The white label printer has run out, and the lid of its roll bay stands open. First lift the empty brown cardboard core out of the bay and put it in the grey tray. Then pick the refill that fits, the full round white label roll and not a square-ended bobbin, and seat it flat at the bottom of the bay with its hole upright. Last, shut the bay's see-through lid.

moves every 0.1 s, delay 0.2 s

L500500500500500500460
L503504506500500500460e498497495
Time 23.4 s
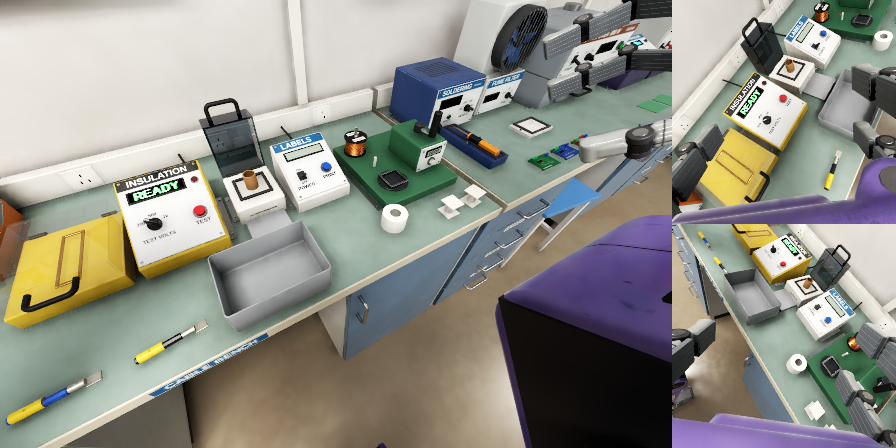C549 R558531320421556525522488597128e635563260 L415534302526560576593506463128e378573225 E471549

L506510516499499500460e495494491
L509516525498498500500
L512520533498497499460
L515523539499497499460
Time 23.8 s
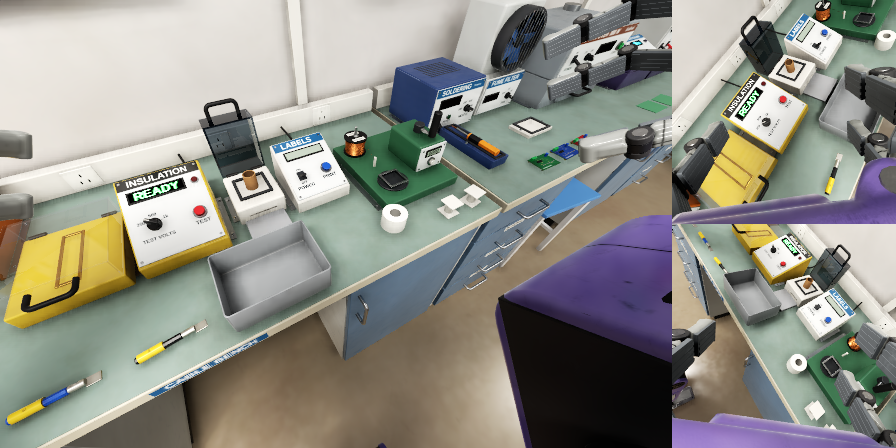C549 R558531320421556525522488597128e635563260 L417537306525561575593506464112e377571224 E471549

L517525541499497500478
L517526541498497500500
L517526542498497499500
L517526542499497499500e518511528
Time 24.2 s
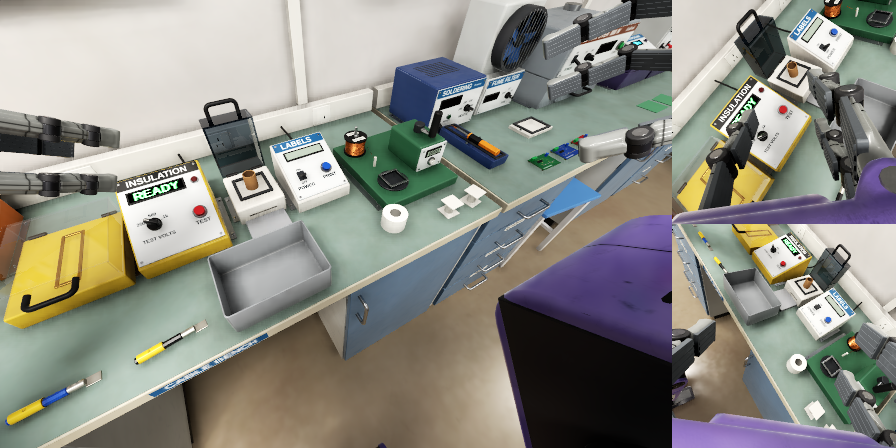C549 R558531320421556525522488597128e635562260 L424547323522563574595504468060e380573231 E471549

L517526542498496500500e519511528
L517526542498496500500e519508528
L517525542499497500500e519507527
L517526542498497500500e521507526
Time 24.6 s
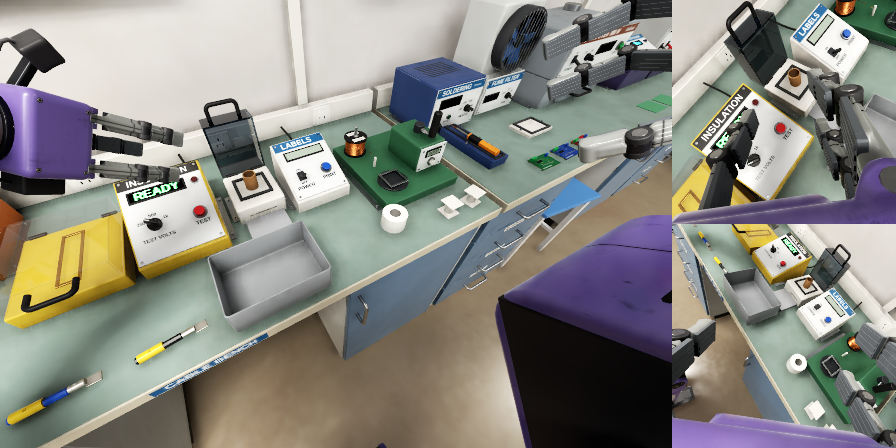C549 R558531320421556525522488597128e635563260 L431558341519566573596502473060e387577243 E471549

L516526542498496500500
L516524540499497500500
L515523536499497499500
L512518530499497499500
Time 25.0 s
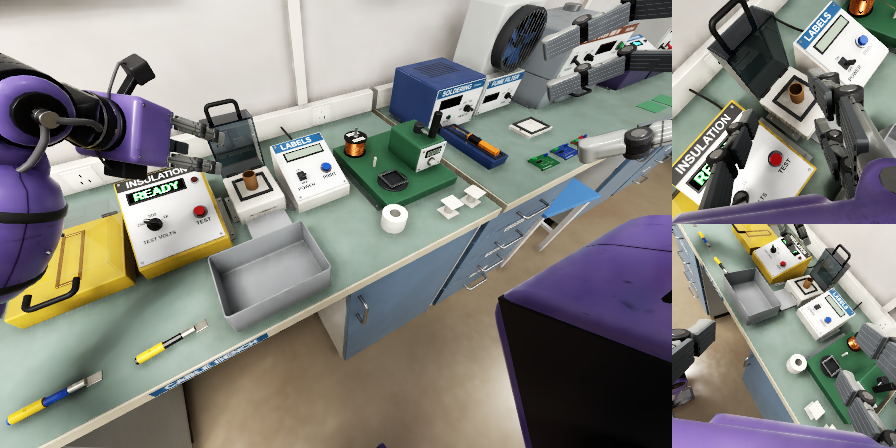C549 R558531320421556525522488597128e635563260 L438570359516568571597501477060e396579255 E471549

L509514522499498500500
L506508513
hold
hold
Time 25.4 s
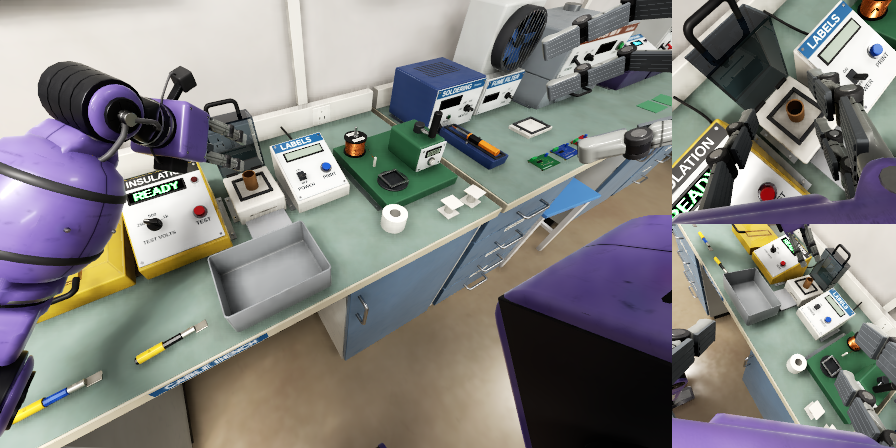C549 R558531320421556525522488597128e635563260 L443577371514570570598500480060e403580263 E471549

hold
L500502501
L501509504
L503517506
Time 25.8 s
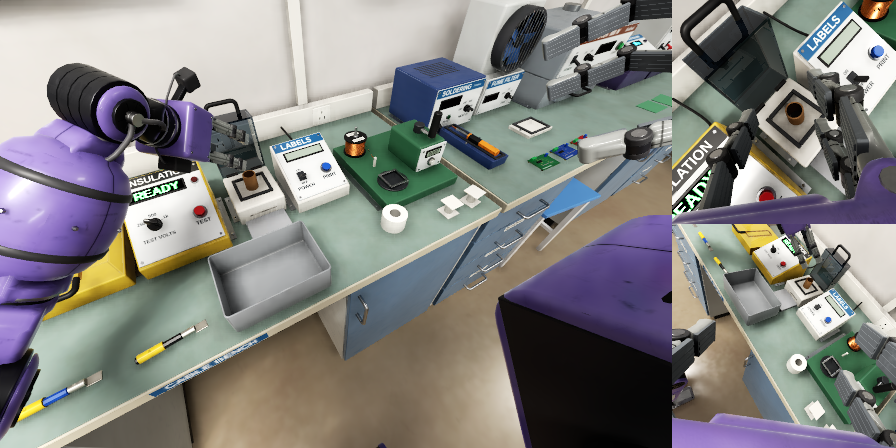C549 R558531320421556525522488597128e635563260 L443577371514569571598500480060e404580264 E471549

L505524508
L506527510
L507529512
L505528513
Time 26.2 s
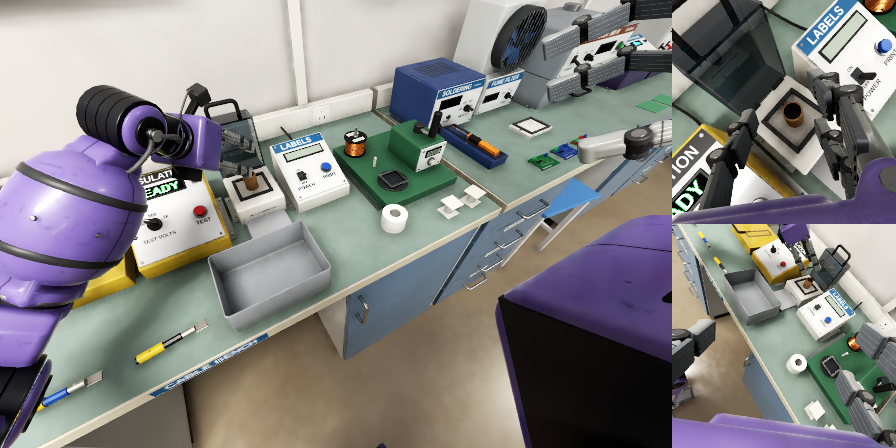C549 R558531320421556525522488597128e635563260 L445585374514570570598500480060e406582263 E471549

L504524512
L503518510
L502512507
L501508505
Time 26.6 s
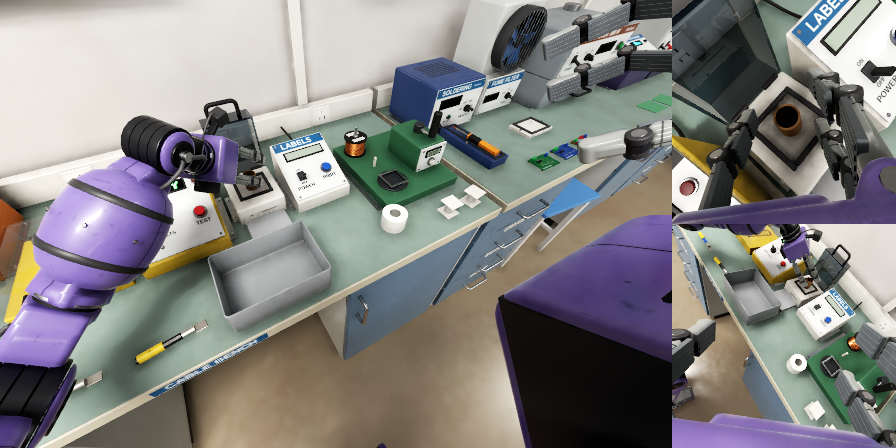C549 R558531320421556525522488597128e635563260 L447597380514570570598500480060e410586264 E471549

hold
L500501501
hold
hold
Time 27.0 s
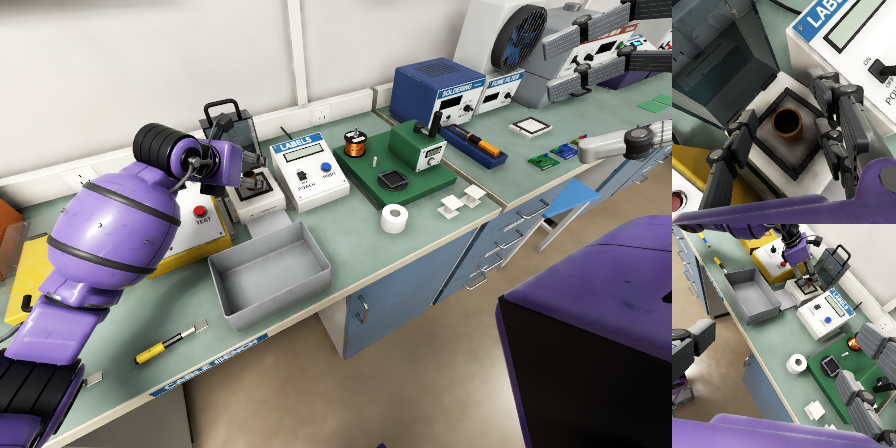C549 R558531320421556525522488597128e635563260 L447600382514570570598500480060e411587264 E471549

L500500500500500500460
hold
hold
hold
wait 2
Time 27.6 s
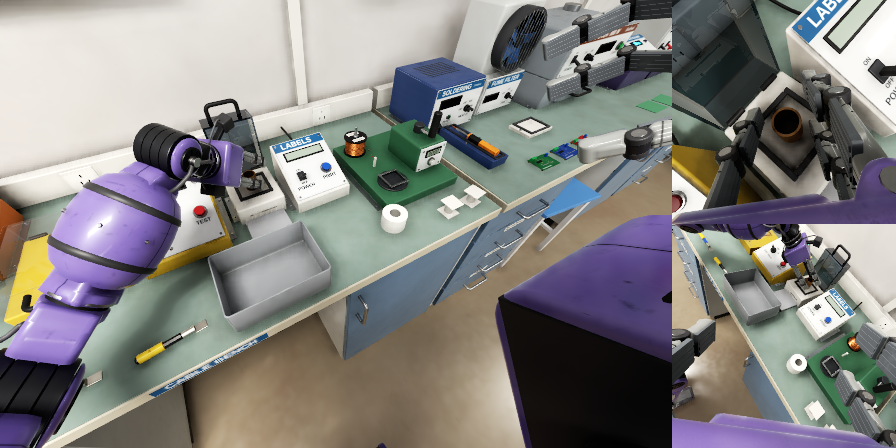C549 R558531320421556525522488597128e635563260 L447600382514570570598500480039e411587264 E471549

L500500500
hold
L500500500500500500491
hold
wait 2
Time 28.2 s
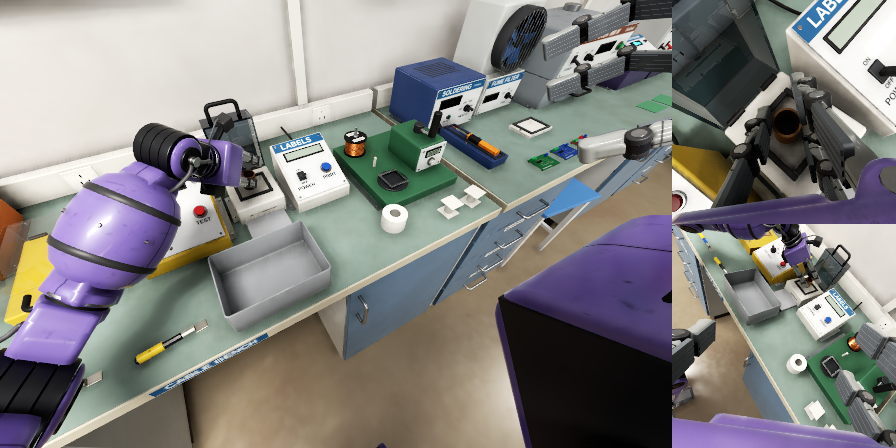C549 R558531320421556525522488597128e635563260 L447600382514570570598500480026e411587264 E471549

hold
hold
L502489497500502500504
L504478493500504500500
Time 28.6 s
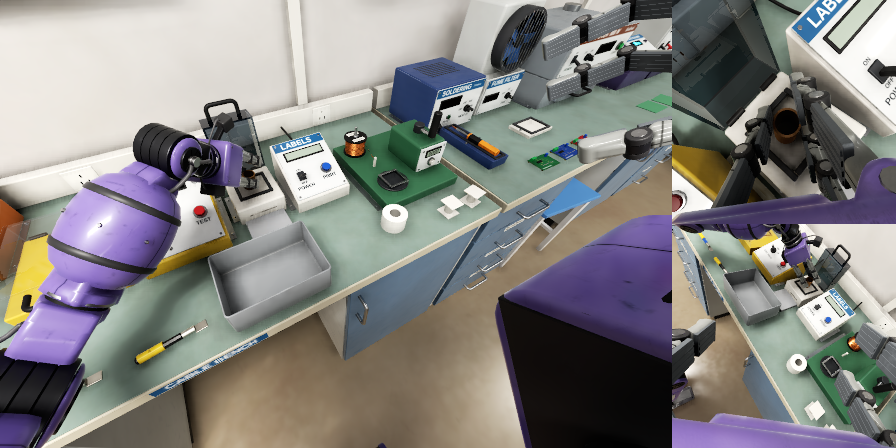C549 R558531320421556525522488597128e635563260 L447600382514569570598500480025e411587264 E471549

L508473483500509500500e491494498
L512477474500514500500
L514486465500517500500
L515494459500518500500
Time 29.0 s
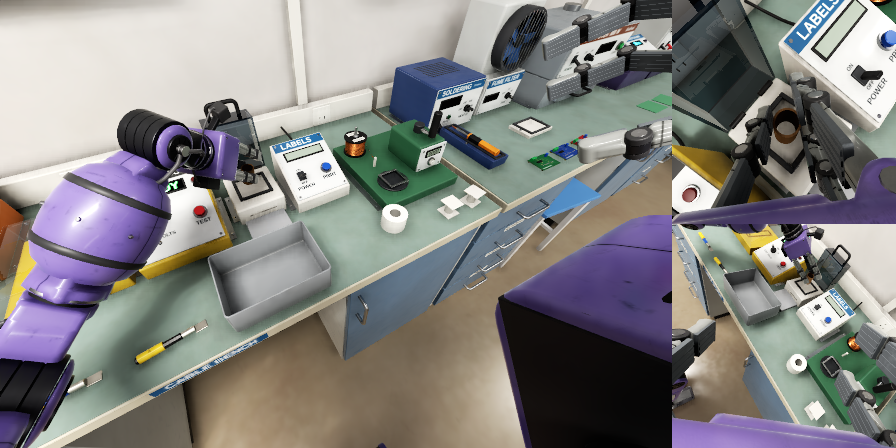C549 R558531320421556525522488597128e635563260 L449592378519569569596500473025e409585264 E471549

L516499455499518499500
L516501453499518499500
L516502453499519500500
L515502453499519500500e489507477
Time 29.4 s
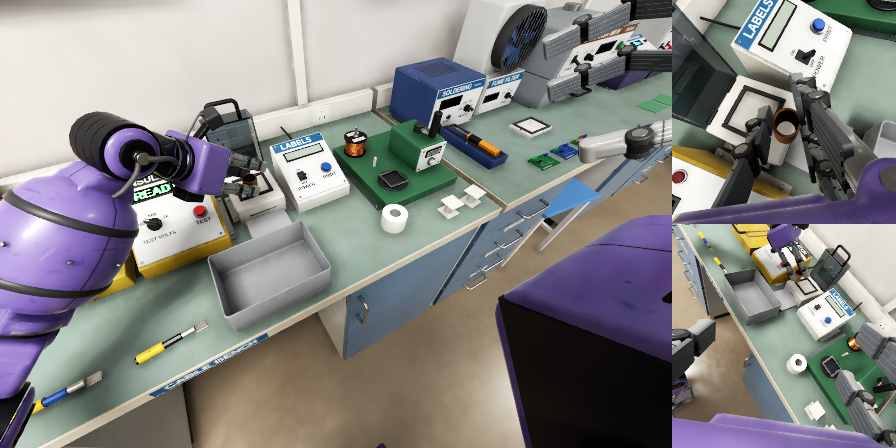C549 R558531320421556525522488597128e635563260 L456588361536569563587501450025e402586255 E471549

L515501453499519499500
L516502454500518499500
L515501457500517500500
L513502462499515500500
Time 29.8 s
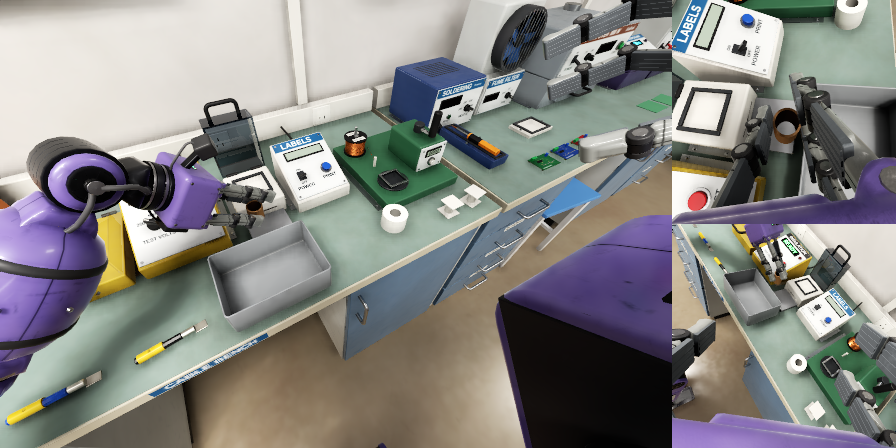C549 R558531320421556525522488597128e635563260 L462588340551569551570500429025e396589245 E471549

L509502471499512500500
L507501479499509500500
L504500488
L501501496500502500500
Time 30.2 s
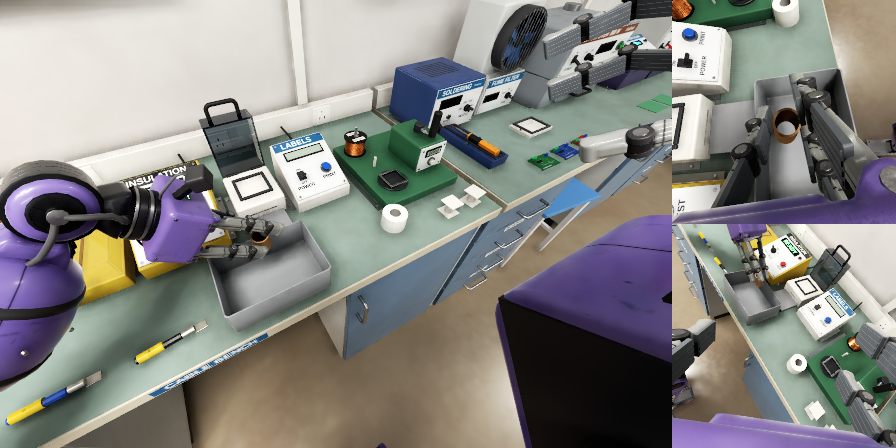C549 R558531320421556525522488597128e635563260 L467589324561569539553501415025e393589238 E471549

hold
hold
L500511501
L500523501
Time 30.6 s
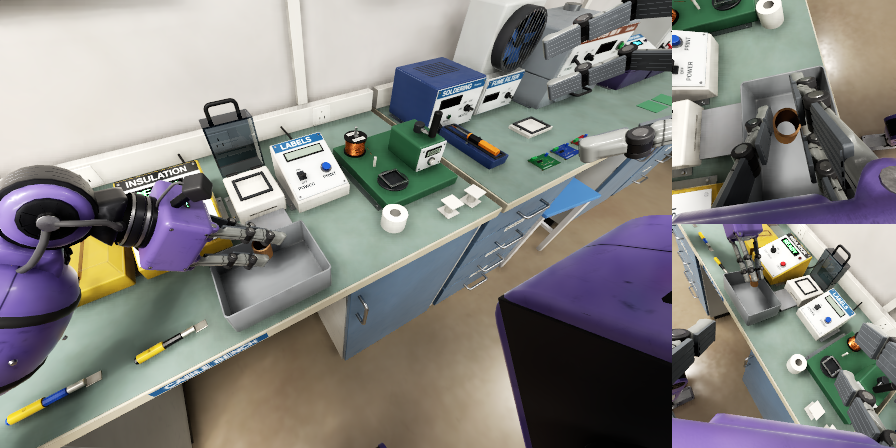C549 R558531320421556525522488597128e635563260 L468589321562570536549501413025e393589237 E471549

L500533500
L499536500
L499532500
L500526500e507512489
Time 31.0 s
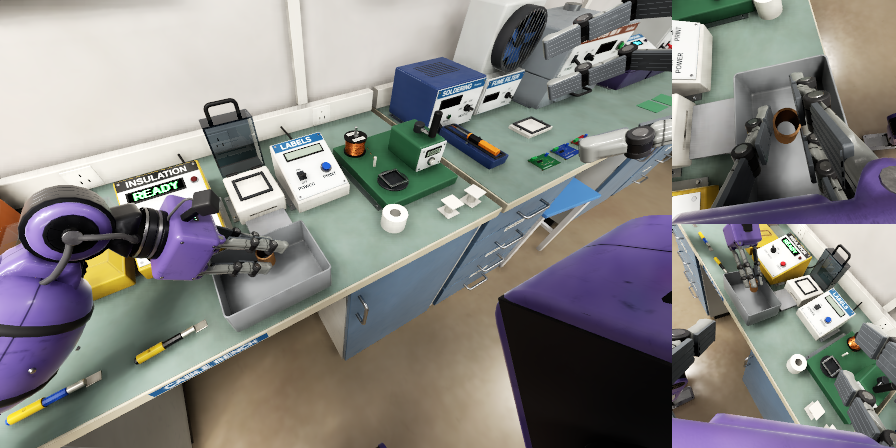C549 R558531320421556525522488597128e635562260 L468598321562570535549500413025e394593233 E471549

L500518500e506509493
L500512500
L500506500
hold
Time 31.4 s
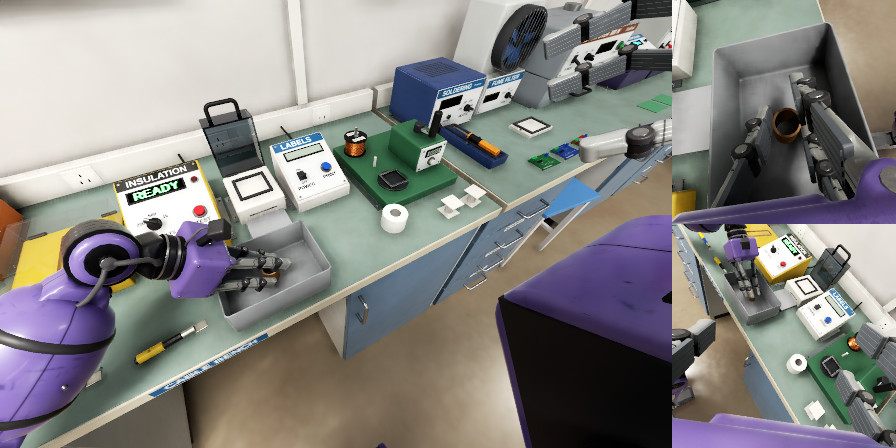C549 R558531320421556525522488597128e635562260 L468609321563569536549500413025e397598228 E471549

hold
R500500500500500500460 L500500500500500500521
R500500500500500500460
R500500500500500500460
hold
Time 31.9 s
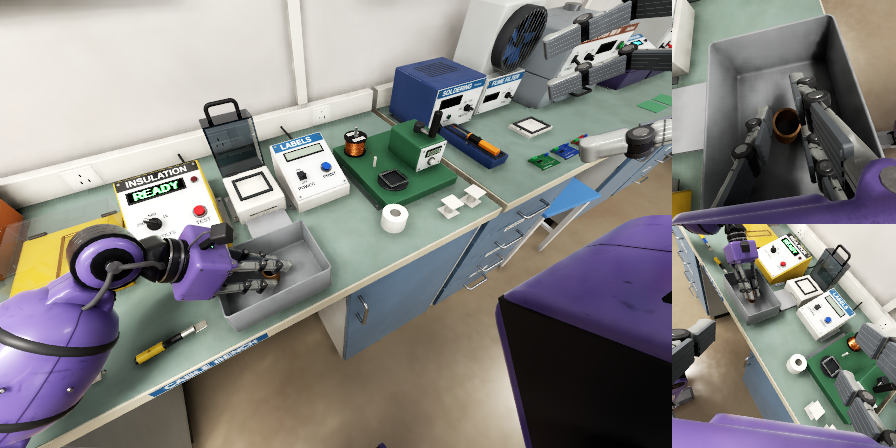C549 R558531320421556525522488597128e635562260 L468611321562569536549500413025e397598228 E471549

R500500500500500500460
R500500500500500500460
R500500500500500500475
hold
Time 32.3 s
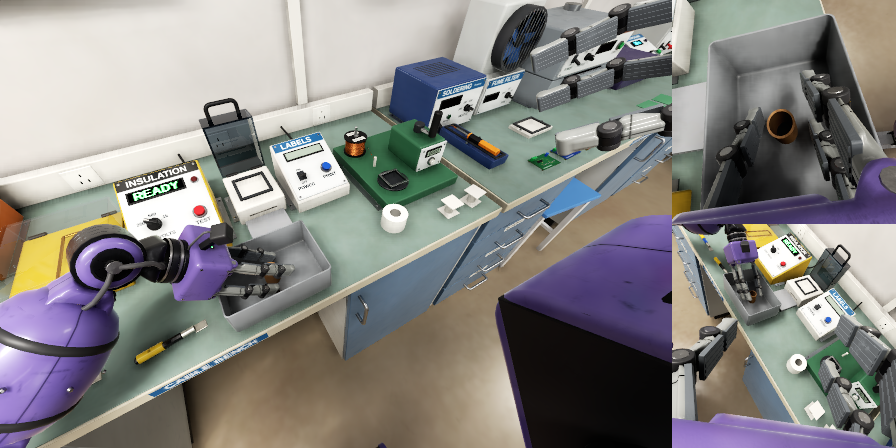C549 R558531320421556525522488597088e635562260 L468611321562569536549500413046e397598228 E471549

hold
hold
R500502501 L500497500
R497509506499503500500 L500487500
R494518511498506499500 L500474500
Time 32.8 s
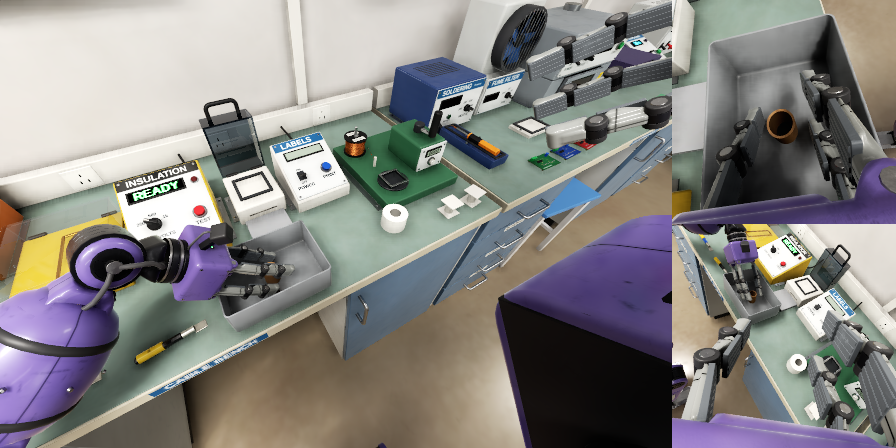C549 R558531320421556525522488597071e635562260 L468611321562569536549500413046e397598228 E471549

R492528516497509498500 L499461500500497500500
R490534520497511498500 L497454499500494499500
R489537522497512498500e496511496 L485456494501489499500
R488539523496512498500e496511499 L470461488502485499500
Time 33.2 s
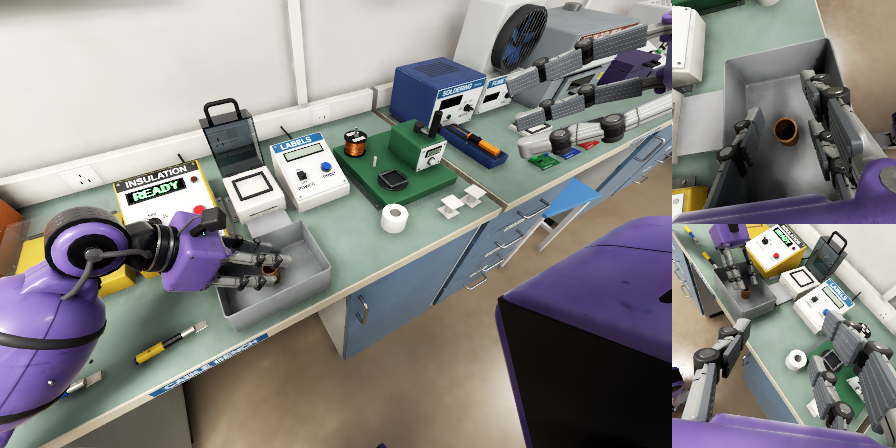C549 R555538324424558530530490595071e634564258 L468600321562569537551501414046e395595231 E471549

R488540524496513498500 L460468483503484498500
R488540524496513497500 L455474481502485498500e484492463
R488540523496513497500 L453476481502485498500
R488540524497513498500 L453476481502484499500
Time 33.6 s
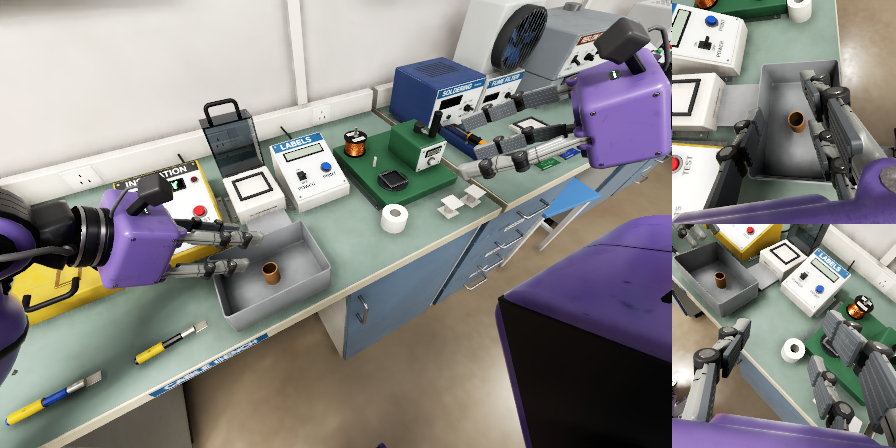C549 R550556335431562539546495589071e633568257 L457583317554567551567502426046e388588225 E471549

R488539524497513498500 L453476481502484499500
R489539523496513497500 L453476481502485499500
R490536522496512497500 L453476481502485499500e495491466
R491532520497511498500 L452476481502484499500e498493469
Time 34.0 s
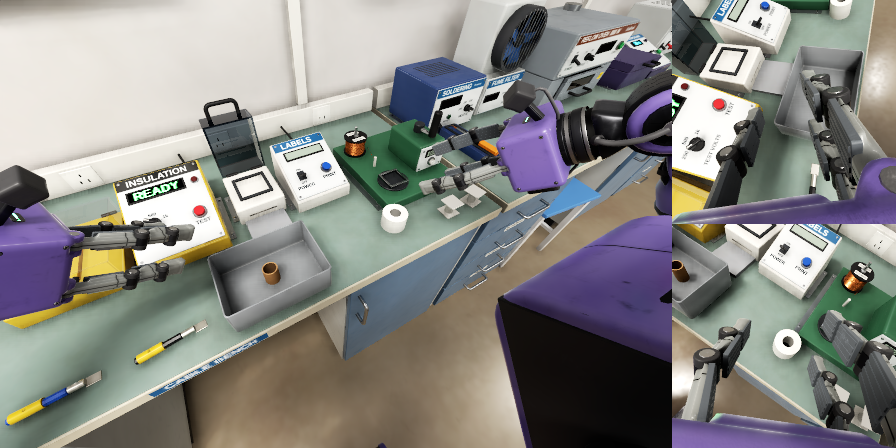C549 R545573345441566547561498579071e633568260 L436572308542564564583502444046e382583208 E471549

R492525515498509498500 L452476481502484498500e499493472
R495518510499506499500 L453475481502484499500e499492475
R498509506499504499500 L452475480502484499500e500492478
L453476480502484499500e500493481
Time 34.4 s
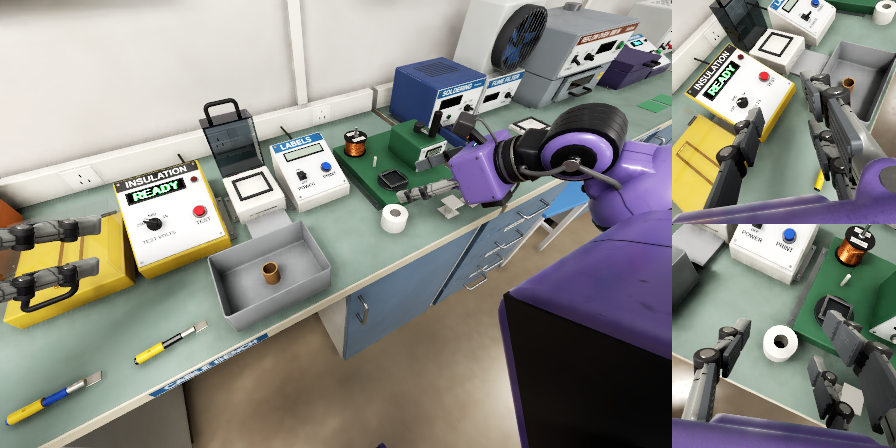C549 R541587353451570552573500569071e631568268 L416561300527561574593502465046e380580194 E471549

R500500500500500500500 L456478482502485499500
L460481485501487499500
L468485488501490499500
L478489491501492500500
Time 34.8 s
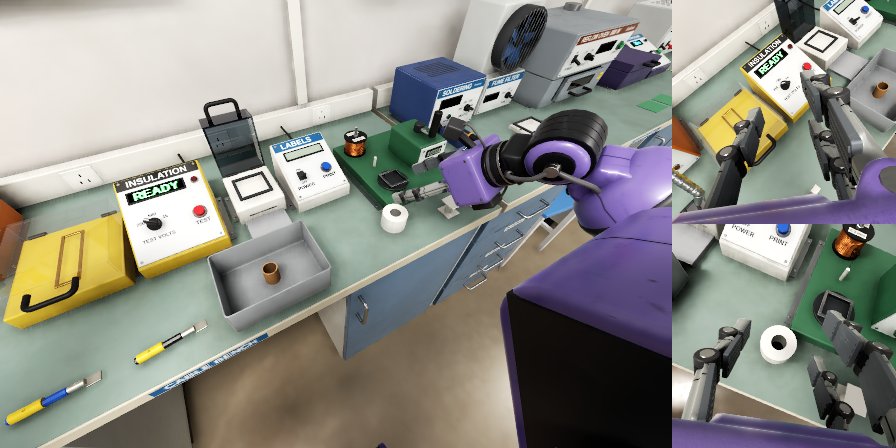C549 R540589355453571552575500567071e630569270 L397550291511558581599501487046e380577186 E471549

L488495496
L496499499
hold
hold
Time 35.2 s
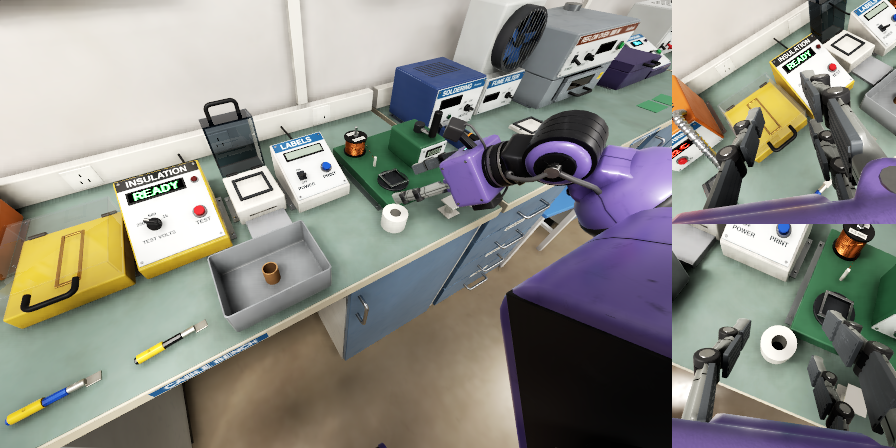C549 R540589355453571552575500567071e630569269 L387545288502557582600500498046e380575183 E471549

R499509501500500500509
R498518503
R498525504
R497528505
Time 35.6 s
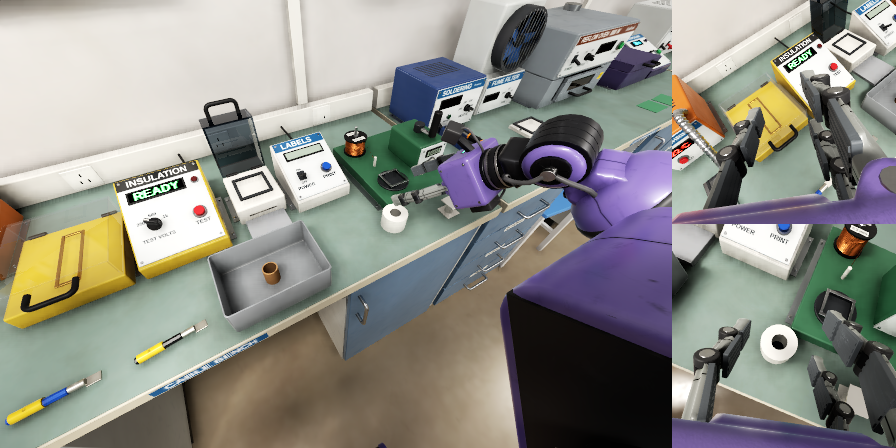C549 R540592355453571552575500567071e630570269 L387545287502557582600500498046e380575183 E471549

R496530506
R495529507
R494523507
R493517507
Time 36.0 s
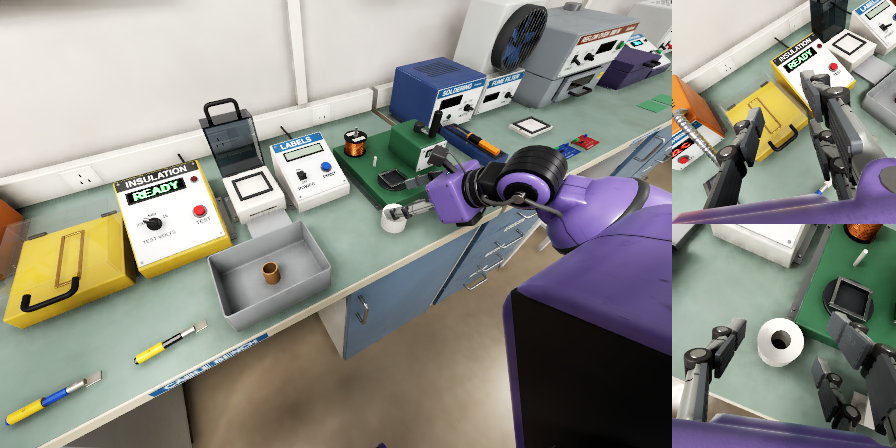C549 R538604358453571552575500567080e628575268 L387545287502557582600500498046e380575183 E471549

R495512505
R497508503
R499503502
hold
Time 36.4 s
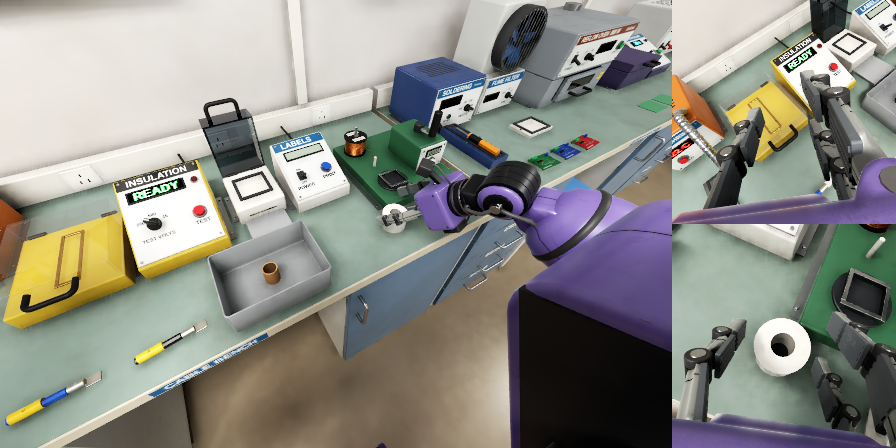C549 R536611360453571552575500567080e625579270 L387545287502557582600500498046e380575183 E471549

R500500500
hold
R500500500500500500468
hold
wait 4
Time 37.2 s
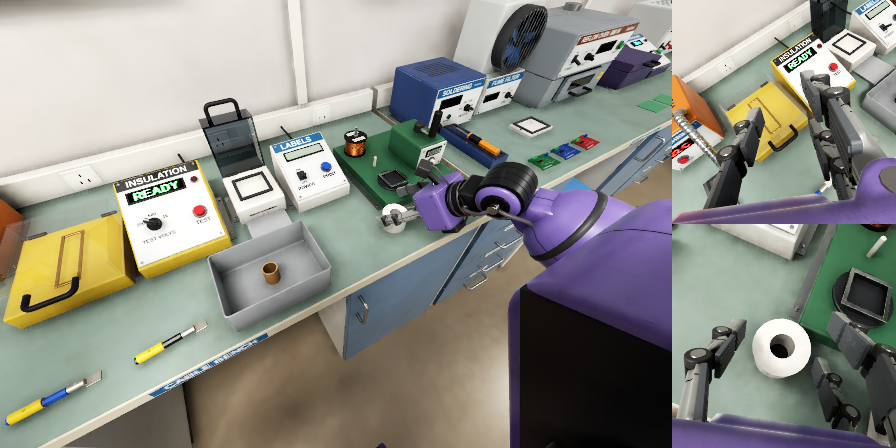C549 R536612361453571552575500567080e625580270 L387545287502557582600500498046e380575183 E471549

hold
hold
hold
hold
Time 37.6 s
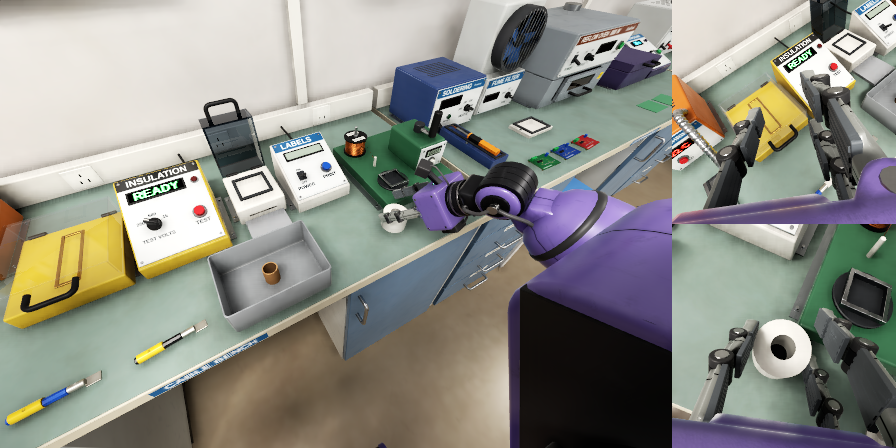C549 R536612361453571553575500567055e625580271 L387545287502557582600500498046e380575183 E471549

hold
R500501500500500500490
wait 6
Re497506498
Re490519494
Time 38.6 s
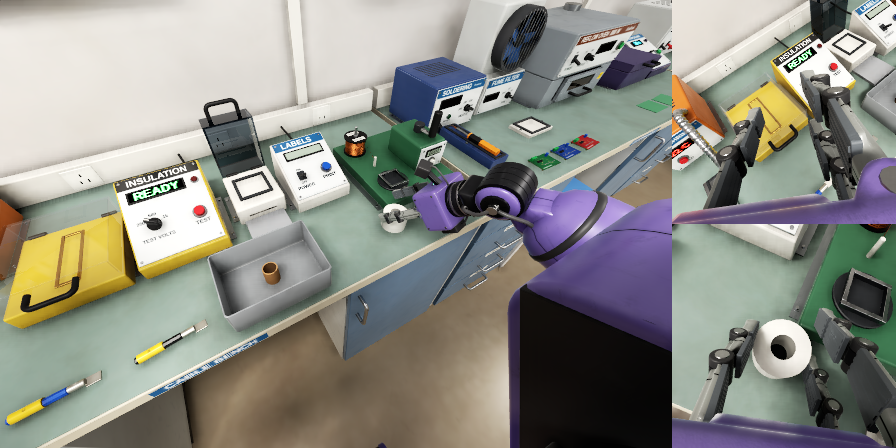C549 R536612361453571553575500567055e625580270 L387545287502557582600500498046e380575183 E471549

Re483528492
Re480531492
Re478531492
R499494500e483521498
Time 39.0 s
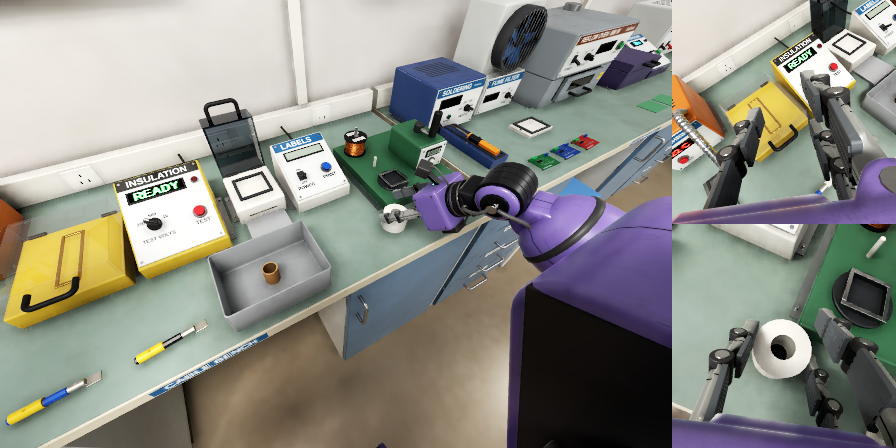C549 R536612361453571553575500567055e621587268 L387545288502557582600500498046e380575183 E471549

R498481501e493505508
R494468502
R487458503
R476458506
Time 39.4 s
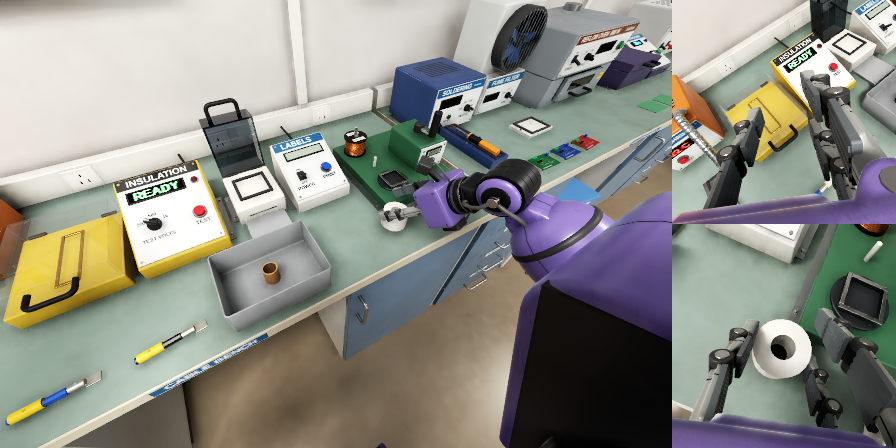C549 R535608361453571553575500567055e615595268 L387545287502557582600500498046e380575183 E471549

R465464508
R456475511
R450487512 L499500500
R447496513
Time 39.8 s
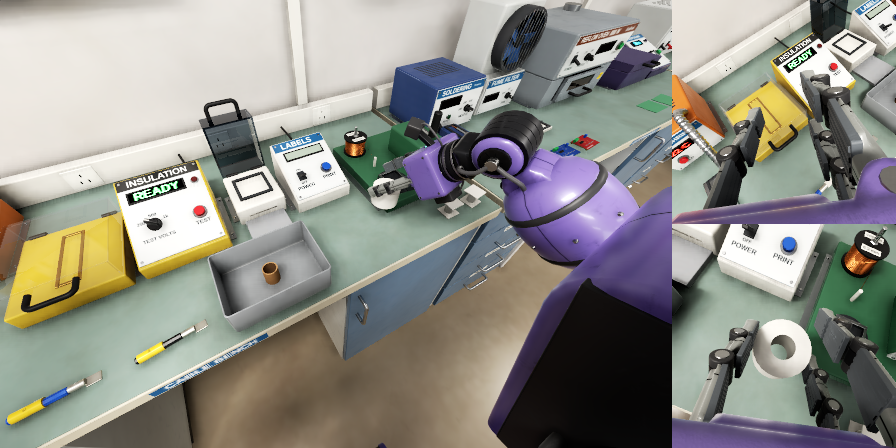C549 R525592363453571552575500566055e612589286 L387545288502557582600500498046e380575183 E471549

R446499512e458504540
R445499512
R445500512500500501500
R445500512
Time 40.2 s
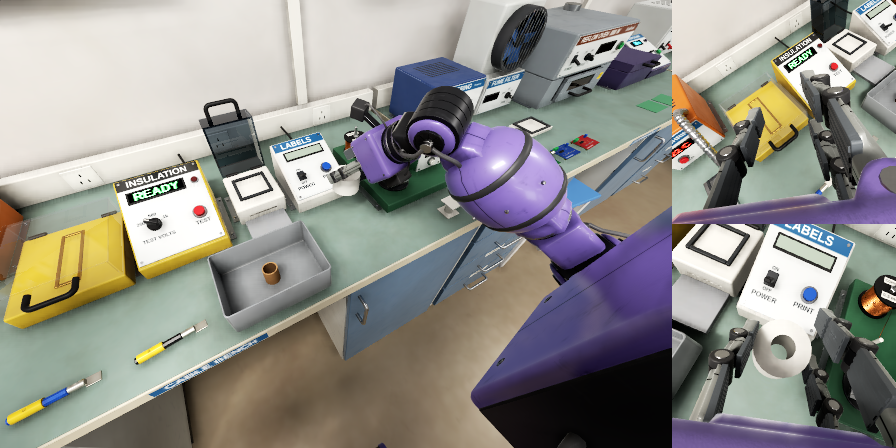C549 R503588369454571553575500566055e597588306 L386545287501557582600500498046e380575183 E471549

R445500512
R445500512
R445500511
R448502511
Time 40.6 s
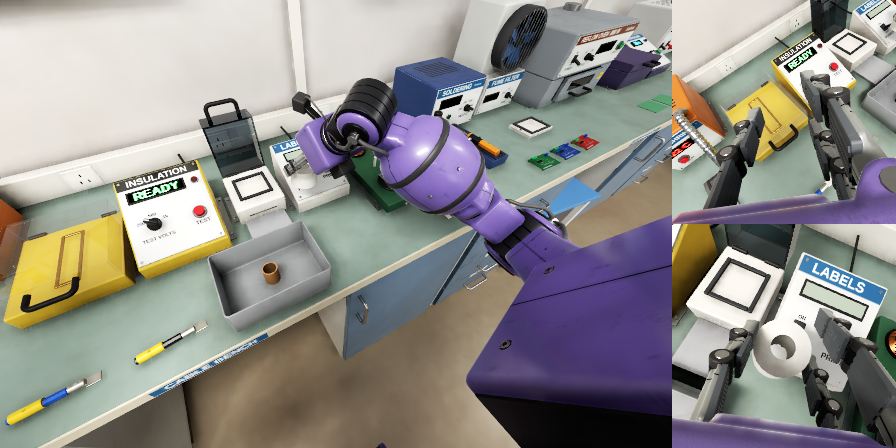C549 R479588374454571553575500566055e576588320 L386545287501557582600500498046e380575183 E471549

R453505510
R461509508501500501500e462507500
R470514506e467515492
R479516503e476516489
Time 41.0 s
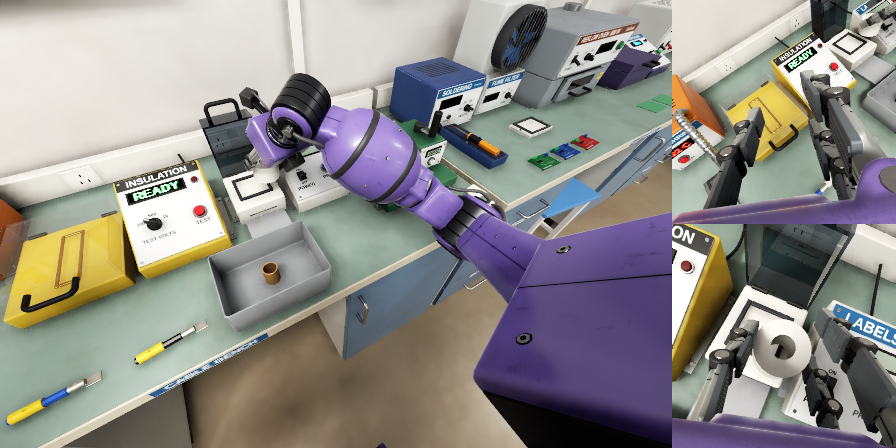C549 R457589379454572552575500566055e556587327 L386545287501557582600500498046e380575183 E471549

R488515502
R494511501
R498506500
hold
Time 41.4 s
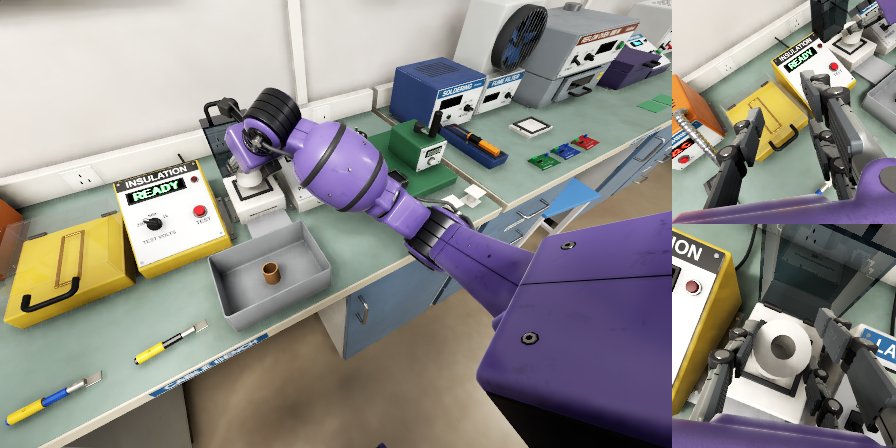C549 R447594382454571553575500566055e545592324 L386545287502557582600500498046e380575183 E471549

hold
R500501500
R501503500
R501505500
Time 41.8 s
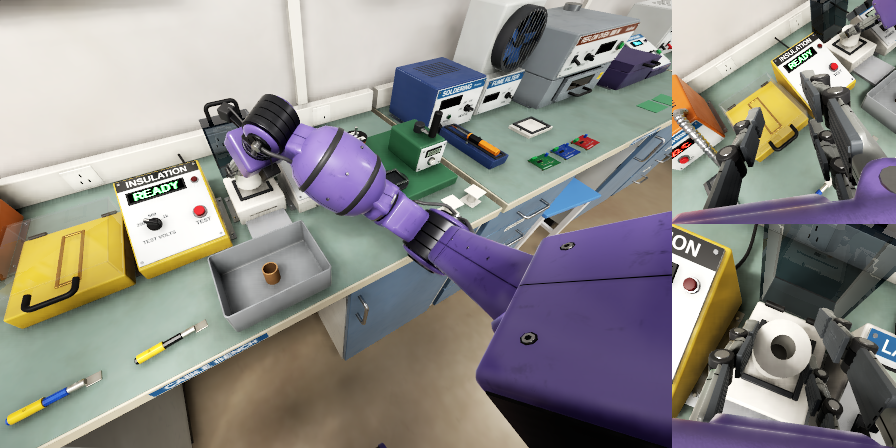C549 R447596382453571553575500566055e545593324 L386545287502557582600500498046e380575183 E471549

R501505500
R501505500
R501505500
R500505500
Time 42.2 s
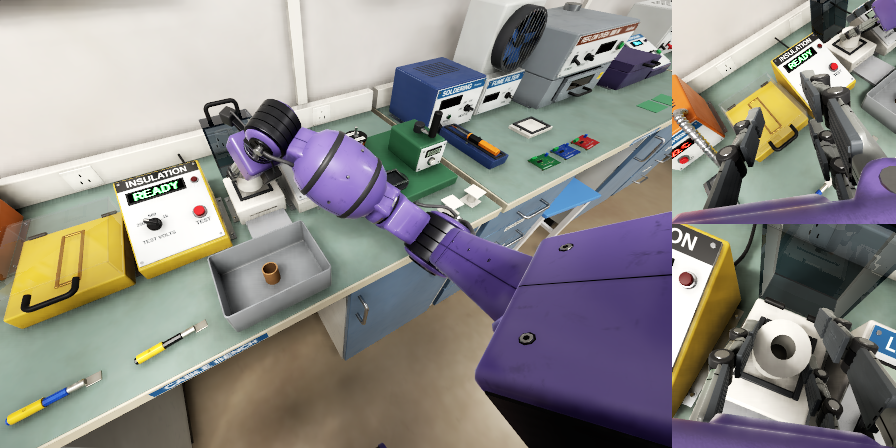C549 R447598382453571553575500566055e546594323 L386545287502557582600500498046e380575183 E471549

R500505500
R500504500
R500500500
hold
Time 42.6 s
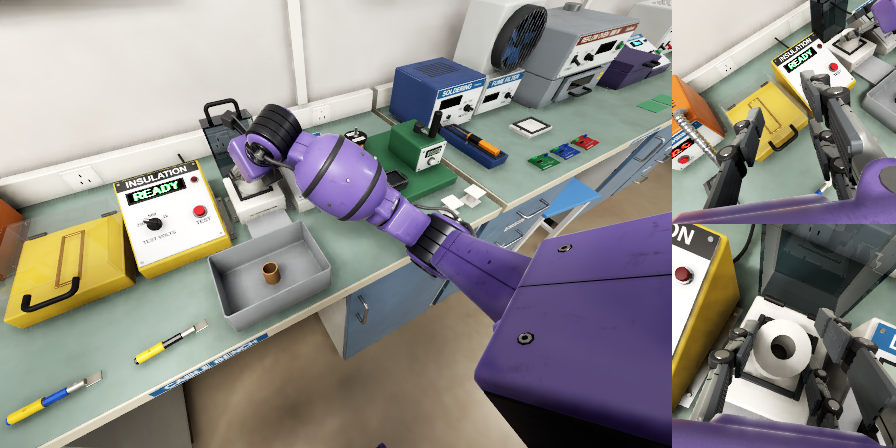C549 R447599382453570554575500566055e546594322 L386545288502557582600500498046e380575183 E471549

hold
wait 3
R500500500500500500519
hold
hold
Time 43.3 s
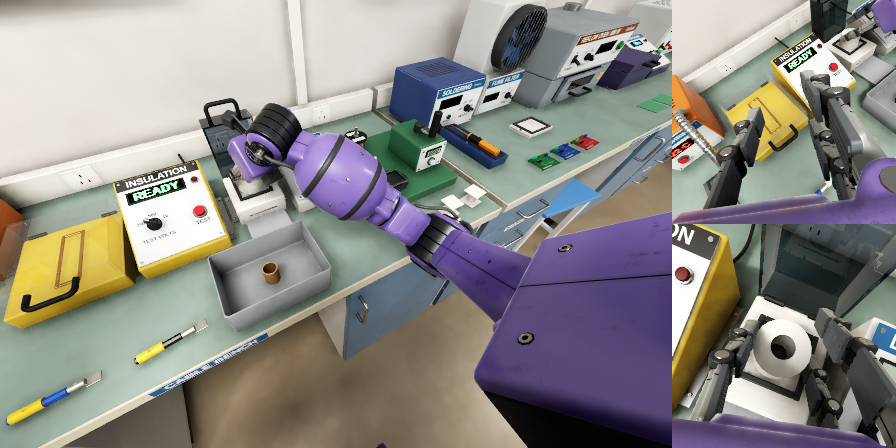C549 R447599382453571553575500566055e546594322 L386545287502557582600500498046e380575183 E471549

hold
hold
hold
R501498499
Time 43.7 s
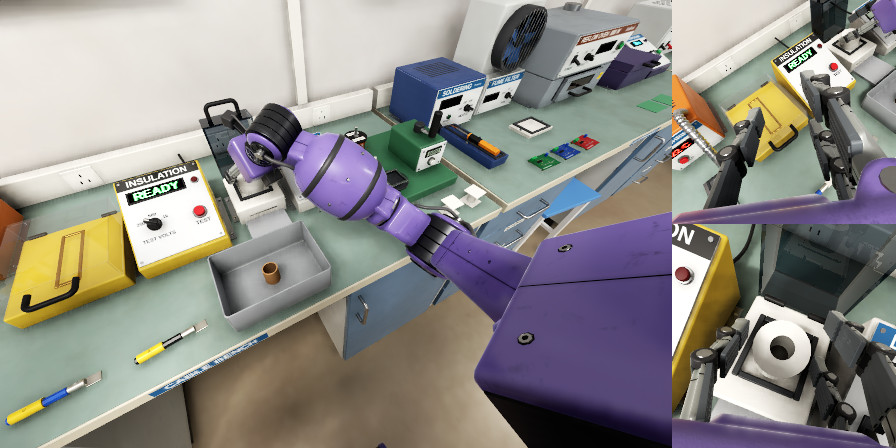C549 R447599382453571553575500566074e546594322 L386545287502557582600500498046e380575183 E471549

R503488496500499498500
R504480493501498498500
R502485495
hold
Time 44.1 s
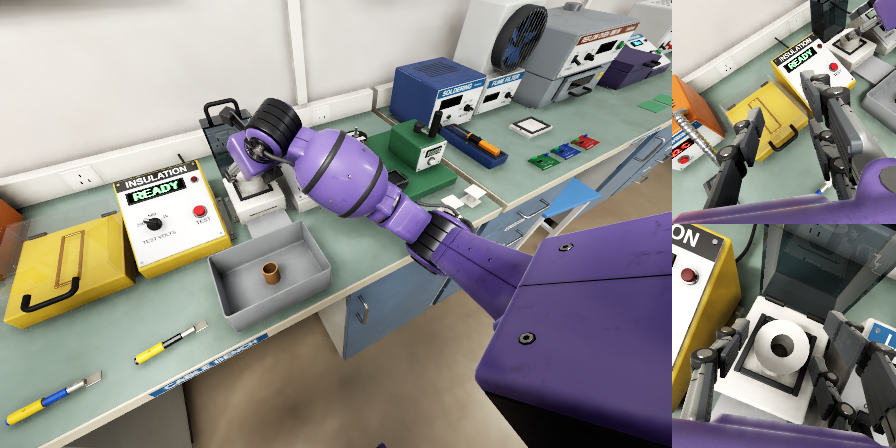C549 R448596381454571553574499567074e546593323 L386545287502557582600500498046e380575183 E471549

R500500501
hold
hold
hold
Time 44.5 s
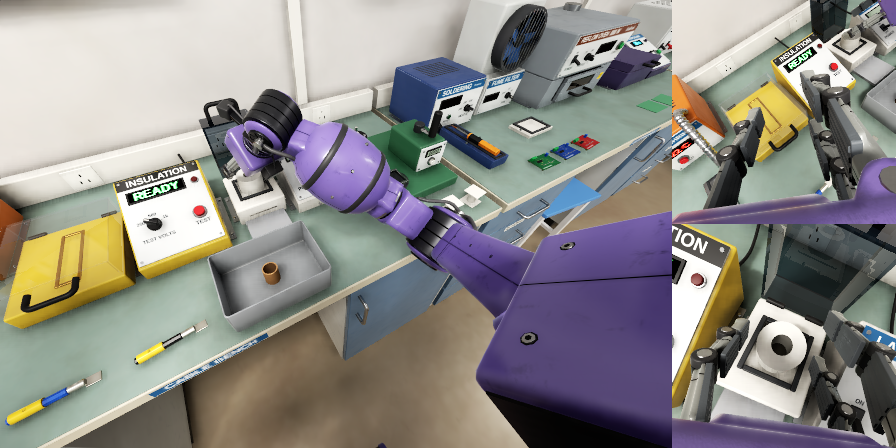C549 R448594380454571553574498567074e546592324 L386545287502557582600500498046e380575183 E471549

E510500
E535500
E567500
E592500
E597500
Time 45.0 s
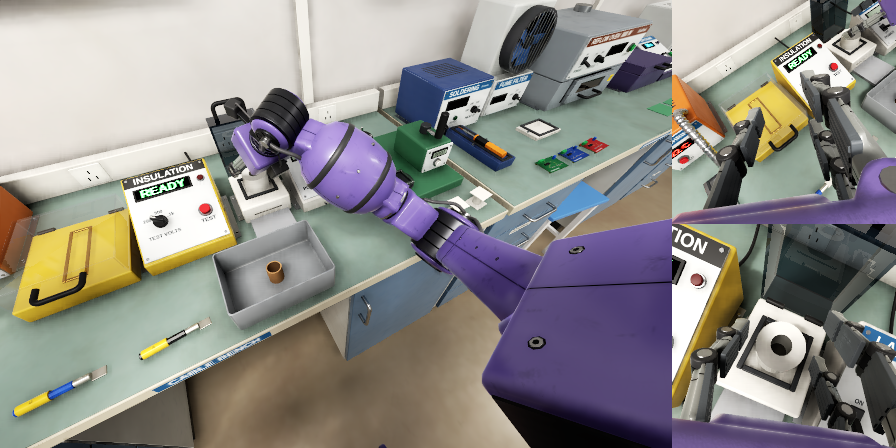C549 R455593382456571555577498564074e550592322 L389545292505557582600500494046e378575188 E473549

E580500
E549500
hold
hold
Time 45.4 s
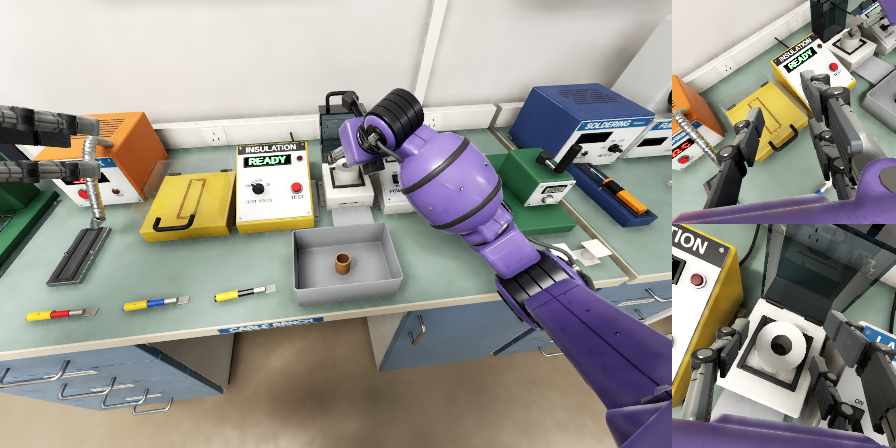C549 R514593388480571567595498530074e580592297 L419545330536557574590500457046e370575238 E495549

hold
hold
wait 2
R499495498500497496500
R500489496500493493500
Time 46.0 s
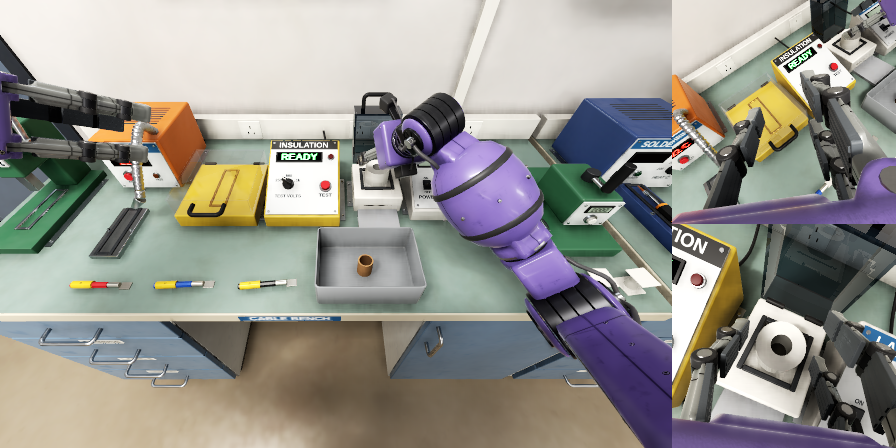C549 R527594386485571569597498523074e585592290 L427545336541557571586500450046e371575248 E500549

R500483496500491491500
R500481497500489489500
R500480498500488487500
R500481501500487486500
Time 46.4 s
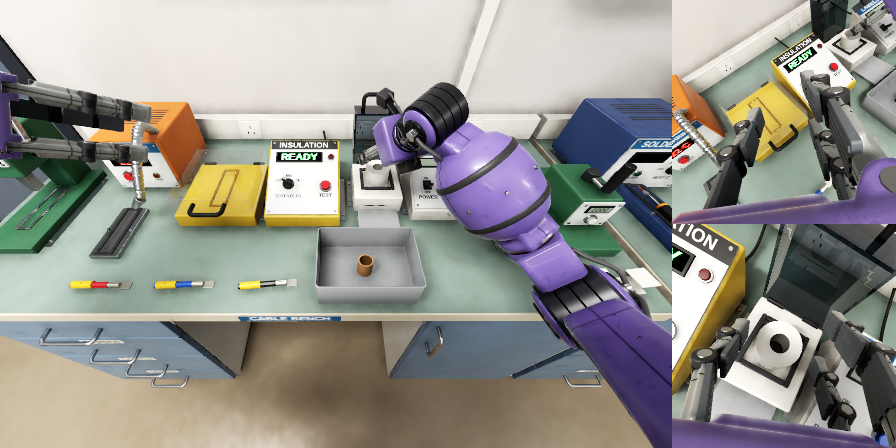C549 R527589385486572568595489531074e587588293 L427545336541557571586500449046e371575248 E500549

R500481503500487486500
R500481505500487487500
R500482508499487487500
R501483510500487486500
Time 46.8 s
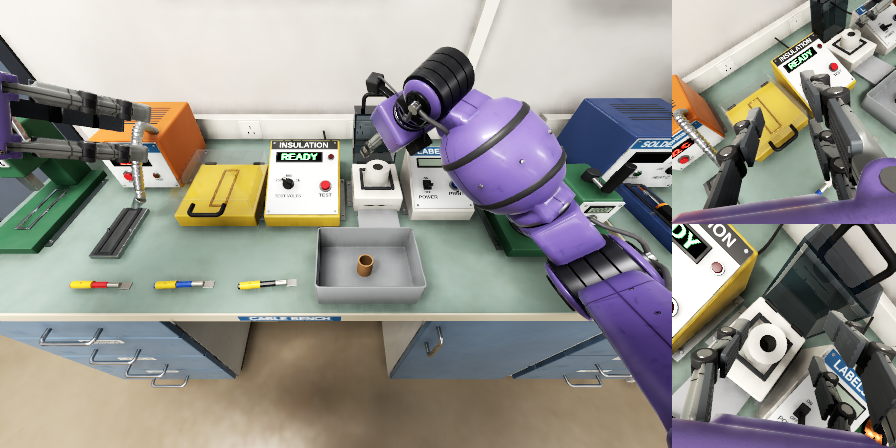C549 R526581385488575566583471548074e589578298 L427545336541557571586500450046e371575248 E500549

R500484511500487486500
R500484513500487487500
R500484515500487487500
R500485516500487487500
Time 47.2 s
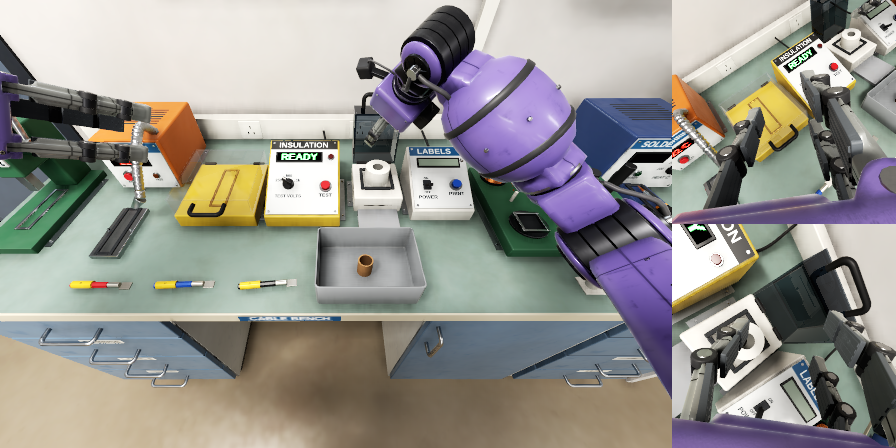C549 R527573389492577563564455563074e589567304 L427545336541557571586500450046e371575248 E500549

R500485517501487487500
R500486518501487487500e490482510
R500486519500487486500
R500486519500487486500
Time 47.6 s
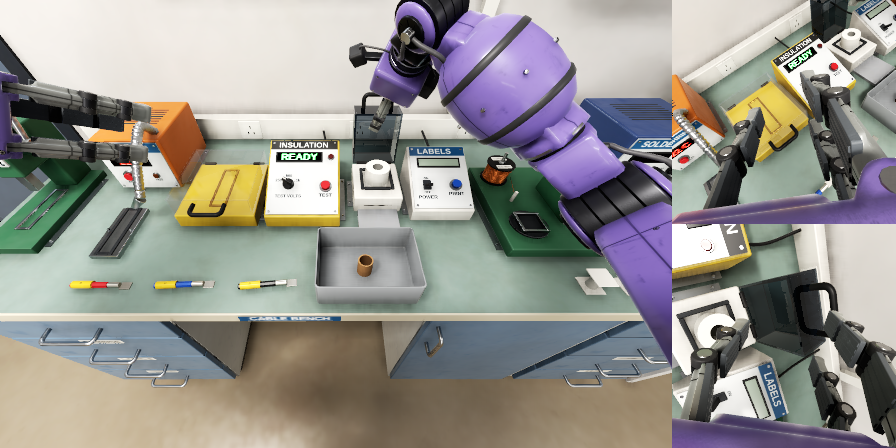C549 R526567396495578562540445573074e587557309 L427545336541557571586500450046e371575248 E500549

R500487517501488488500
R500489515501490490500
R500491512501492492500
R499493508501494494500
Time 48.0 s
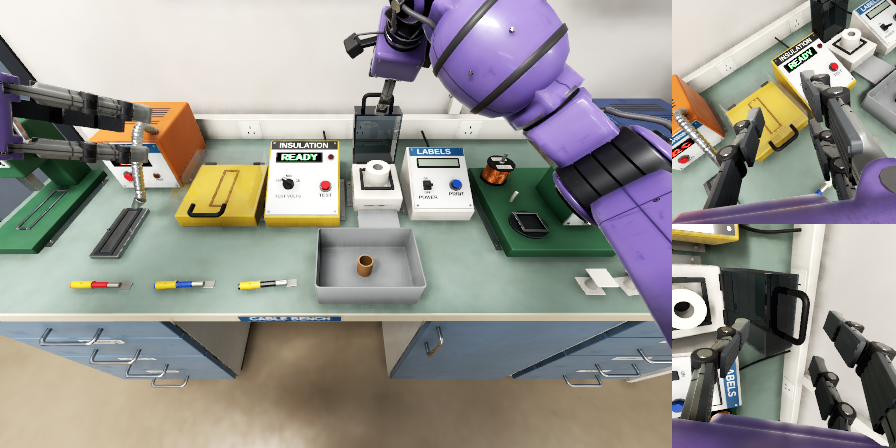C549 R527561404499579561513439579074e582549313 L427546336541557571586500450046e371575248 E500549

R500497504500497497500
hold
R500500500
hold
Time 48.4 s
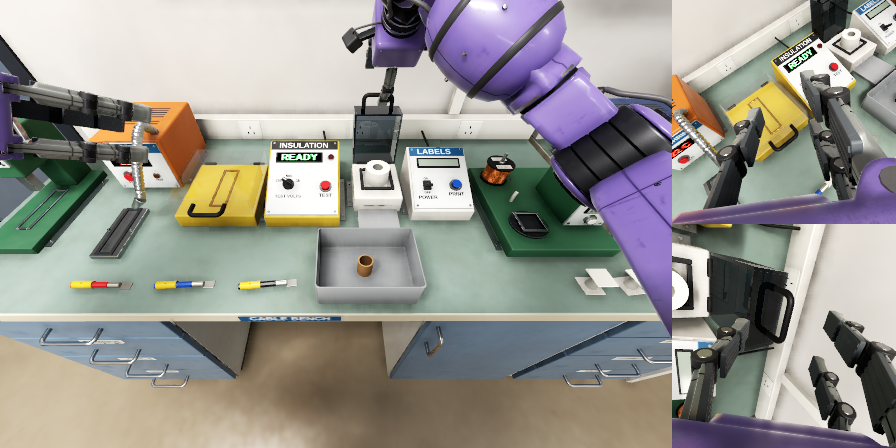C549 R527558408500579561500439579074e580545315 L427546336541557571586500450046e371575248 E500549

R500501501500500500460
R500509507500500500460
R500518514500500500460
R500523517500500500460
R500521517501500500465
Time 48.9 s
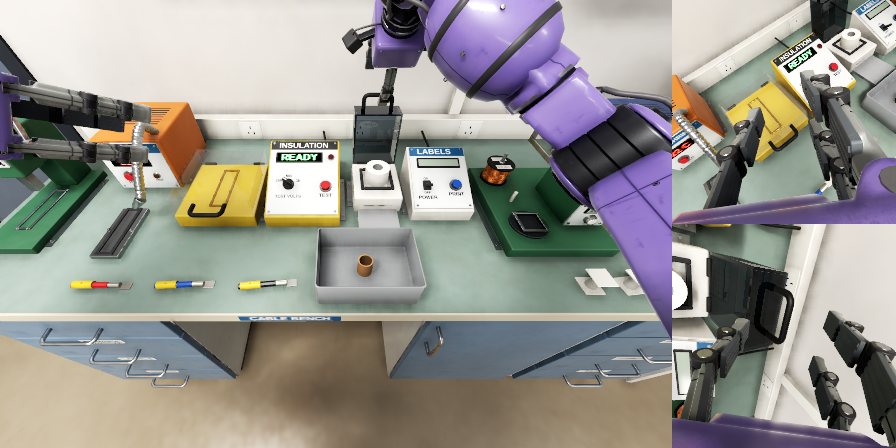C549 R527560410500579561500439579071e579545315 L427546336541557571586500450046e371575248 E500549

R500517513
R501512509
R500506505
hold
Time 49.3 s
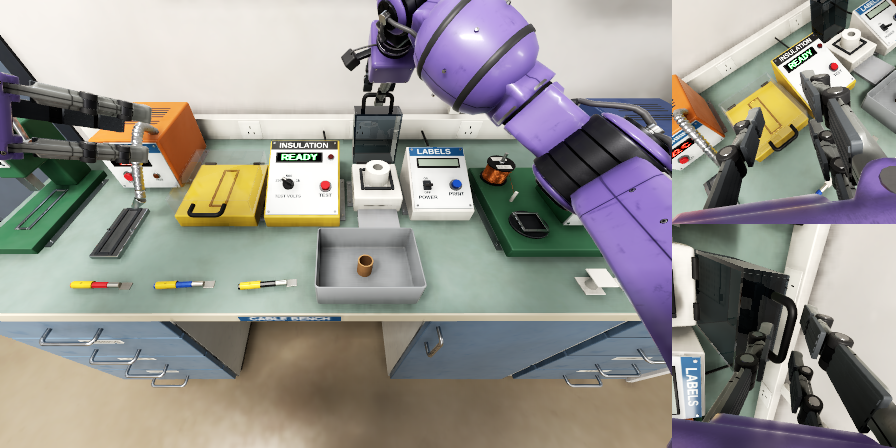C549 R527569416501579561500439579022e576548316 L427546336541557571586500450046e371575248 E500549

hold
hold
R500499493
R500499485
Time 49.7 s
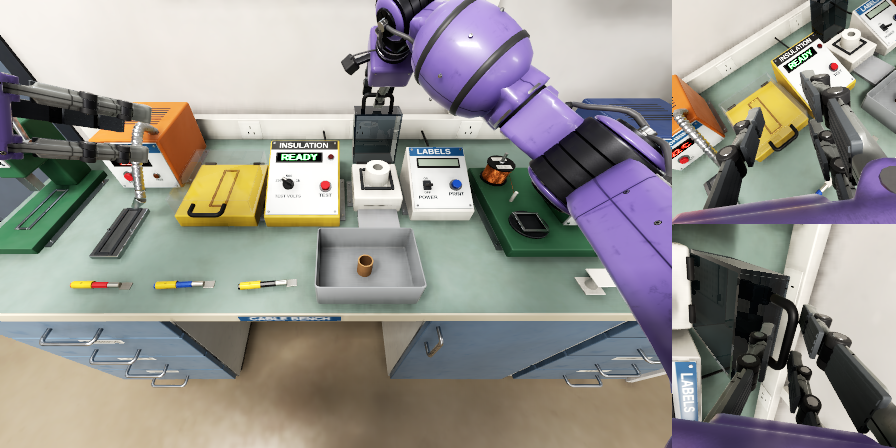C549 R527570418500579562500438579022e575548316 L427546336541557571586500450046e371575248 E500549

R500497476501500500500
R500498467501500500500e520511490
R500501459501500500500e524514487
R500506454501500499500e525514485
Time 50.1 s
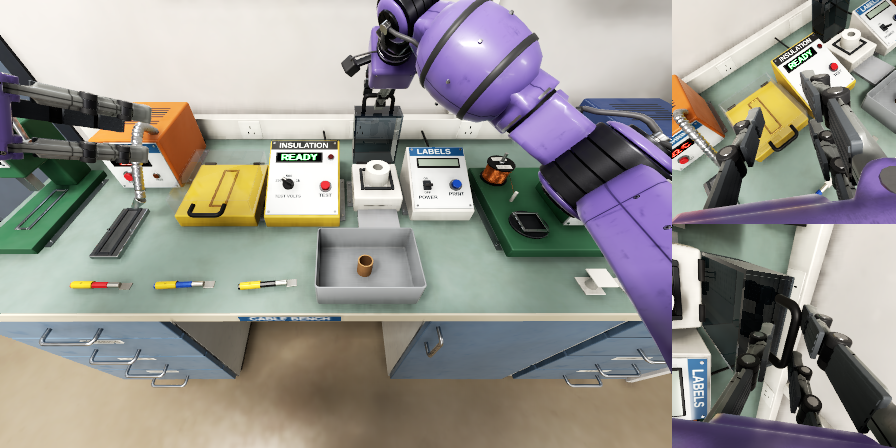C549 R526569412500578563500437578023e580550314 L427546336541557571586500449046e371575248 E500549

R501512452501500499500e524515484
R501516453501500499500
R500520455501500500500
R500524458501500500500
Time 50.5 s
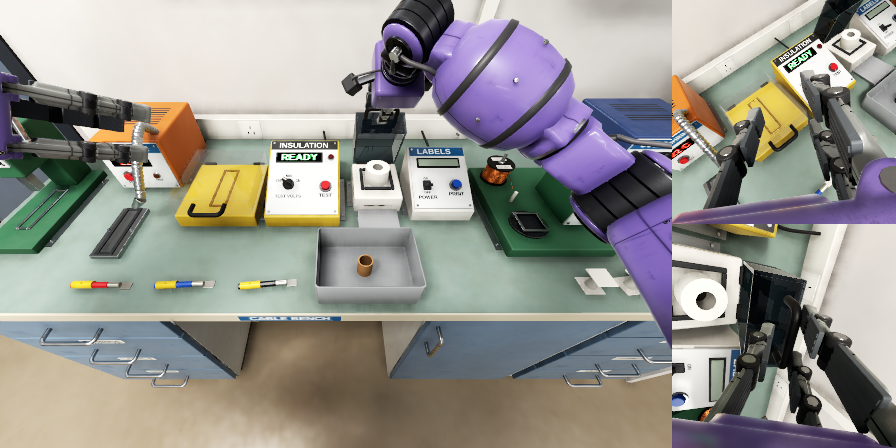C549 R526569393501575566500434575023e590556308 L427545336542557571586500449046e371575248 E500549

R500529461501499500500
R500533464502500500500
R500534471
R500532478501500499500
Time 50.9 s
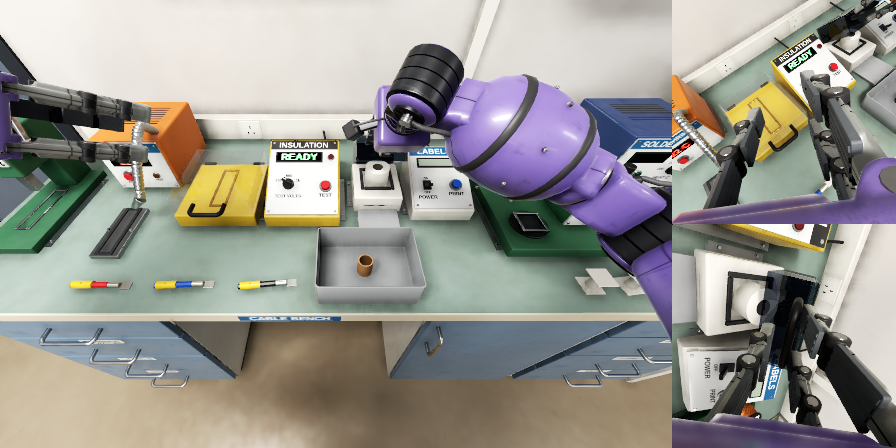C549 R526579374500572569500431572022e599563300 L427545336542557571586500449046e371575248 E500549

R500527485
R500522490501500500500
R500516494
R500511496
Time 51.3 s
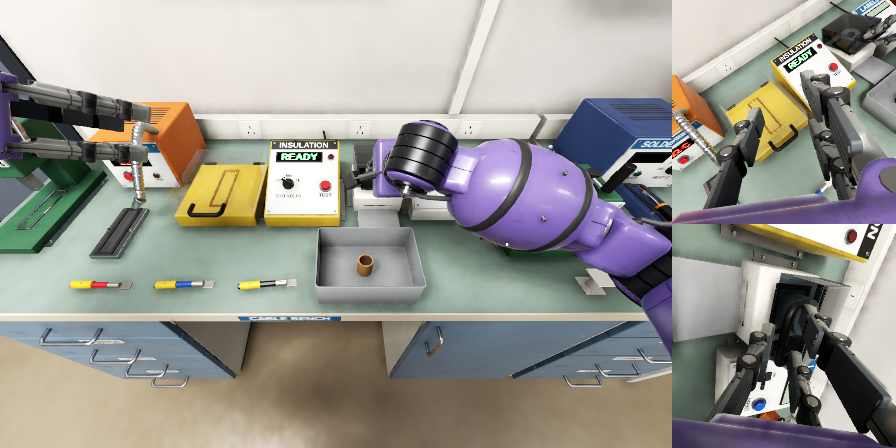C549 R526592364501570571500429570022e603570293 L427545336541557571586500449046e371575248 E500549

R500505498
hold
hold
hold
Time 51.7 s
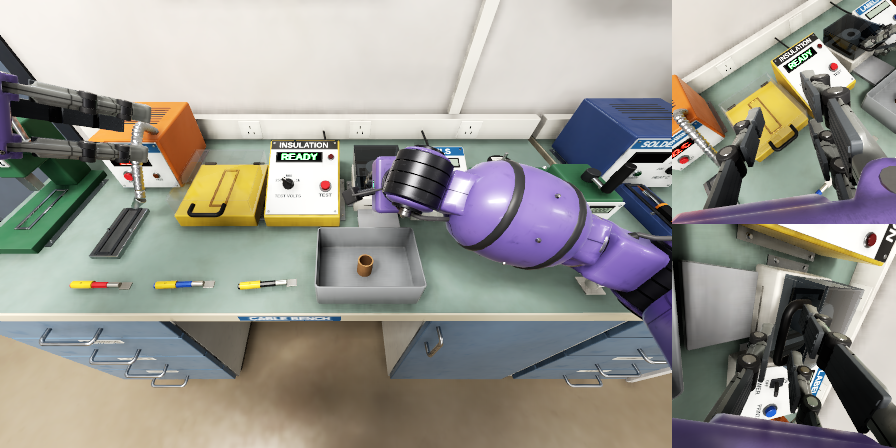C549 R526597362501570572500428570022e604573291 L427545336541557571586500449046e371575248 E500549

hold
R500501500
R500502500
R500503499
R500503499
R500503500
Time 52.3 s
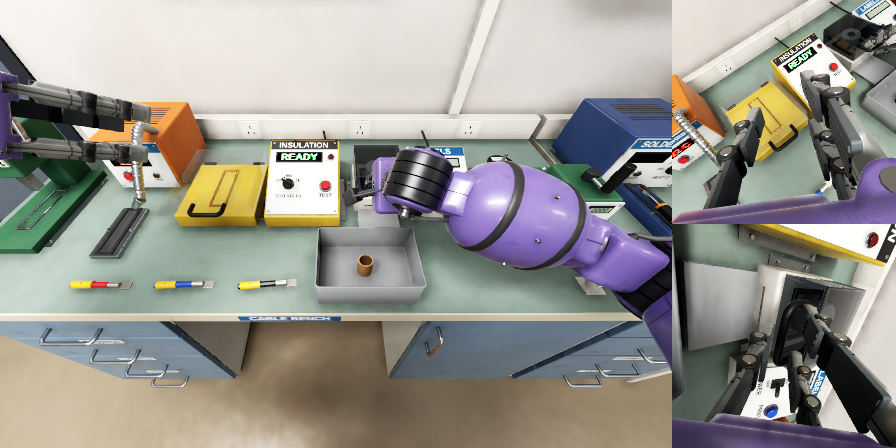C549 R526597362501570572500428570022e604573291 L427545336541557571586500450046e371575248 E500549

R500503500
hold
R500502499
R500503499
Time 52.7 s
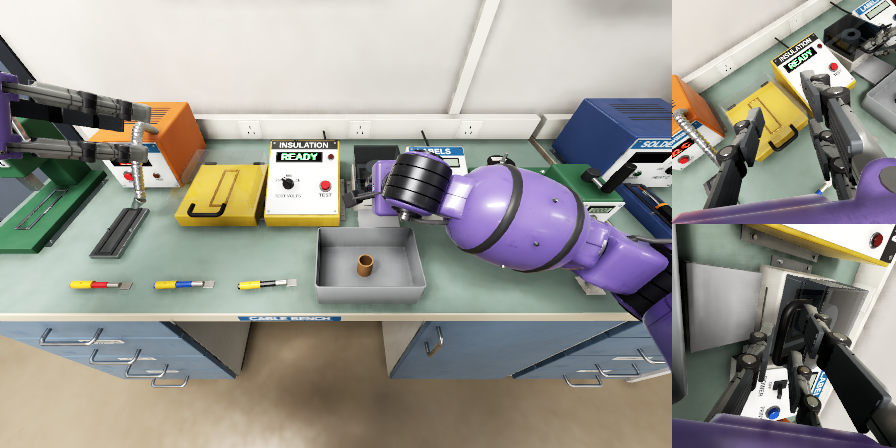C549 R526599362501570572500428570022e604573290 L427545336541557571586500450046e371575248 E500549

R500504499
R500505499
R500500500500500500500
hold
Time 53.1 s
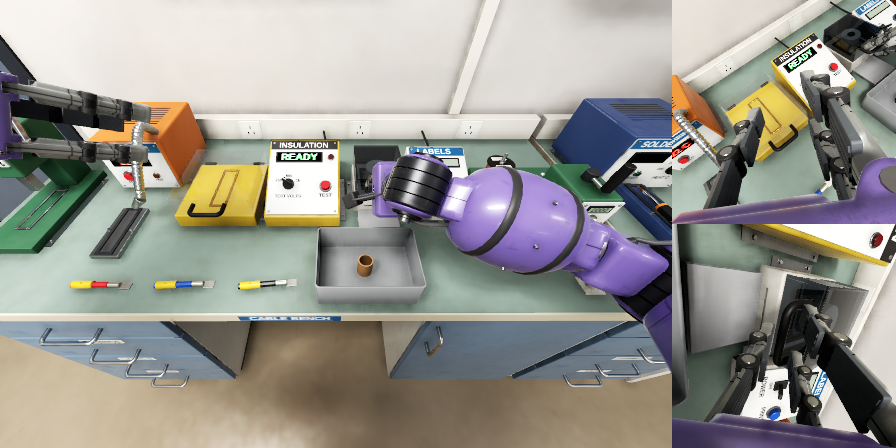C549 R526599362501569572501428569023e604574290 L427545336541557571586500449046e371575248 E500549

hold
hold
hold
hold
R500499499499500499540 L500500500500500500540
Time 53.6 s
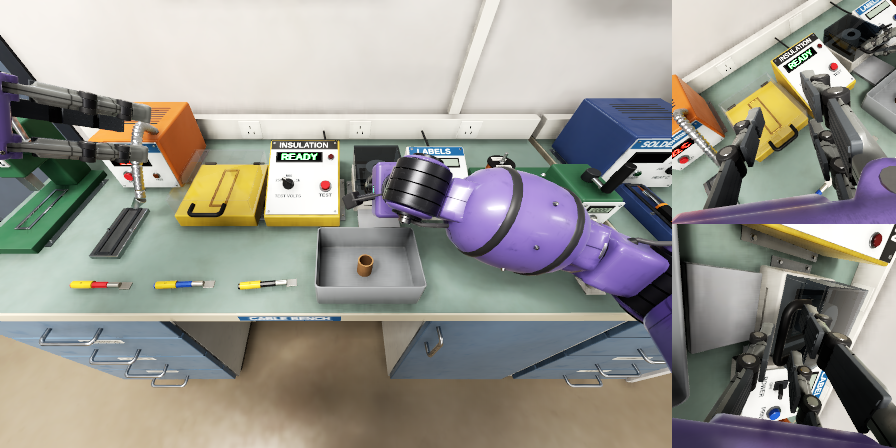C549 R526599362501569572501428569022e604574290 L427545336541557571586500450046e371575248 E500549

R500494493499500499540 L500500500500500500540
R500486488500500500540 L500500500500500500540
R500477485500500500540 L500500500500500500540
R500470486500500500540 L500500500500500500540
R500464491500500500540 L500500500500500500540
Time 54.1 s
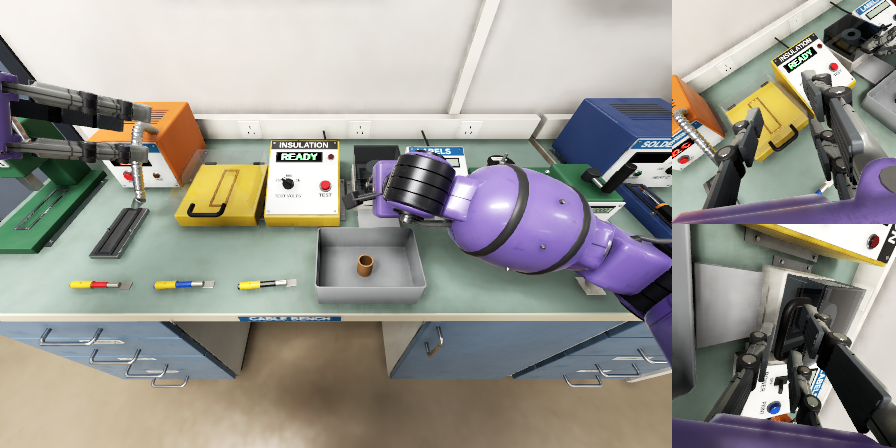C549 R526596359501570572500428570023e604573290 L427545336541557571586500449054e371575248 E500549

R500461496500500500540e500474513 L500500500500500500540
R500462498500500500540e501466514 L500500500500500500540
R500466498500500500540e502464512 L500500500500500500531
R500475498500500500540e504469508
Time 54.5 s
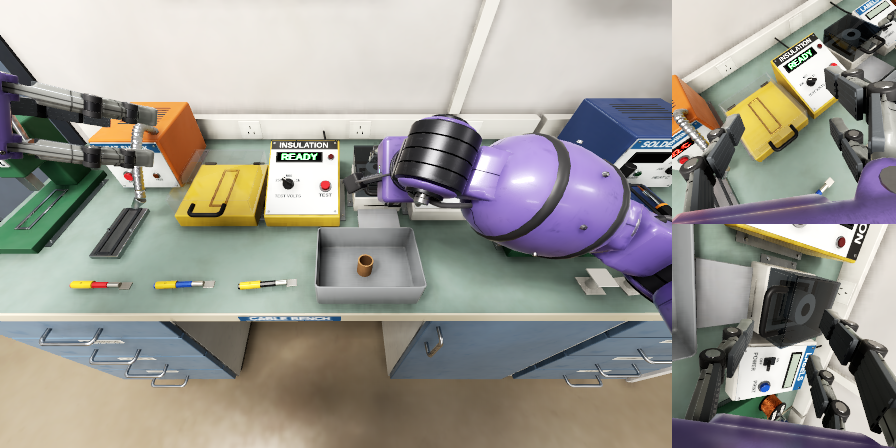C549 R526581354501569572500428569072e605565294 L427545336541557571586500449097e371575248 E500549

R500482499e502479505
R500490500
hold
hold
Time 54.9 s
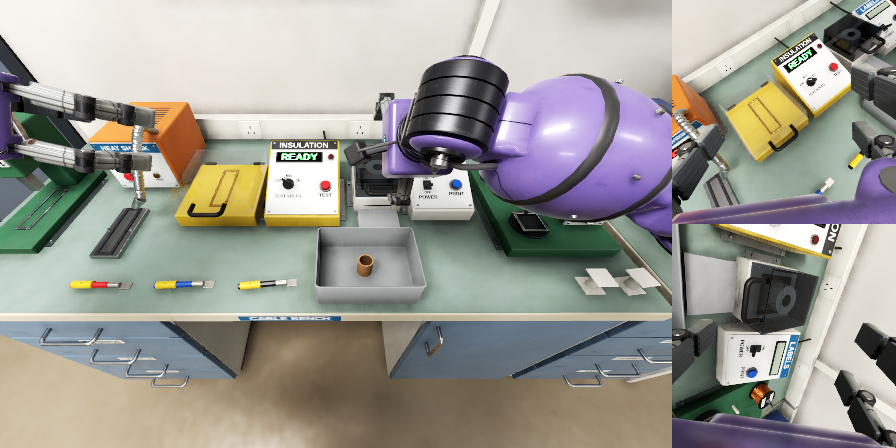C549 R526570354501569572500428569128e606552298 L427545336541557571586500449127e371575248 E500549

hold
hold
hold
hold
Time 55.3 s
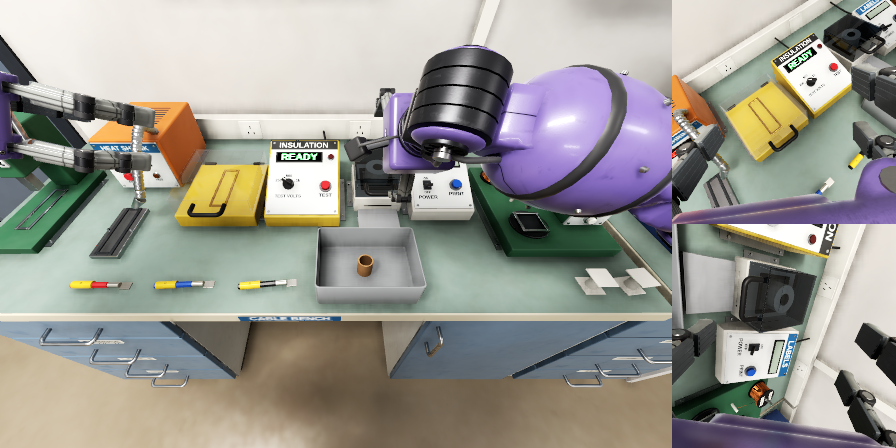C549 R526569354500569572500428569128e606552298 L427545336541557571586500449128e371575248 E500549

hold
hold
hold
hold
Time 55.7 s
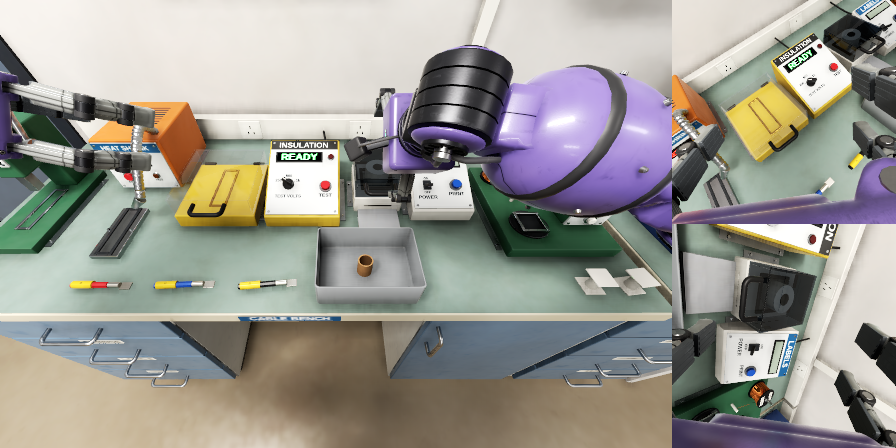C549 R526569354500569572500428569128e606552298 L427545336541557571586500449128e371575248 E500549

done
